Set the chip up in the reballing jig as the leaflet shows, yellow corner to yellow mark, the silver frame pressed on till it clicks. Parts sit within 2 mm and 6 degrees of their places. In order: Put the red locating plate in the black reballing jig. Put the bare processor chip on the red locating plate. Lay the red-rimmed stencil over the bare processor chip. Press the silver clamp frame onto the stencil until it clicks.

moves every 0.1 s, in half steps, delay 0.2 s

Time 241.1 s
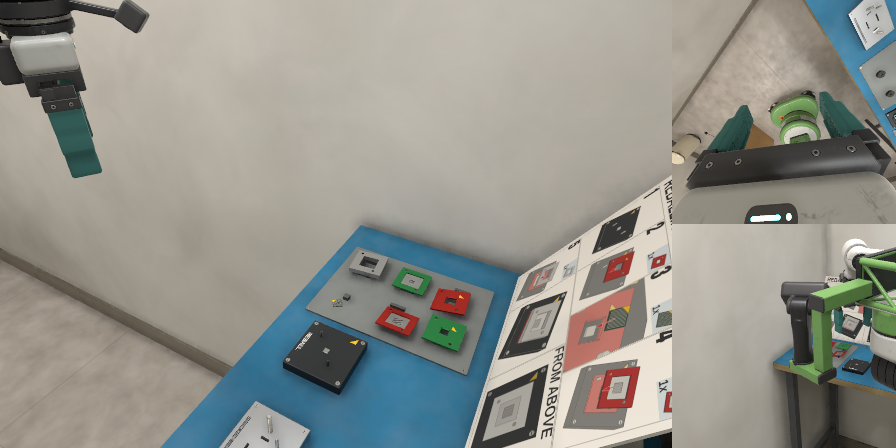C533 R429553365501600503550503413094e409511281

hold
R502506512500504498500
R507516532503510494500
R514532555504516490500
R520544576506522487500e540494551
R522550589507526483500e545490564
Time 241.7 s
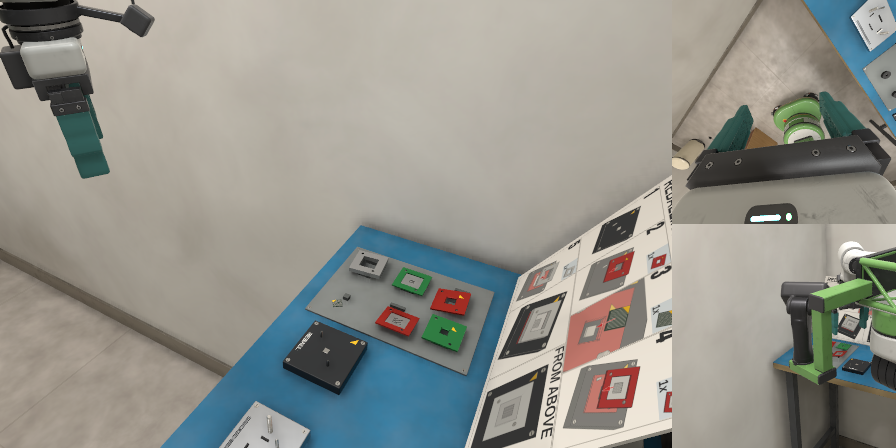C533 R431557371505600505544502410094e413511285

R522550591505526483500e549492577
R522550591505526483500e549496585
R524550591505528481500
R524550591503528480500
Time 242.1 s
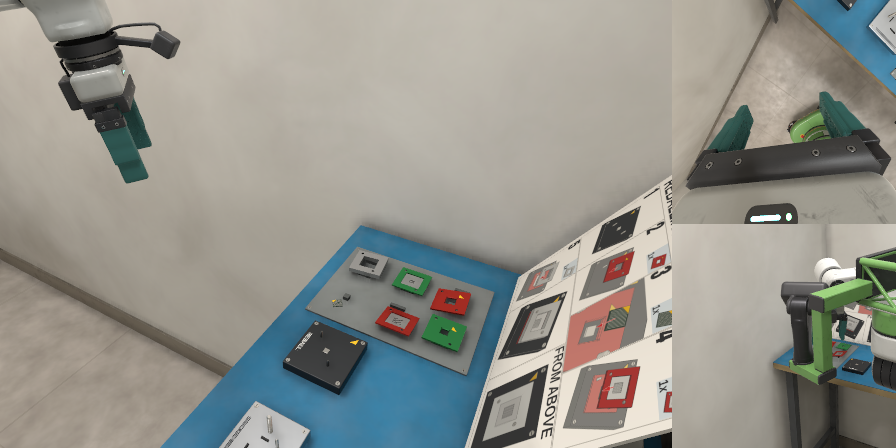C533 R437569393520598506523501403094e424509301

R524550591503528480500
R524550589503528480500
R522550589501526482500
R520544578499522484500e520516606
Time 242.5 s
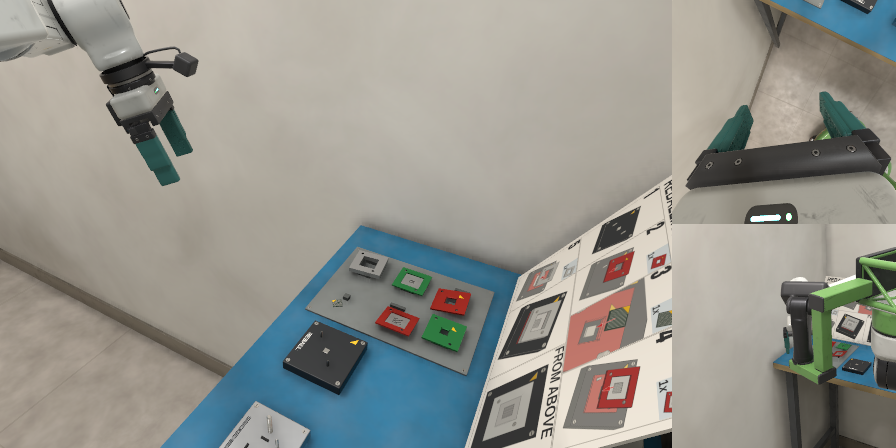C533 R441579410532595502505500400094e433512324

R515532559500518486500
R509518534500512490500
R504508513
hold
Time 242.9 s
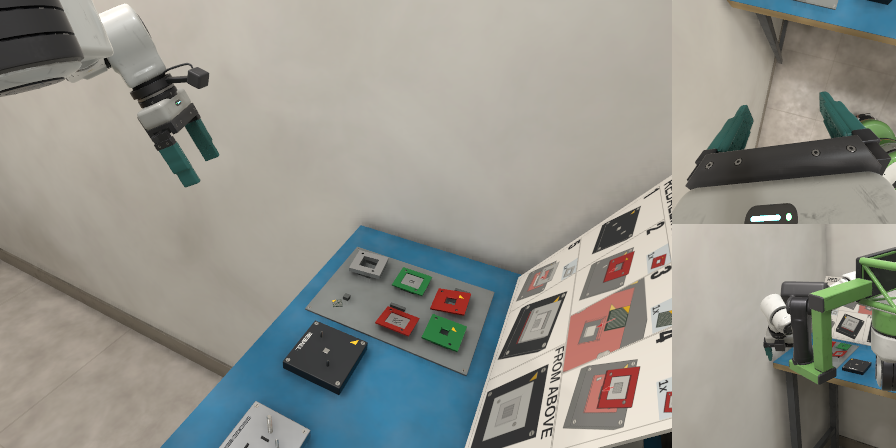C533 R444587423541591496491499400094e436515342

hold
hold
B502499495
B509497483
B516495468
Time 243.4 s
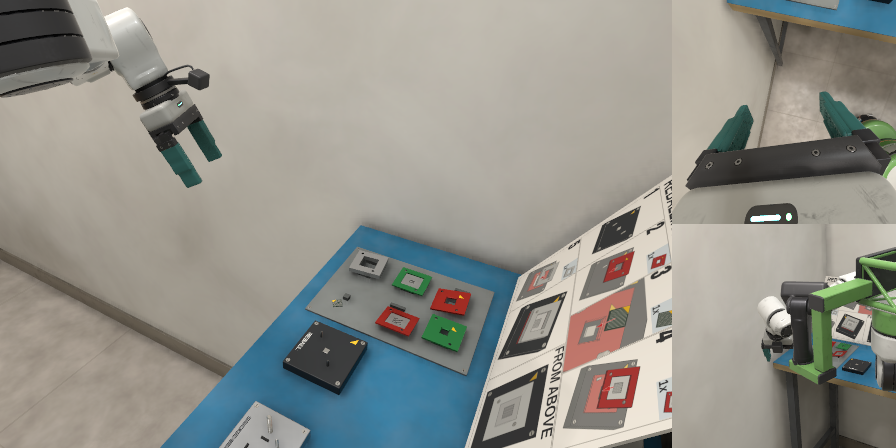C533 R446587422541591496490500400094e437516342

B523493455
B528491445
B530490439
B531489437
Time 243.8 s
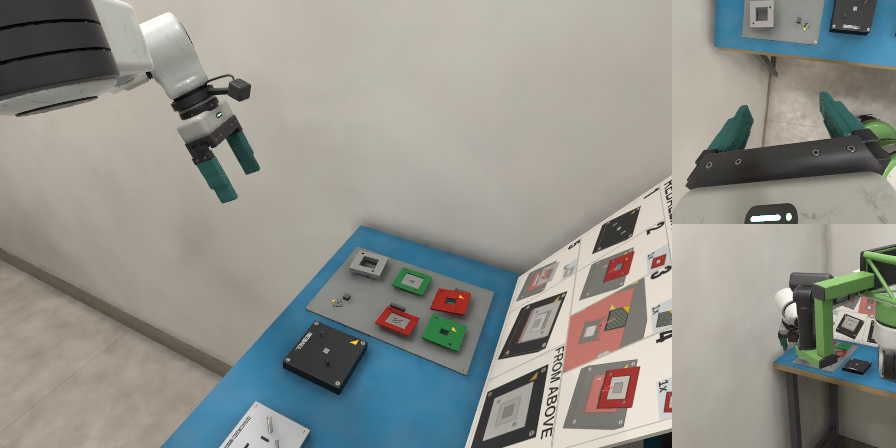C533 R477587400540591489475500403094e452515326

B530489439
B527491447
B522494458
B514496472
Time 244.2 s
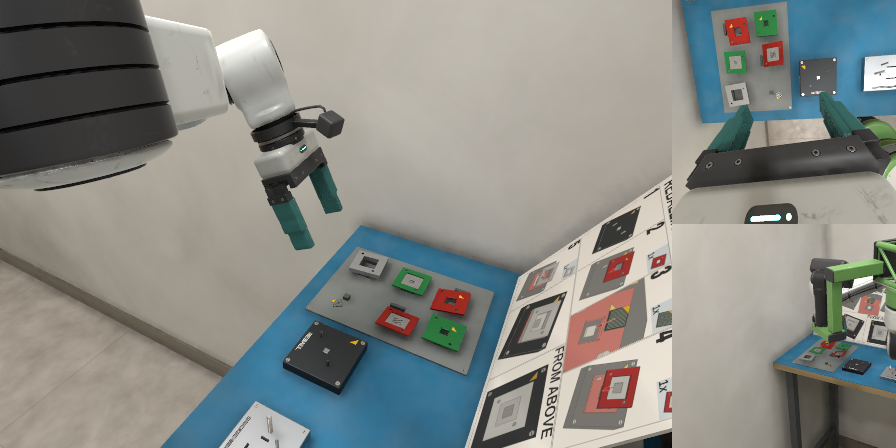C533 R506587371538591483458500409094e469516300

B506498488
hold
hold
hold
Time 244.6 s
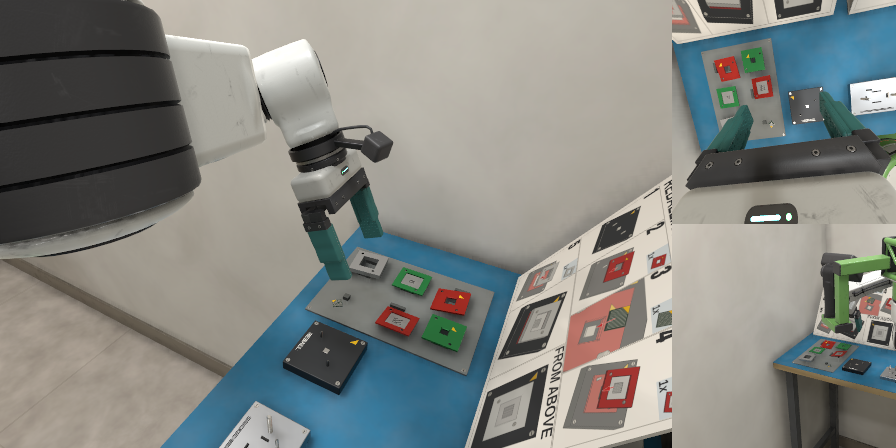C533 R511587364537591481455500411094e473516292

hold
hold
R517508509499500496471 B500500500
R540518518495500493500
R562530530492500489500
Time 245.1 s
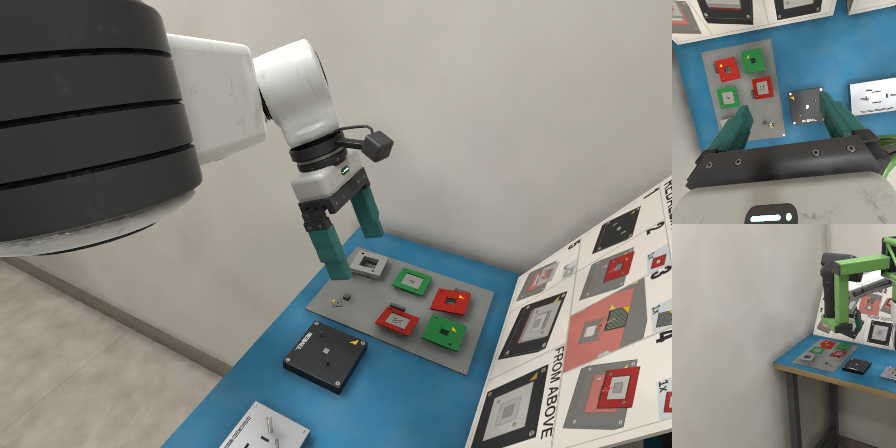C533 R511587364537591481455500411094e474516293

R575538536490500484500
R581546539489498482500e525536571
R581548539489498482500e522538576
R579550541491498480500e519544574
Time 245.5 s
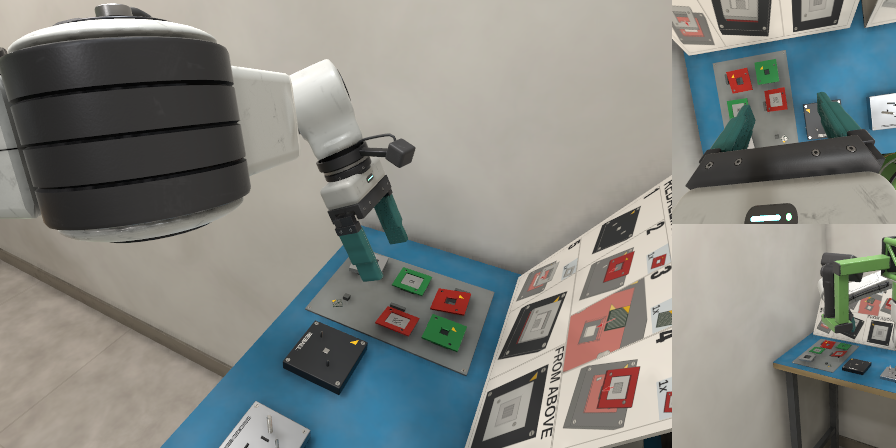C533 R528596372546585474455497411075e480523307

R575556538491500480500
R571562536491500480500
R566566533491498482500
R551558524490498484500
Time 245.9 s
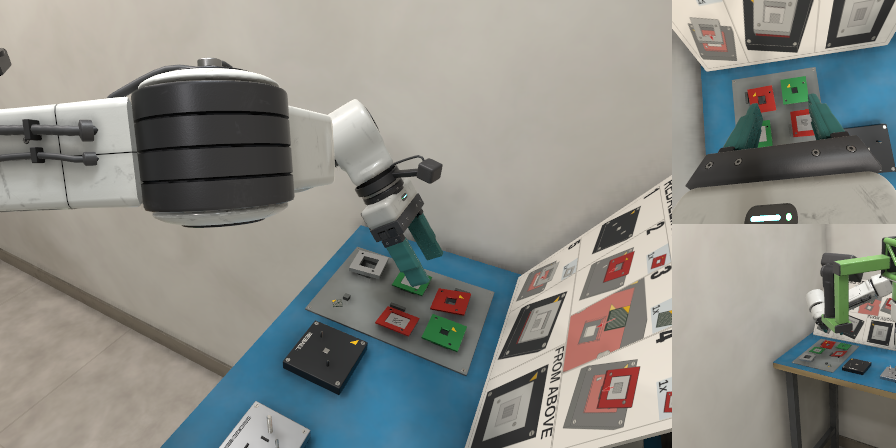C533 R542606379556577469455497411065e483534323

R536544518494498489500
R521528509497498491500
R512516504
hold
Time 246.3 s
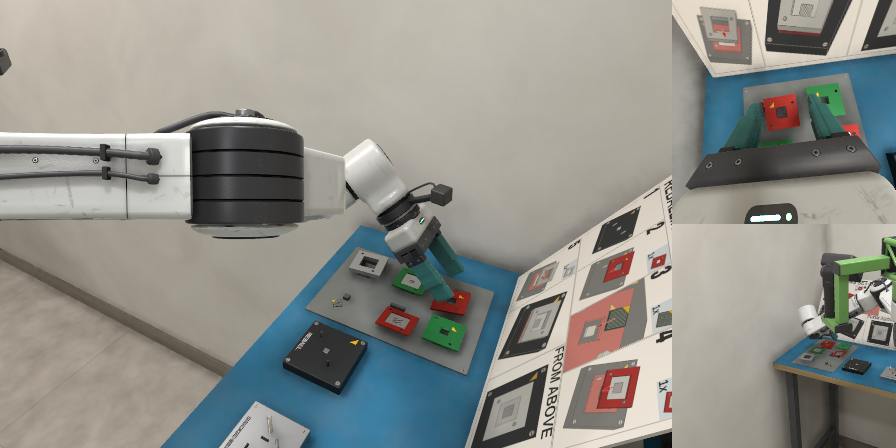C533 R552617384563569465455495411065e483544333

R500502502500500500500
hold
hold
hold
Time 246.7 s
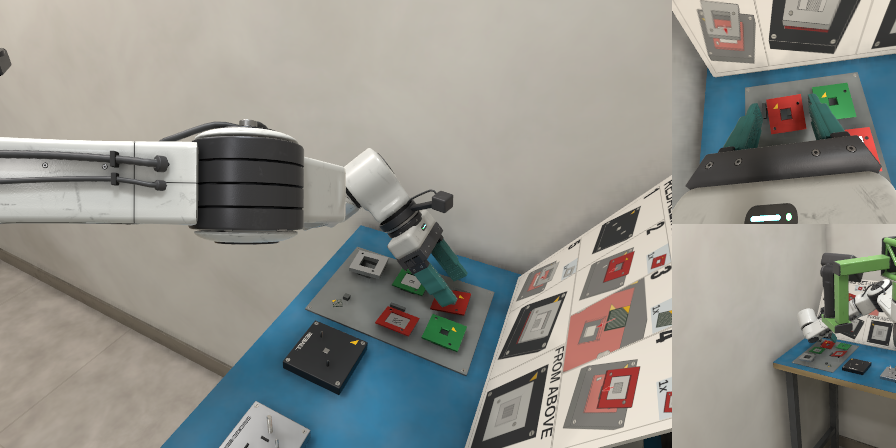C533 R553619385564569465456496410065e483545334

hold
hold
R500498498
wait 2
R500498500
hold
R500500500
R498510500504498499500
R496520501509498497500e500504488
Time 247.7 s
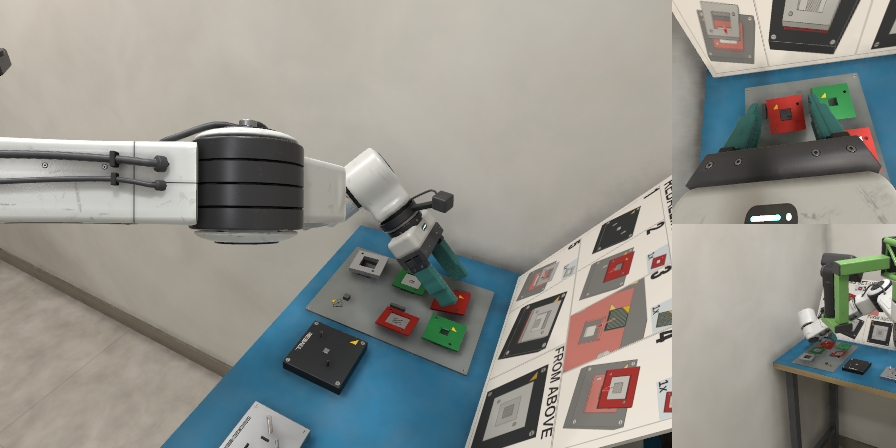C533 R553619384564569465456496410065e483545333

R498520500
R500516502
R500510500
R498504500
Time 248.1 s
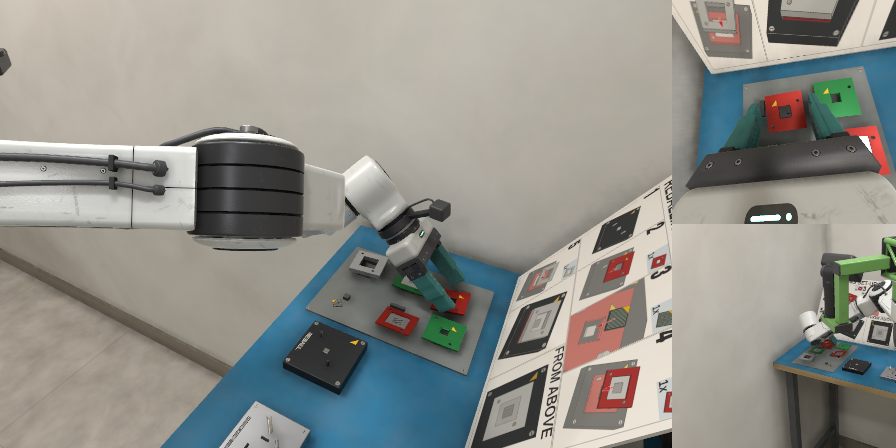C533 R553623385565569468456500410065e483547332

hold
R500500500500500500487
R500500500
hold
hold
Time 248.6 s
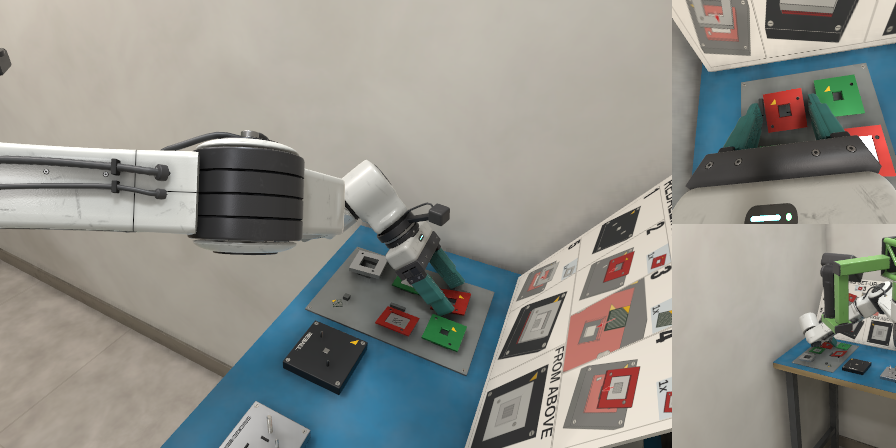C533 R553624385565569468456500410065e483547332

hold
R500500500500500500494
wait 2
R494480497
R485462492
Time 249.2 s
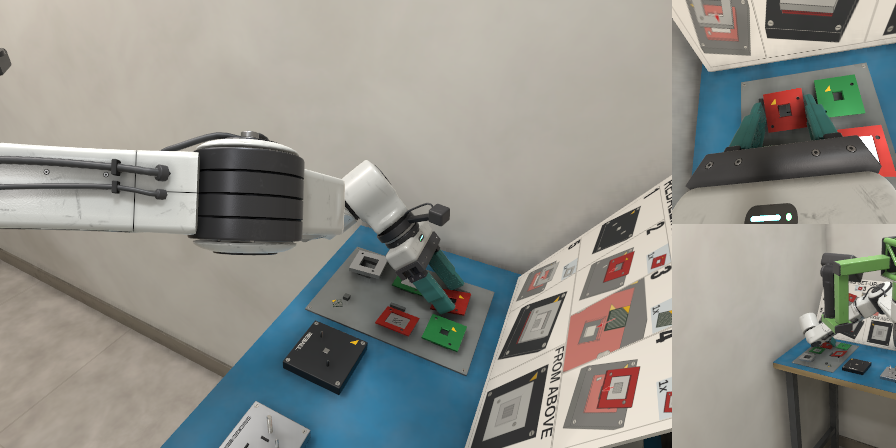C533 R553624385565569468456500410055e483547332

R463456478503500505500
R439464464505502507500
R424476454503502509500e498460435
R418490453503502509500e495466441
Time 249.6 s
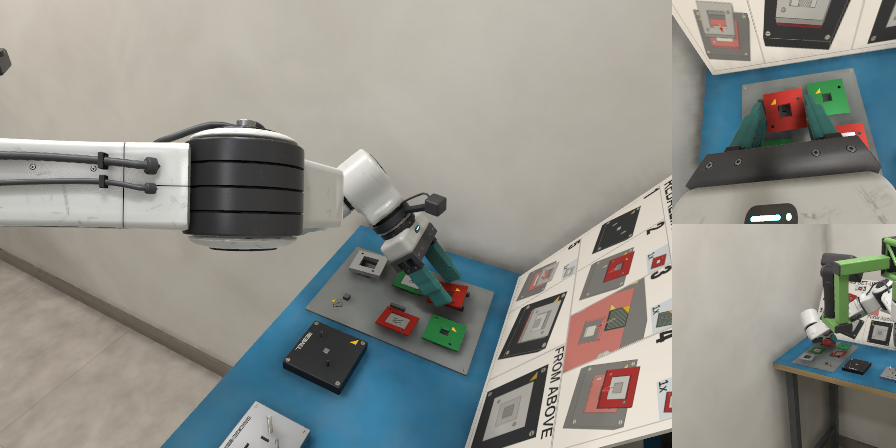C533 R547617381564571469457500410055e483540323

R416498452503504509500e493478440
R415502450503504509500
R417502450503502509500
R416506452505502509500
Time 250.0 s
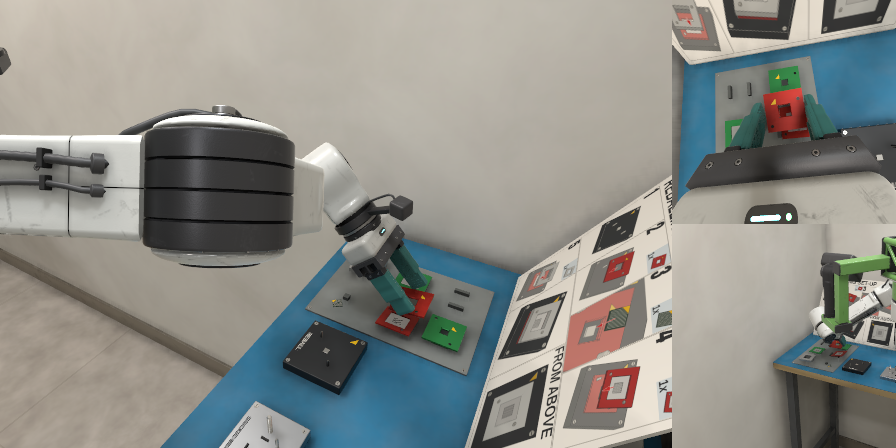C533 R529615371559575471455500411055e482535310

R416508452505504509500
R418510453503504509500e487496453
R433512461503502509500
R450512472
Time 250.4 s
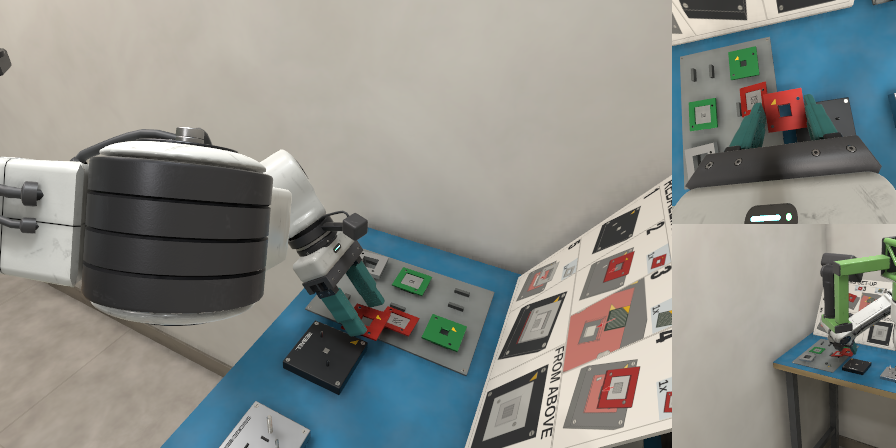C533 R509616360554580472453501412055e479535298

R469510481501502504500
R483506491
R492502497
hold
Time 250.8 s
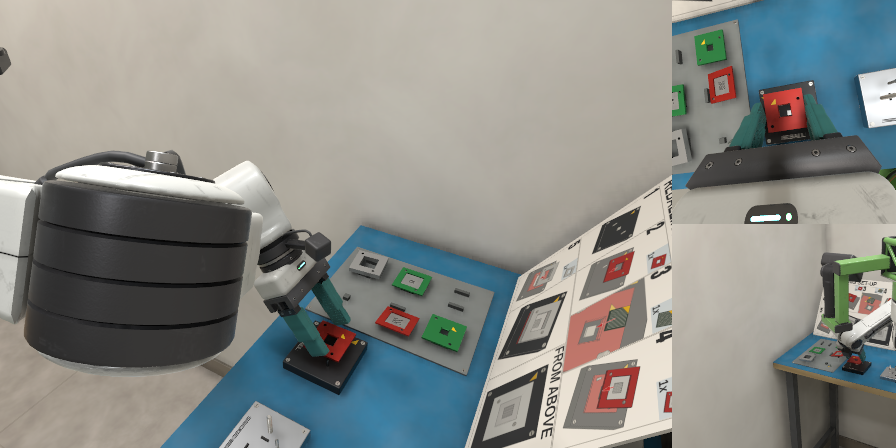C533 R502618355551582473453500412055e477535293

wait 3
R500500500
R500504500
R500508500
R500510500
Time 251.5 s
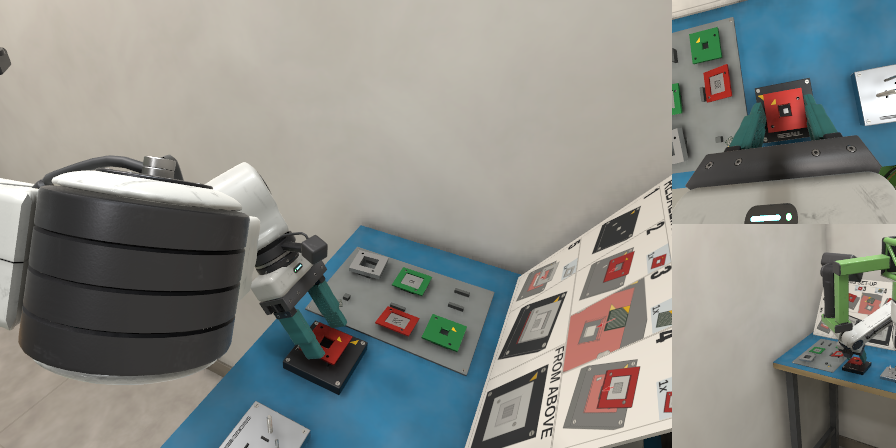C533 R501618355551582473453500412055e477536293

R500510500498498500500
R500510500
R500510500500500500500
R500508498
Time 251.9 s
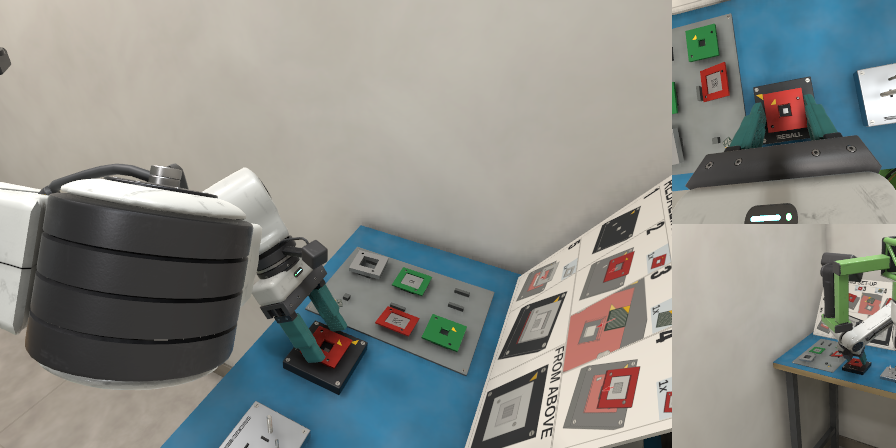C533 R501621355551581473453499412050e478537294

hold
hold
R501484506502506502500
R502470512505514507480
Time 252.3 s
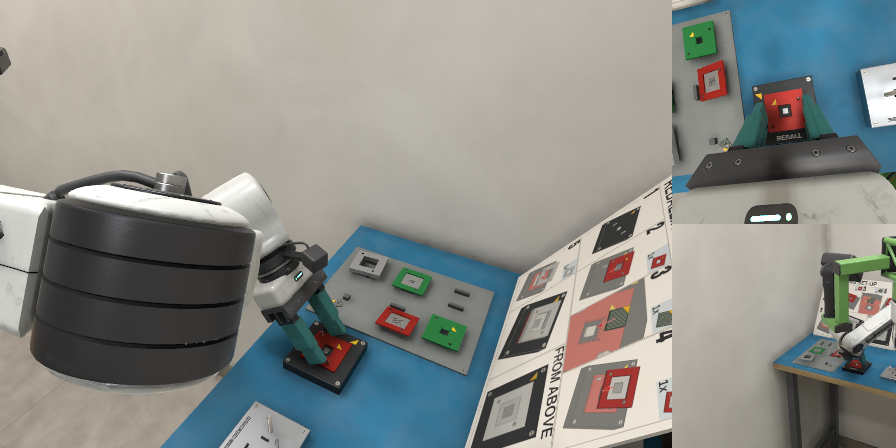C533 R501622355551581473453500412050e478538294

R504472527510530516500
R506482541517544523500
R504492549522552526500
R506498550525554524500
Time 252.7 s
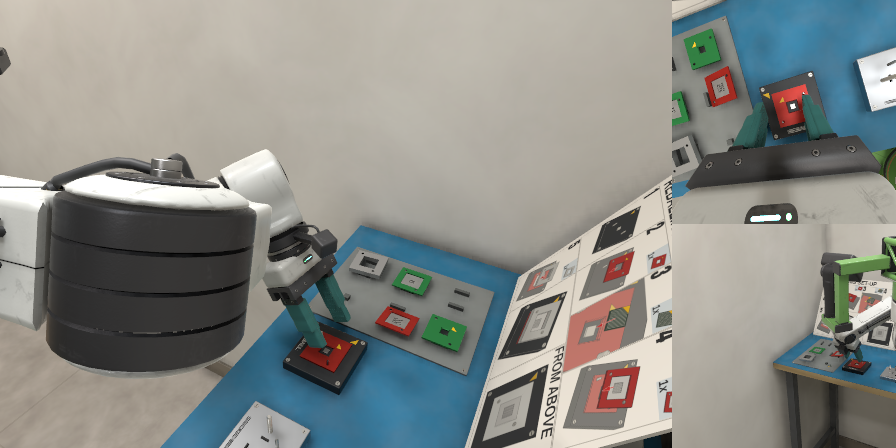C533 R502617361536588470436500424049e479538297

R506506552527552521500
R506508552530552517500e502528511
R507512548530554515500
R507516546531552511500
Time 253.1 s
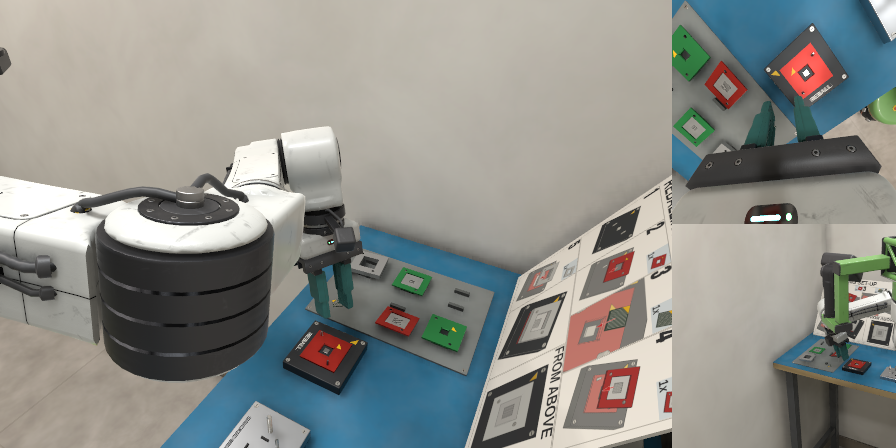C533 R504618373508598482408500460030e480545301

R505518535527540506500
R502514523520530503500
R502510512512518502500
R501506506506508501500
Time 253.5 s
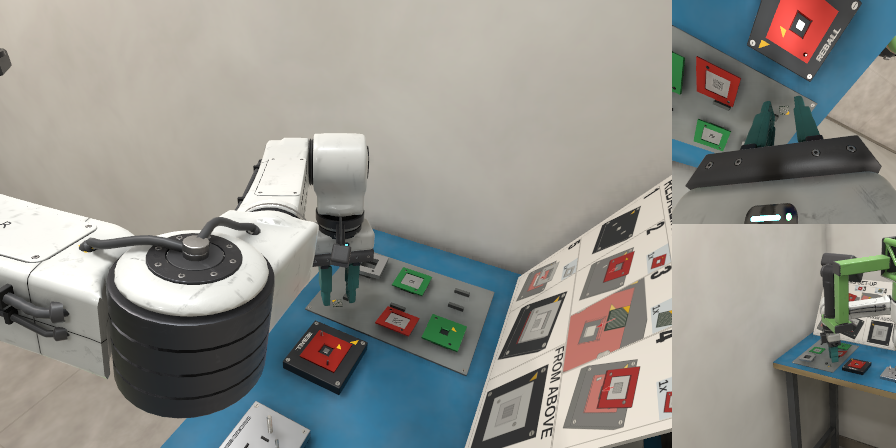C533 R505621380500600498401500487030e479553300

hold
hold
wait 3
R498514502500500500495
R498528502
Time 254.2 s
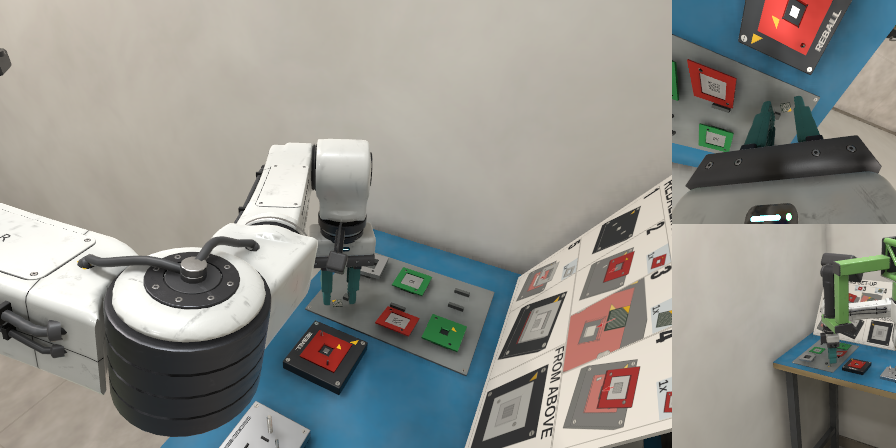C533 R505622380500600500401500489030e479554299

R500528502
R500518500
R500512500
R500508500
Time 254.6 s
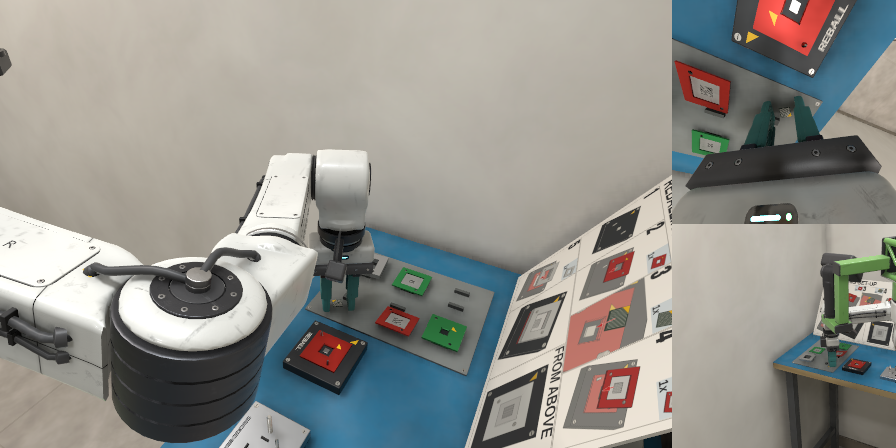C533 R505627381500600500401500489030e478558300

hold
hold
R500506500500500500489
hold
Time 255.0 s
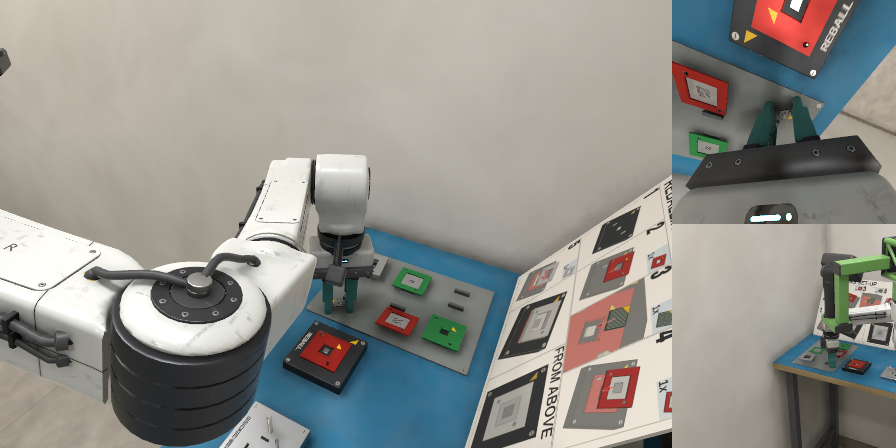C533 R505627381500600500401500489025e478558300

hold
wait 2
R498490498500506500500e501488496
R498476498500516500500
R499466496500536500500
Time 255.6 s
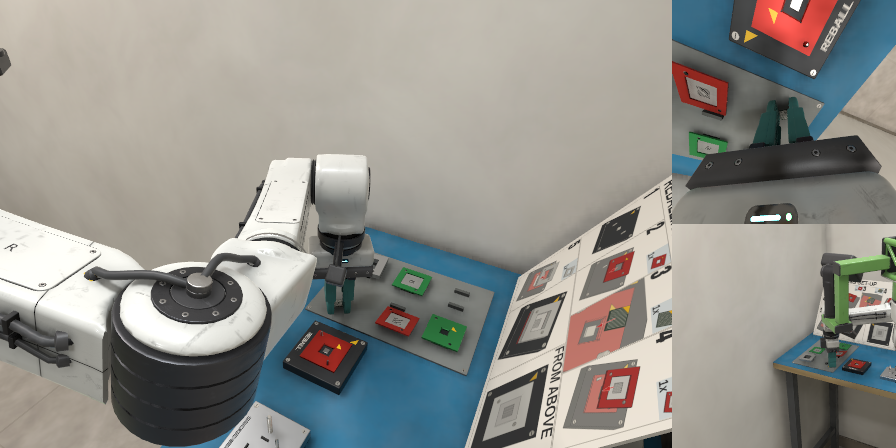C533 R505627381500600500401500490016e478557299

R497468491500554500500
R498470488500562500500
R495476481500564500500e495494481
R493482479500566500500e494492477
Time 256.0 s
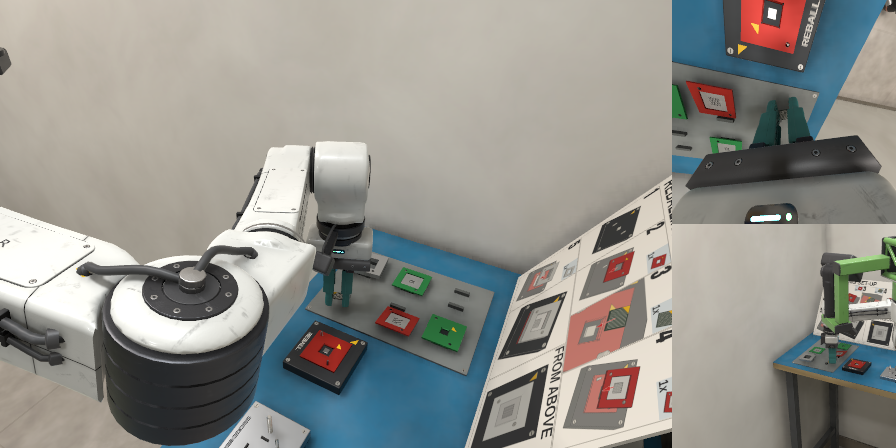C533 R504620379500600500404500526016e478556297

R492486474500566500500
R492492472500564500500
R493496470500564500500
R491498470500564500500
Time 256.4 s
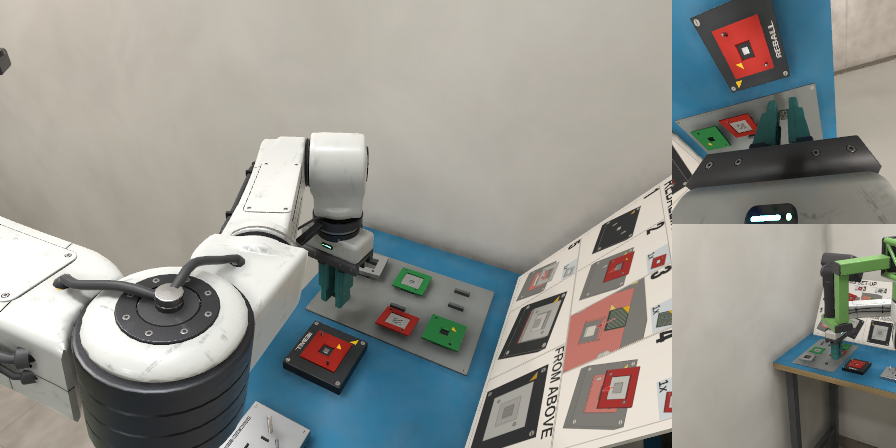C533 R503617374500600500428500569016e476556292

R491500470500564500500e486508471
R491502470500564502500e486508473
R493502470500566502500e486512475
R490504472500566500500e484518475
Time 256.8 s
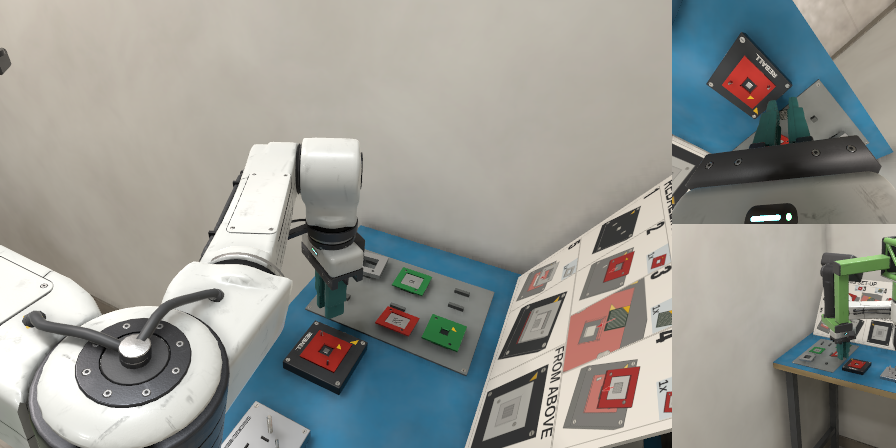C533 R501617367500600500468500595016e473558286

R491506470498564500500e484516475
R493506470500564500500e483516477
R492508472500562500500e483518479
R493508479500552500500e485518481
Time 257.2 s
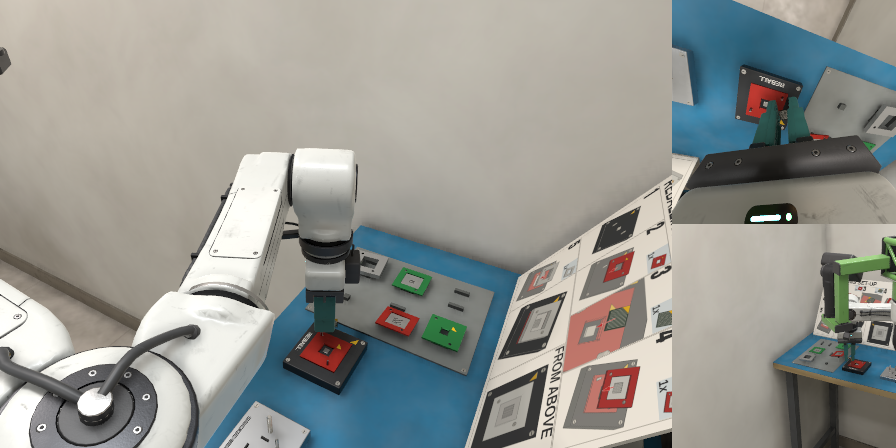C533 R499618362500600500511500599016e469562280

R494508487500538500500e490514488
R497506491500522500500
R499502496500510500500
hold
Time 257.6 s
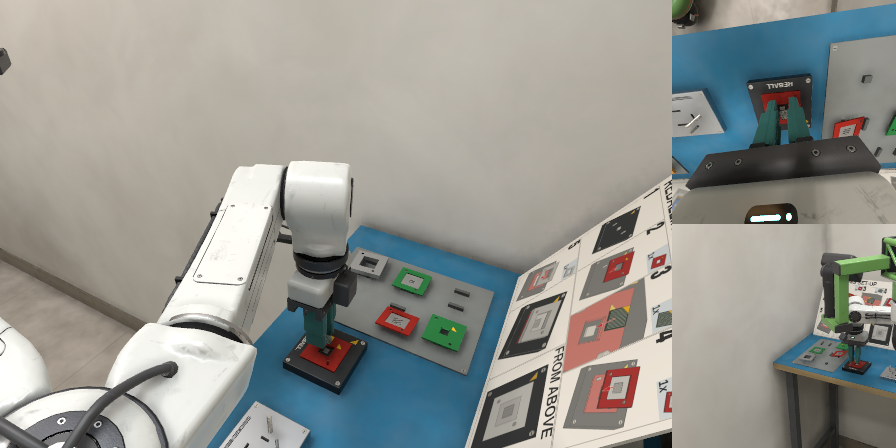C533 R498620357500600500545500589016e467565277

R500500500
hold
hold
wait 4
R498500502
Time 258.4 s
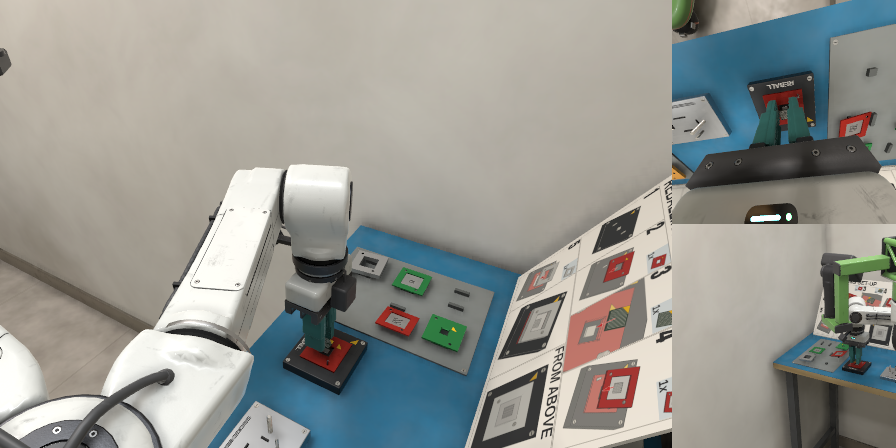C533 R498620357500600500547500588016e466565277

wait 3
R500500500
R500504500500502500500
R500508498
R500510498
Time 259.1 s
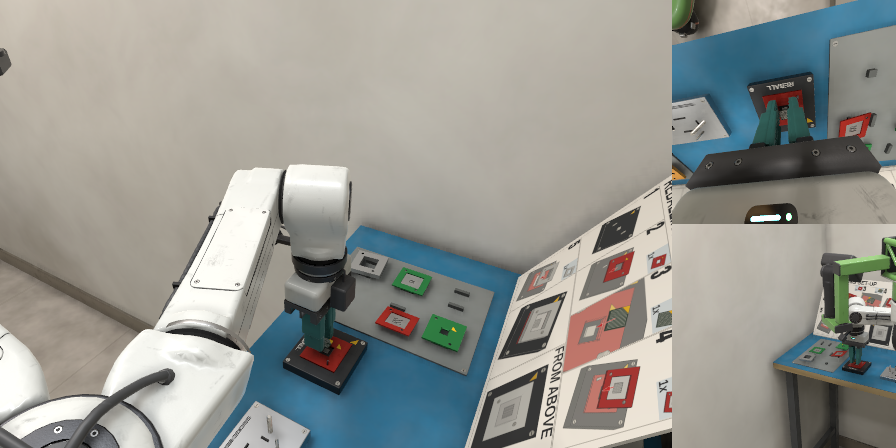C533 R498621357500600500547500588016e466565277

R500510500
R500508500
R500506500
R500506500
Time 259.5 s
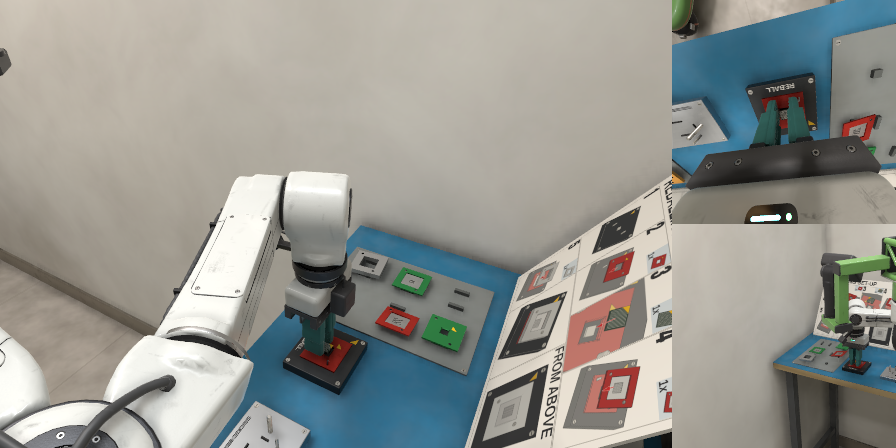C533 R498623357500600500547500588016e466567277

hold
hold
R500500500500500500504
hold
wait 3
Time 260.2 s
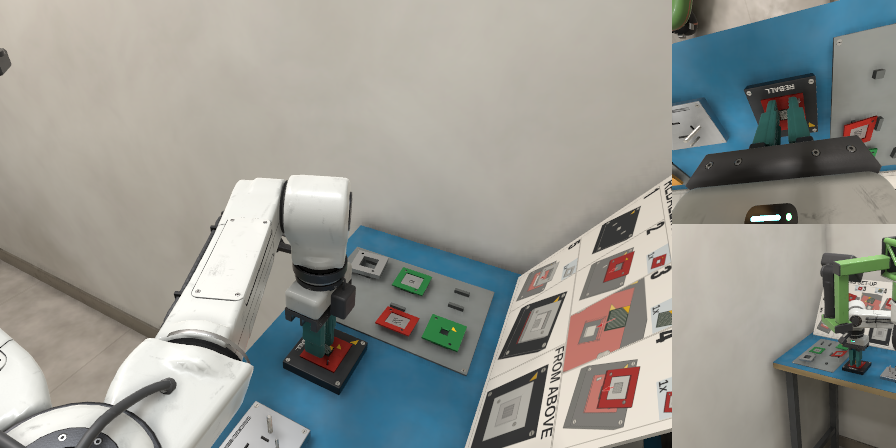C533 R498624357500600500547500588016e466567277

hold
hold
R503484505500494500500
R509470507502484502500
R522466514504466503500
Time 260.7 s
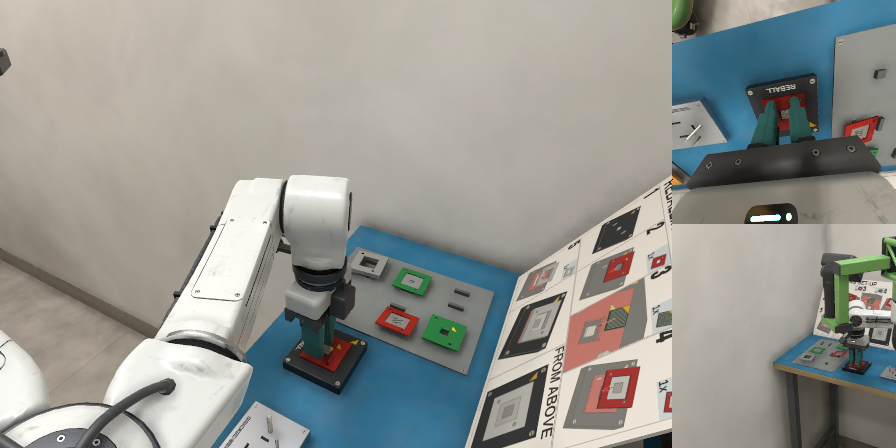C533 R498623357500600500547501588019e466567277

R531472519503450505540e523466524
R535486520503442509540
R539492520501438508540
R541496521501438508540
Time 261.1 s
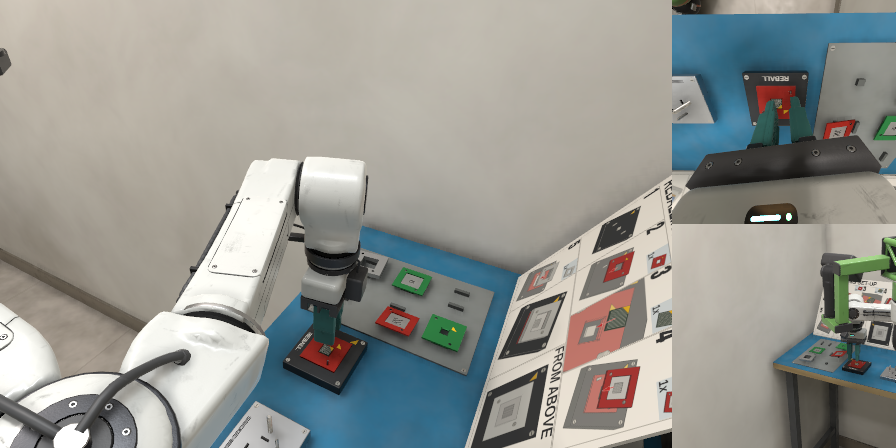C533 R503618360496600500519500598020e471560282

R541498521499440508536
R541500521499440508500
R541502523497438508500e523480556
R543504521497438506500e523476558
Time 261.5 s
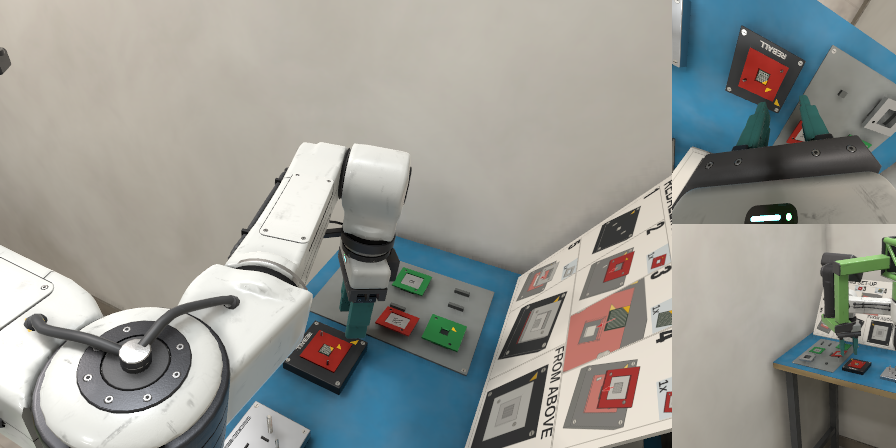C533 R512617364490599497474500596052e476558293

R543504521495440505500
R545508521495440505500
R543510523495442505500
R534510518495452503500
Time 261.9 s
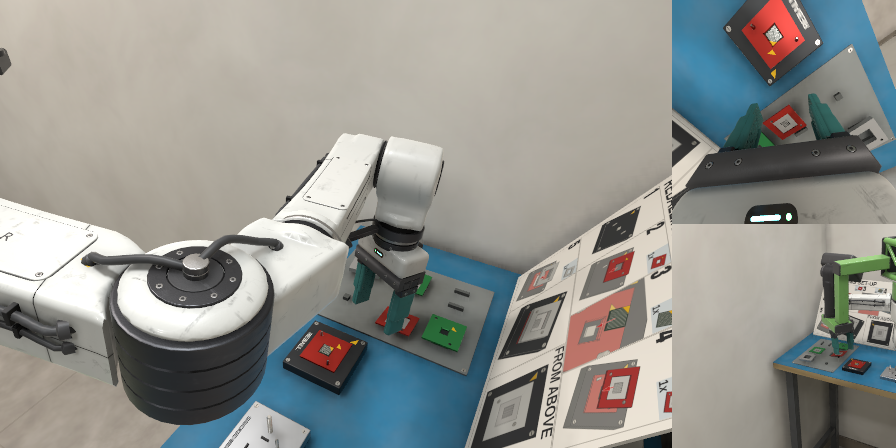C533 R521618369488599489433500575066e481554307

R524508512496464501500
R513506506498478500500
R506504503498490500500
R502502500
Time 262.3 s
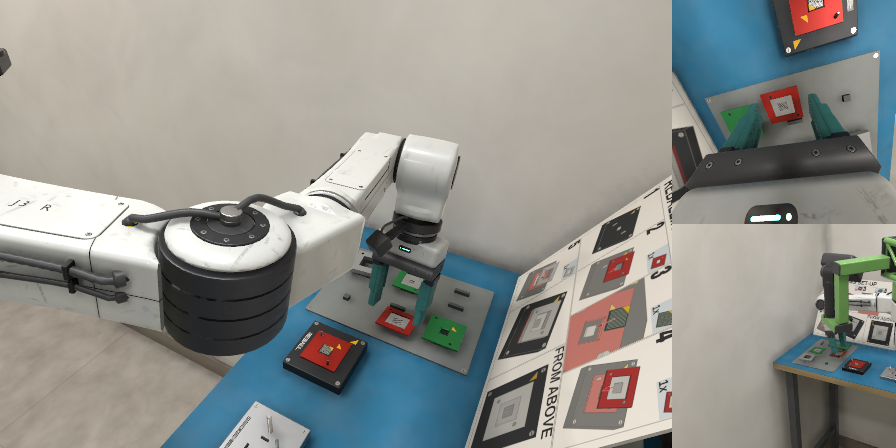C533 R528621373490598482412500548066e482554316

hold
hold
hold
hold
R500512500
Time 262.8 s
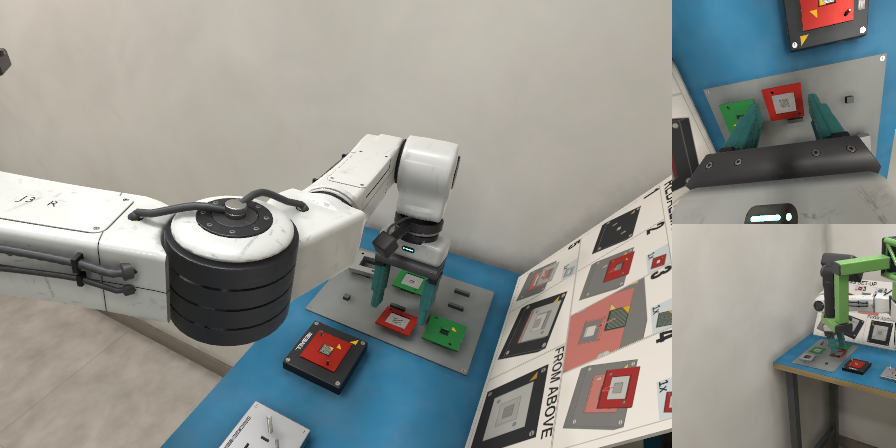C533 R529621373490598481412500547066e482554316

R500522500502498500500
R498522502
R500514500500500498500
R500510500e500498500
hold
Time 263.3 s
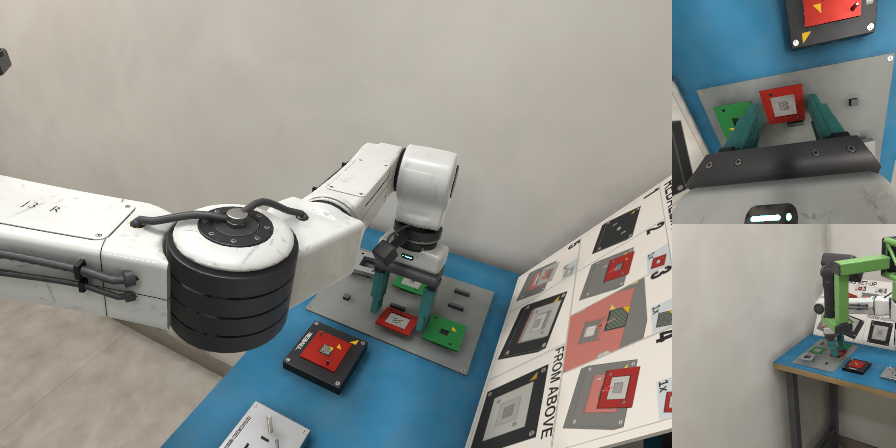C533 R528625373490598482411500546066e482557317

R500500500
hold
R500500500500500500487
hold
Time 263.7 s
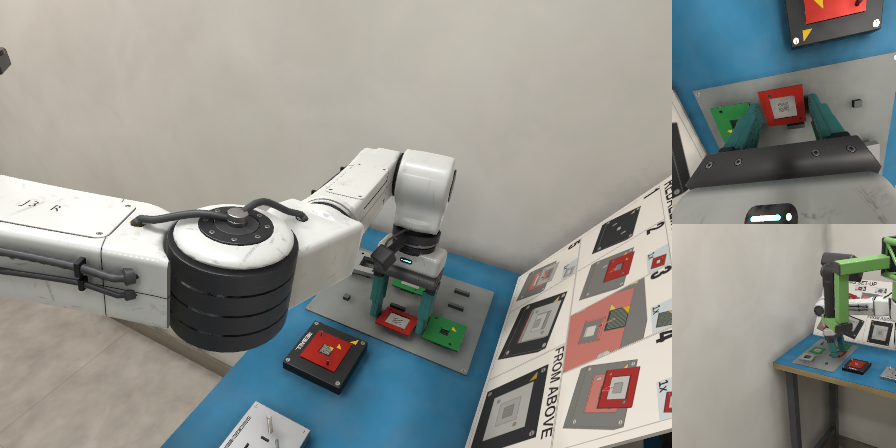C533 R529626373491598482412500547066e482556317

hold
hold
hold
R498498500500500500495
hold
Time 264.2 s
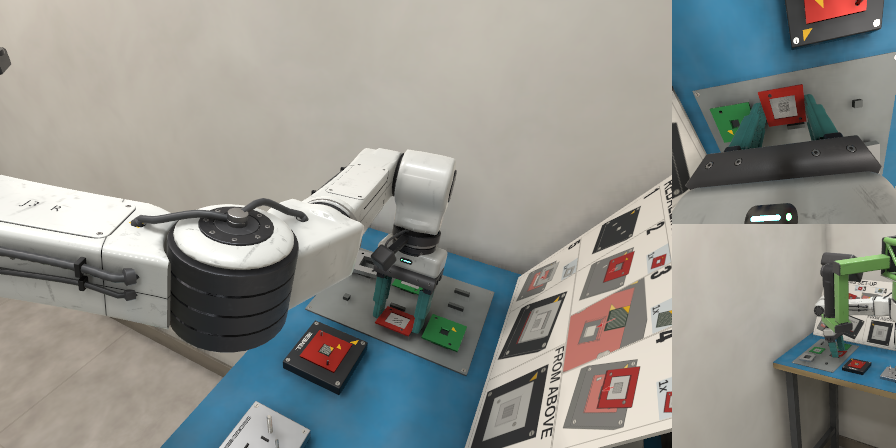C533 R529626373491598482412500547056e482556317

hold
hold
R498482498
R493464495502500498500
R473456481507500497500
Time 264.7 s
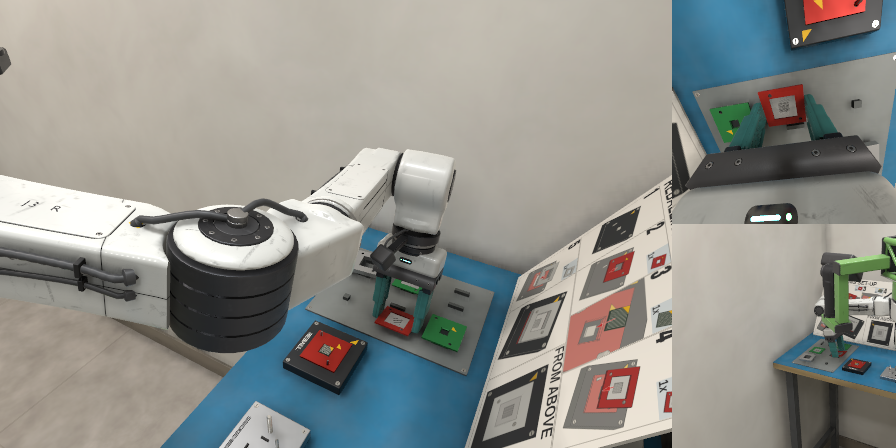C533 R528625373491598482412500547055e482556316

R448460469511500496500
R436476459513500494500e478498399
R430492456513500494500e470502398
R426504454513500494500
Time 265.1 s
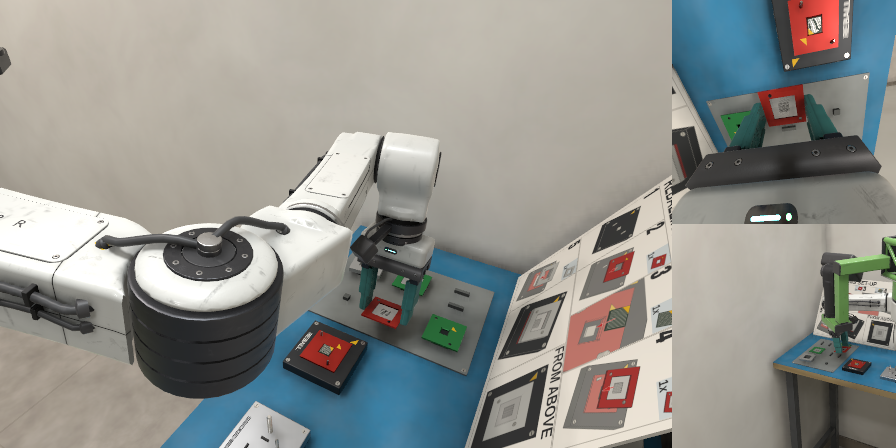C533 R519617367495599488411501547055e479553299

R428510456513500496500
R441514464511500496500
R455514475509500497500
R472512485504500499500
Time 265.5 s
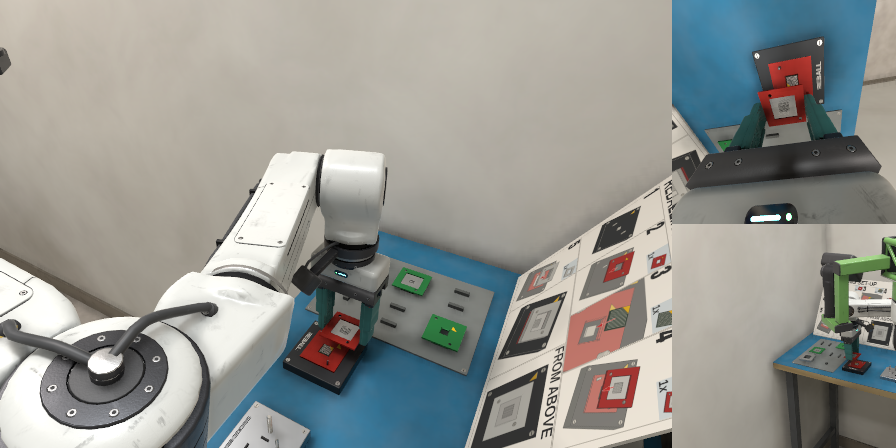C533 R505618358500600498411501546055e470558280

R487508492
hold
hold
hold
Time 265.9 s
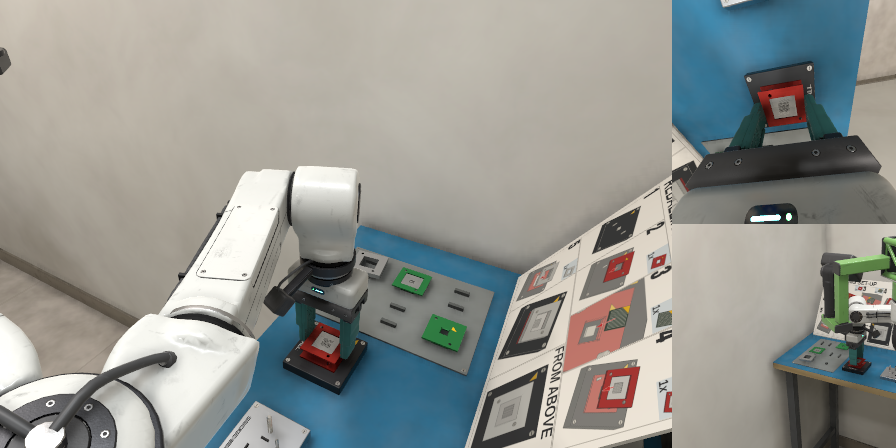C533 R501620356501600500411501547055e467560276

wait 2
R500502500
R500504500
R500506500502500500500
R500508500
R500510500
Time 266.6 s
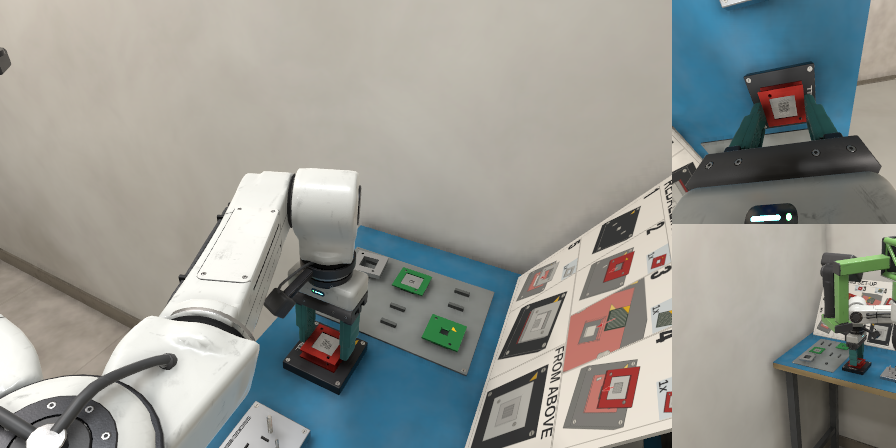C533 R501621356500600500411500547055e467560276

R500510500
R500508500
hold
R500502500
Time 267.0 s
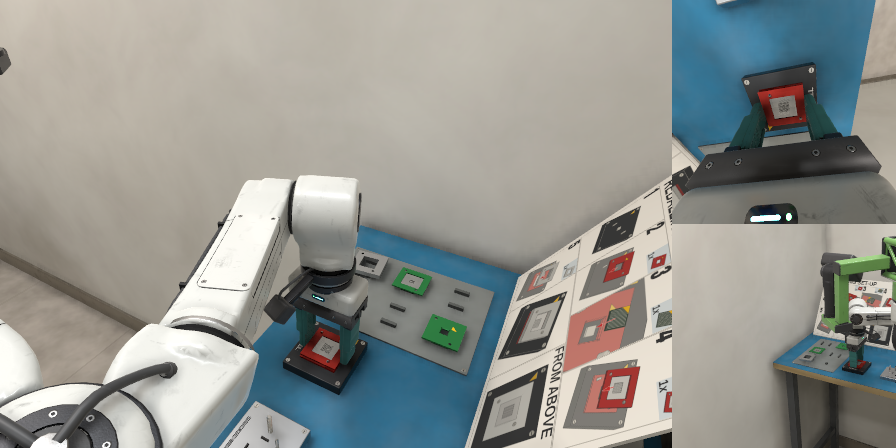C533 R501623356500600500412500547055e467562276

hold
hold
R500500500500500498510
R500500500500500498509
R500500500500500500500
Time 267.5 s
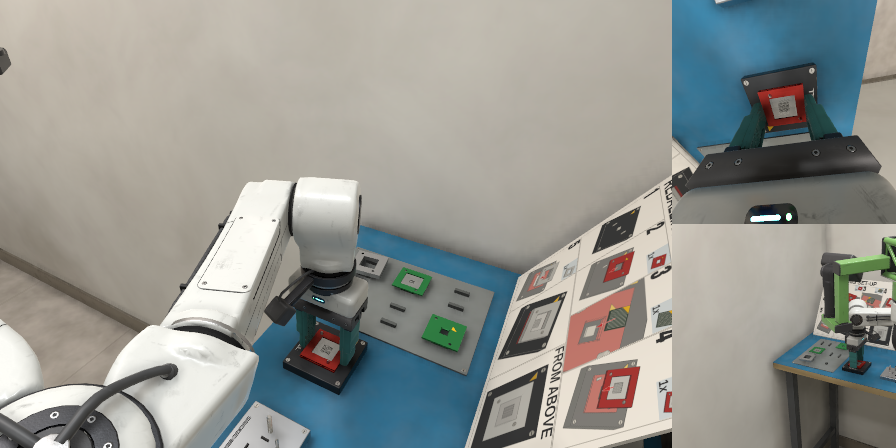C533 R501624356501600500412500547055e467562276

hold
hold
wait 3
R503482507498494502500e511480510
R507468517494482501503e523466524
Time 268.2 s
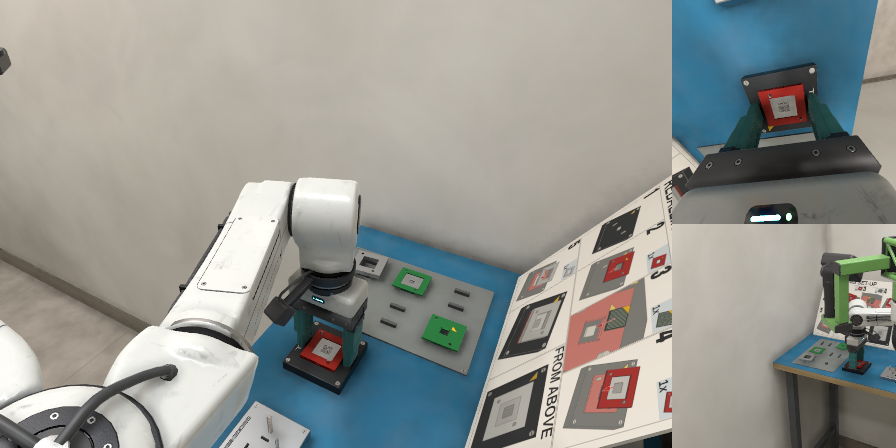C533 R501624356501600500412500547064e467562276

R516468537487462504500e540460557
R524476552483446505500e548460583
R529482561479438505500e547464599
R528490563477436502500e540470604
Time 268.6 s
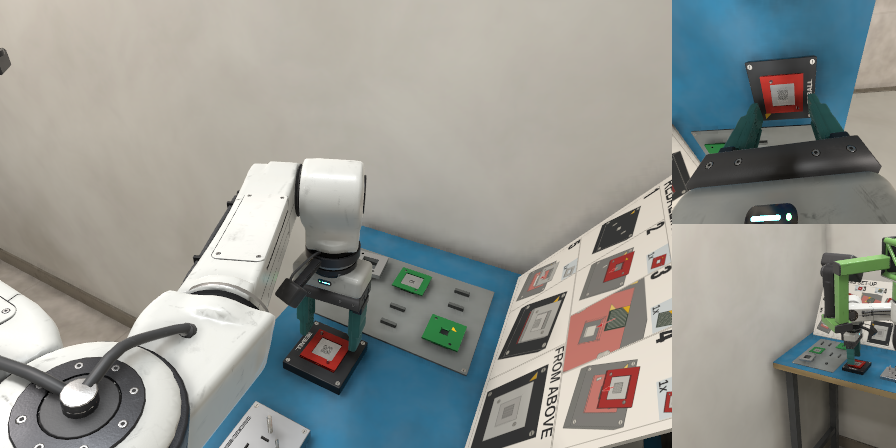C533 R503618362499600494404501527064e474554288

R530494566478436499500e532468602
R530496568479436495500
R528498567479436493500
R527498569479436491500
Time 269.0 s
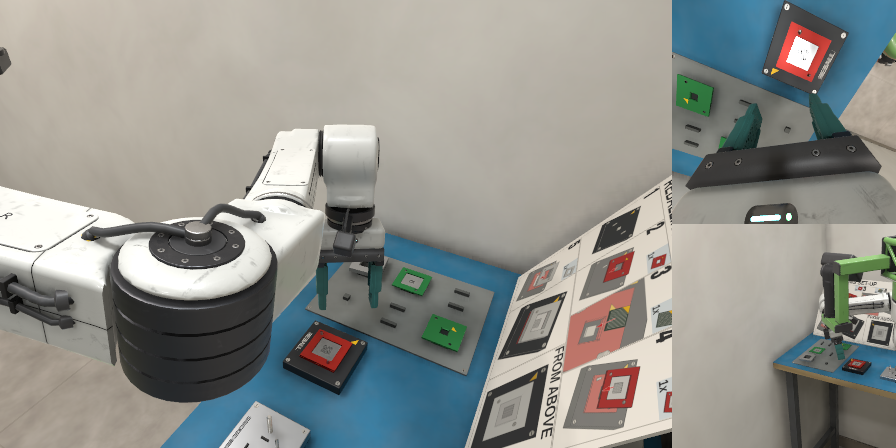C533 R510616375505597478402500480067e482548310

R527500569482436487500
R527502569484434485500e501486567
R527504569484434483500
R524504569486438484500
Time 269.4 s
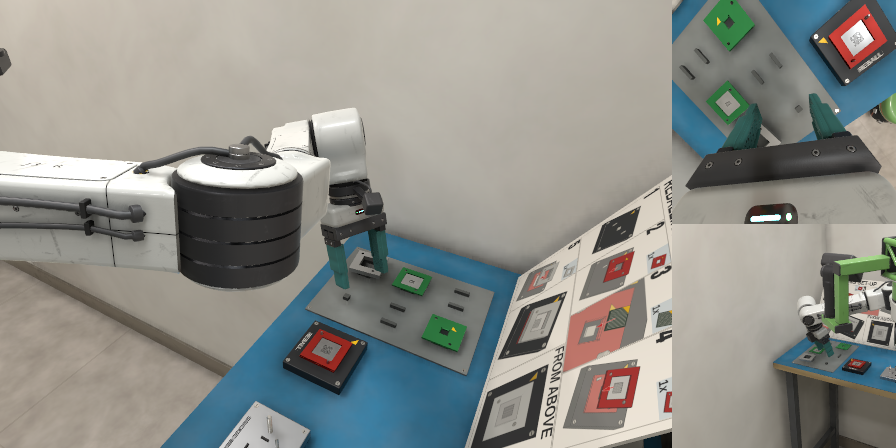C533 R517616393528591471427500431067e483545327

R518506555490450484500
R514504539496462487500
R508504524499476494500
R504502511501490496500
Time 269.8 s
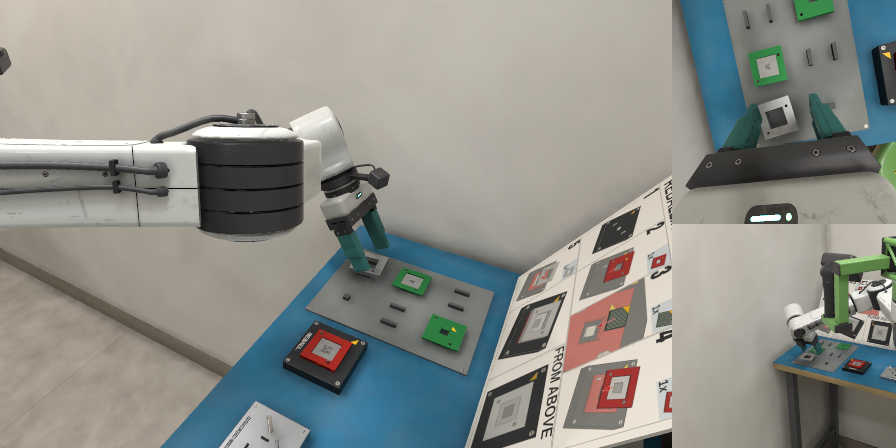C533 R521617404546585477456500410067e482544336

R501502504500496498500
hold
hold
hold
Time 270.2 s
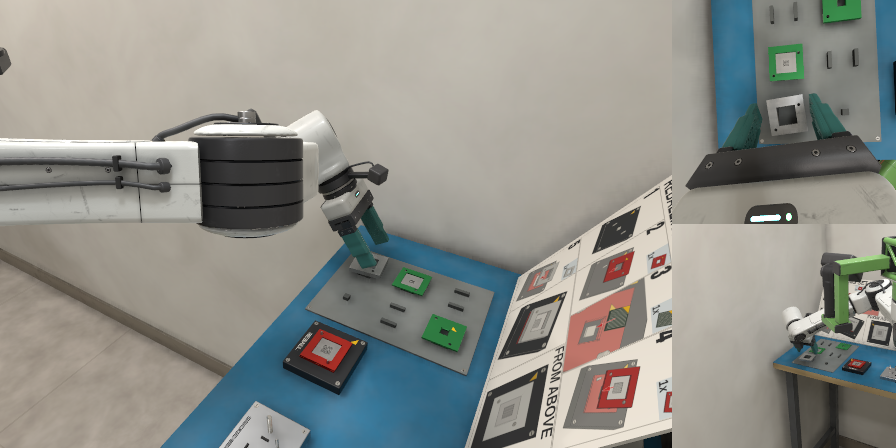C533 R522618406550584481464500407067e482544336

hold
R498512500e499498504
R498526500e499508506
R500524500
R500518498
R500508500
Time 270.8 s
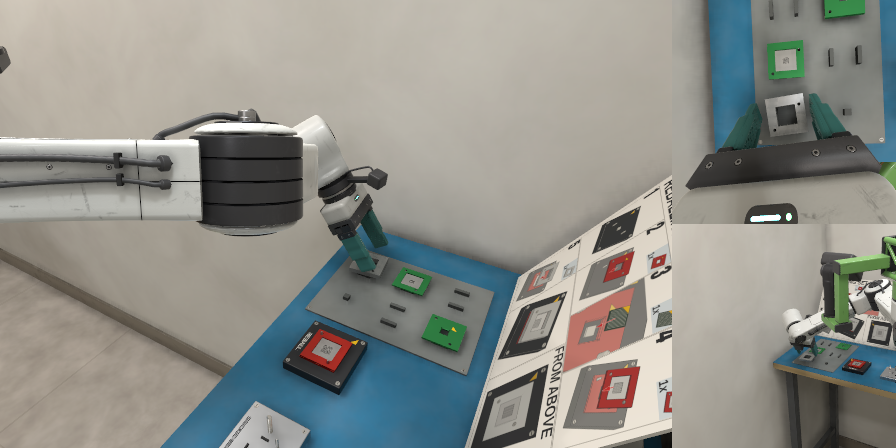C533 R522622406550584480463500407067e482546337

R500504500
R500500500
R500500500500500500479
hold
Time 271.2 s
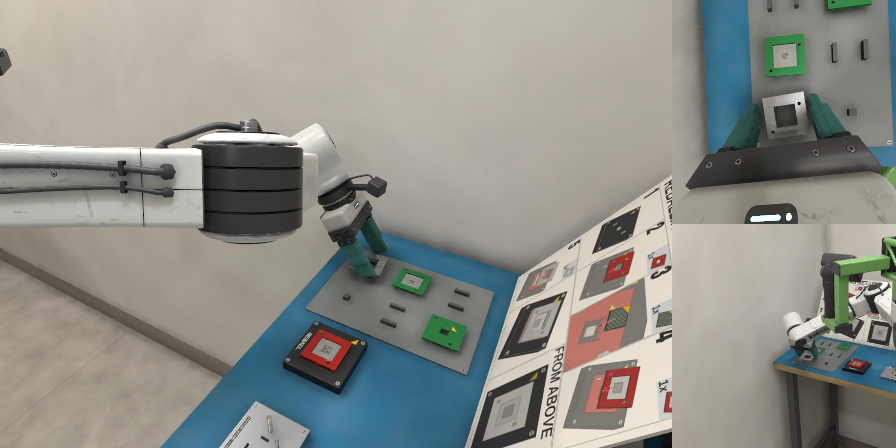C533 R522623406550584480464500407067e482547337

hold
hold
hold
hold
hold
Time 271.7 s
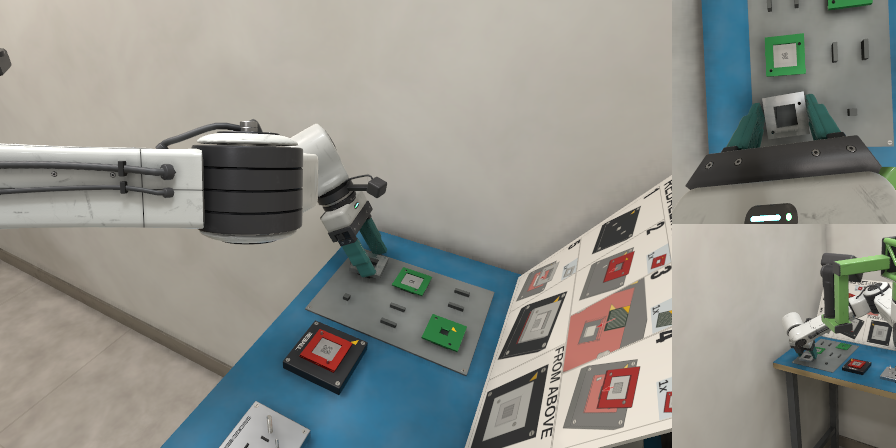C533 R522623406550584480464500407057e482547337

hold
R497478491
R493460481500502500500
R482458450500504500500
R470470420500506500500
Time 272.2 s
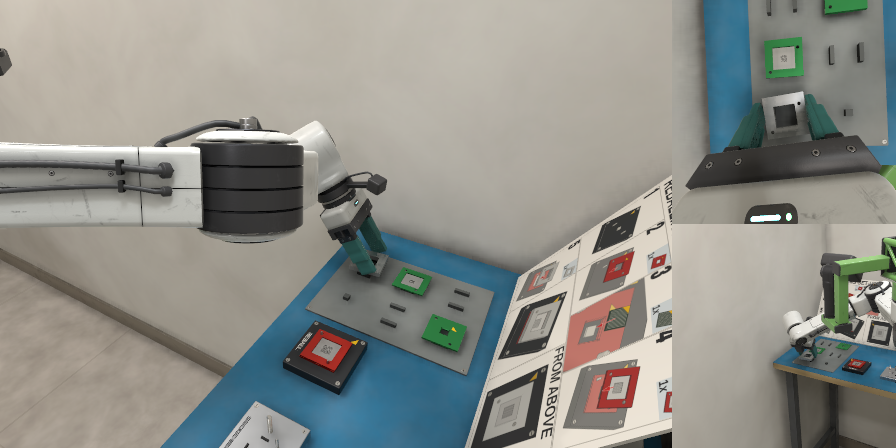C533 R521619404550584480463500407057e483544334

R467480402500506500500
R463492399500506502500
R463500399498508502500e491484416
R463504399498508500500e487484417
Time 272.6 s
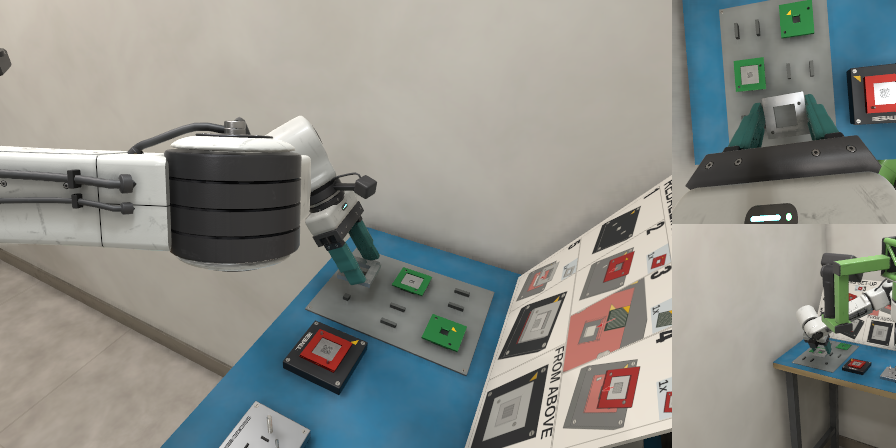C533 R514615385549584479460501409057e483540316

R463508399500506500500e481486414
R465510401500506502500
R470510418500506502500
R477512440
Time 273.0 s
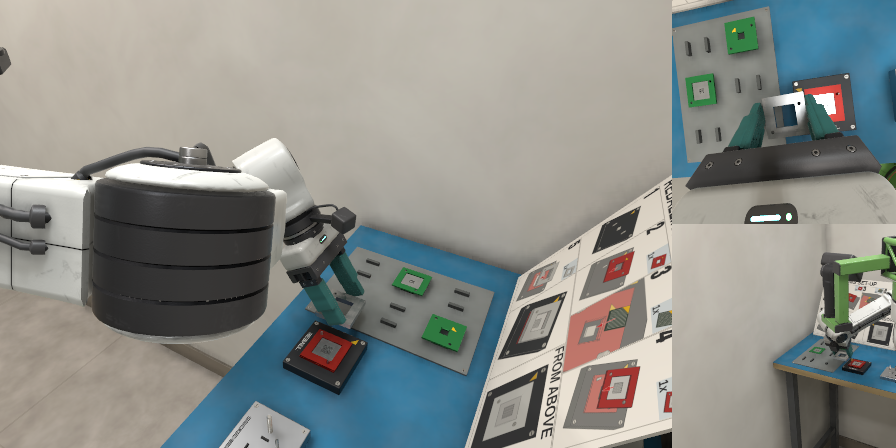C533 R506616361548584476455500411057e479537297

R488508464500502500500
R493506483
R497502493498502500500
hold
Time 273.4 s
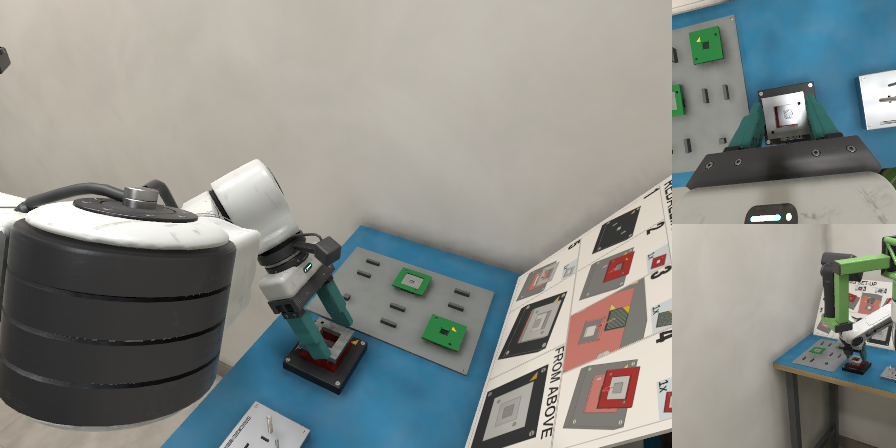C533 R503618355547585476454500411057e476538289

R500500500500500500500
hold
hold
R500498500
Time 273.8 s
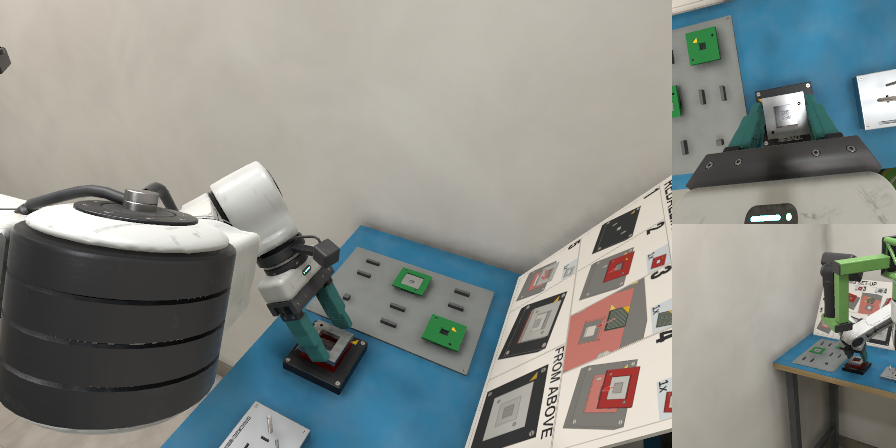C533 R503618354547584475453500412057e476538289

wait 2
R500502500
R500506500
R500508500
R498510500
R498512500
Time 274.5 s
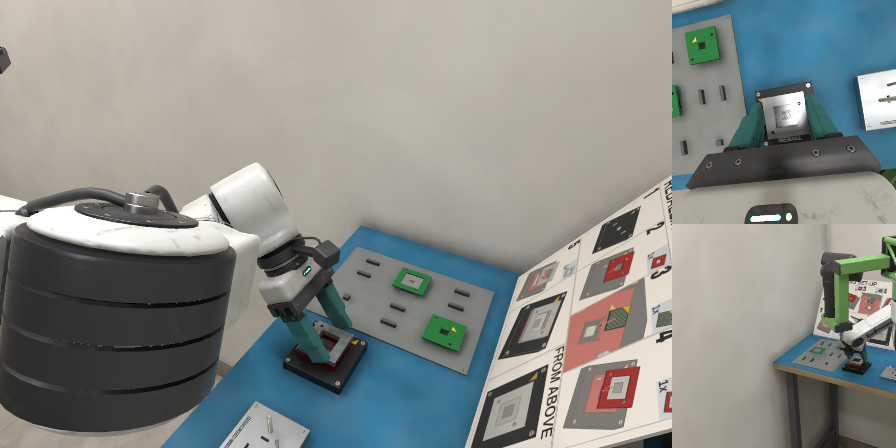C533 R503619354547584475453500412057e476539289

R500512500
R500512500
R500516500
R500518500
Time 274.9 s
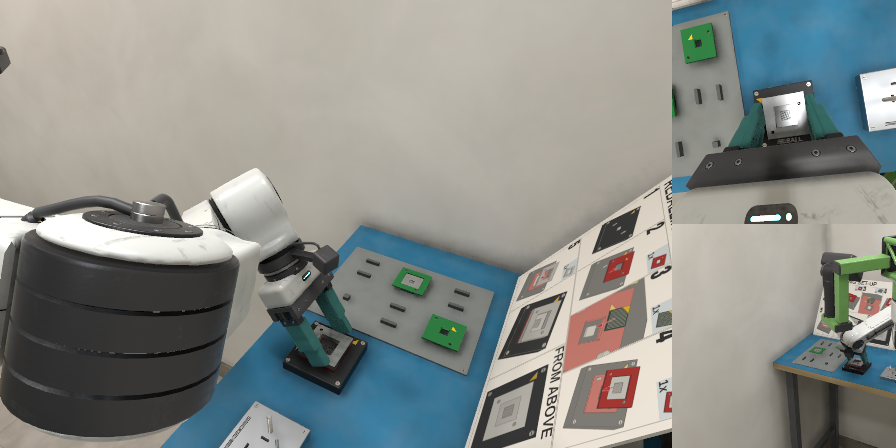C533 R503621354548584475453500412057e476540289

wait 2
R500506500
R498498500
R498496500
hold
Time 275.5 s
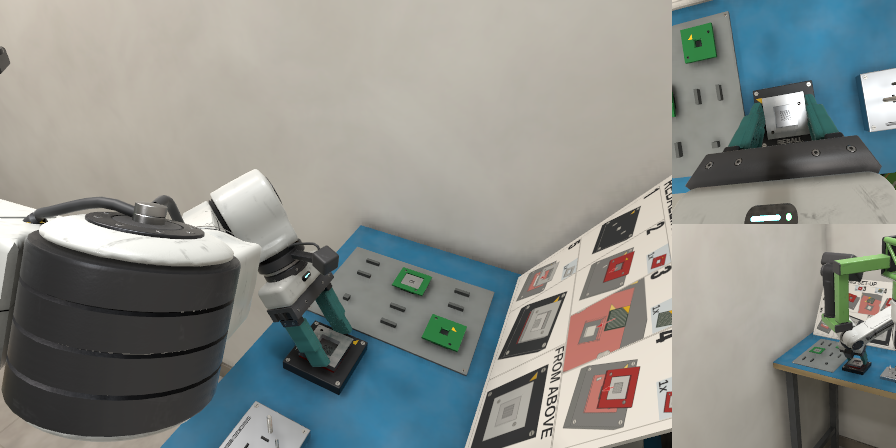C533 R503621354548584475453500412057e476540289

hold
hold
R500498502500500500510
R500498502500500500509
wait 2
R498500500
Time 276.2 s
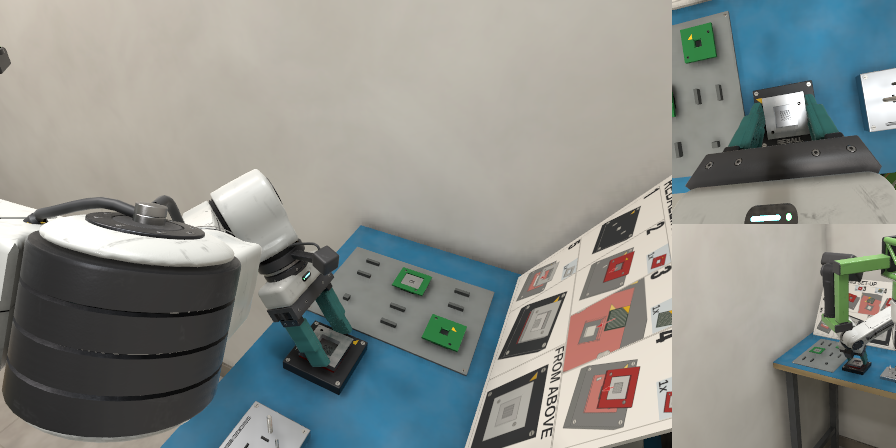C533 R503621354548584475453500412067e476540290

hold
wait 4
R500480500500500500528
R496456497
R487430494
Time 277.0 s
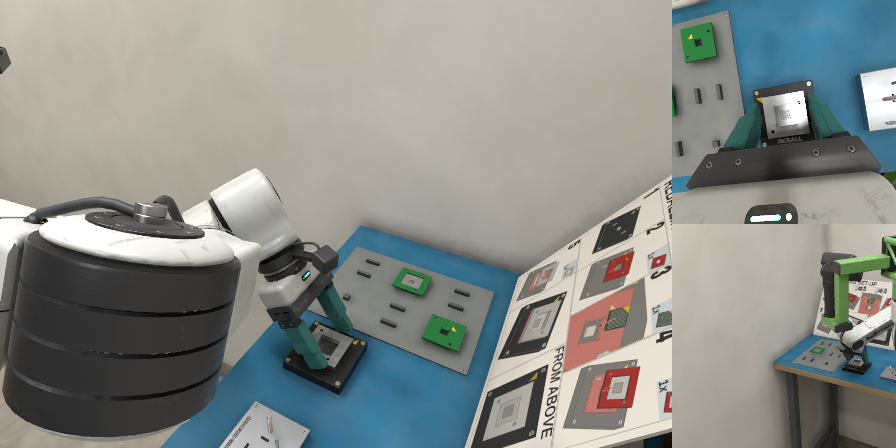C533 R503620354548584475453500412066e476539289

R481416493e488438486
R477428494e488444486
R477450494e490460488
R485470496
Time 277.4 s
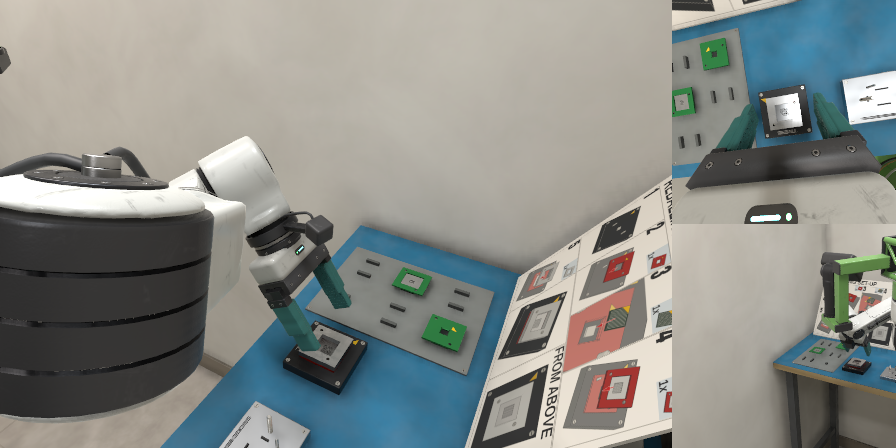C533 R500605354548584475453500412087e474528286

R492484499
hold
hold
hold
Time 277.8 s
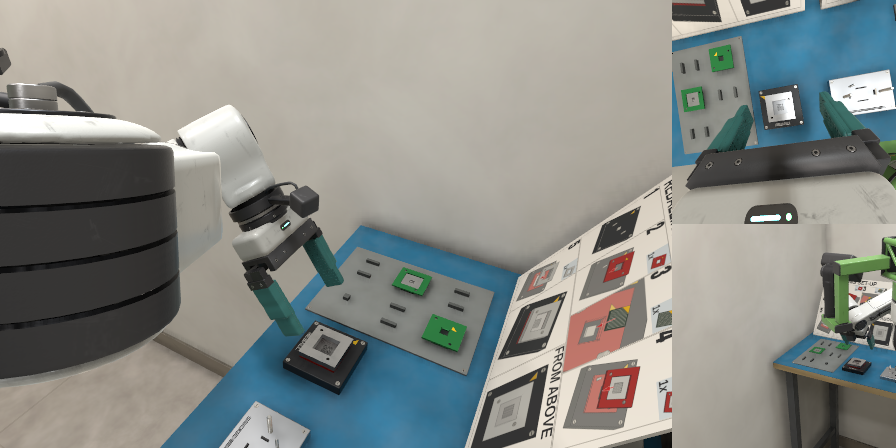C533 R497599353548584475453500412094e473525286

hold
hold
hold
hold
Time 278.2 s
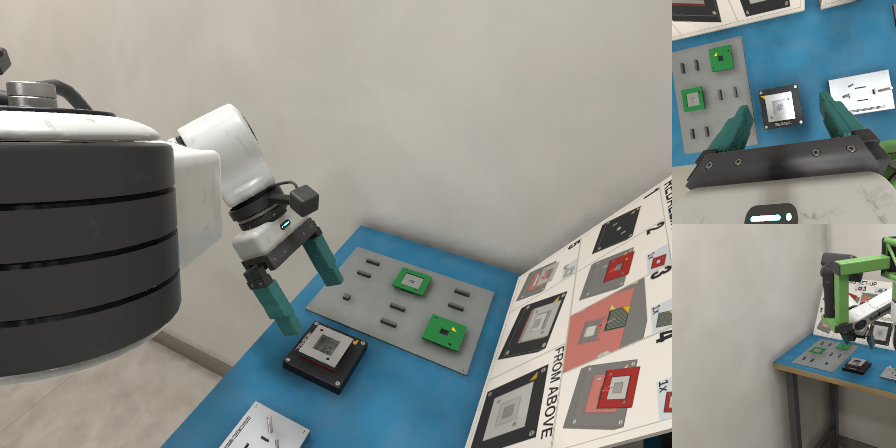C533 R497599353548584475453500412094e473525286

hold
hold
hold
hold
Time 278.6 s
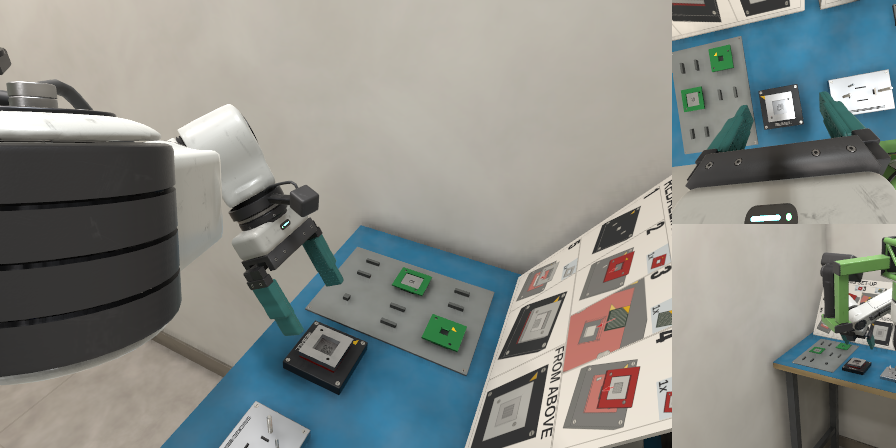C533 R497600353548584475453500412094e473525286

done
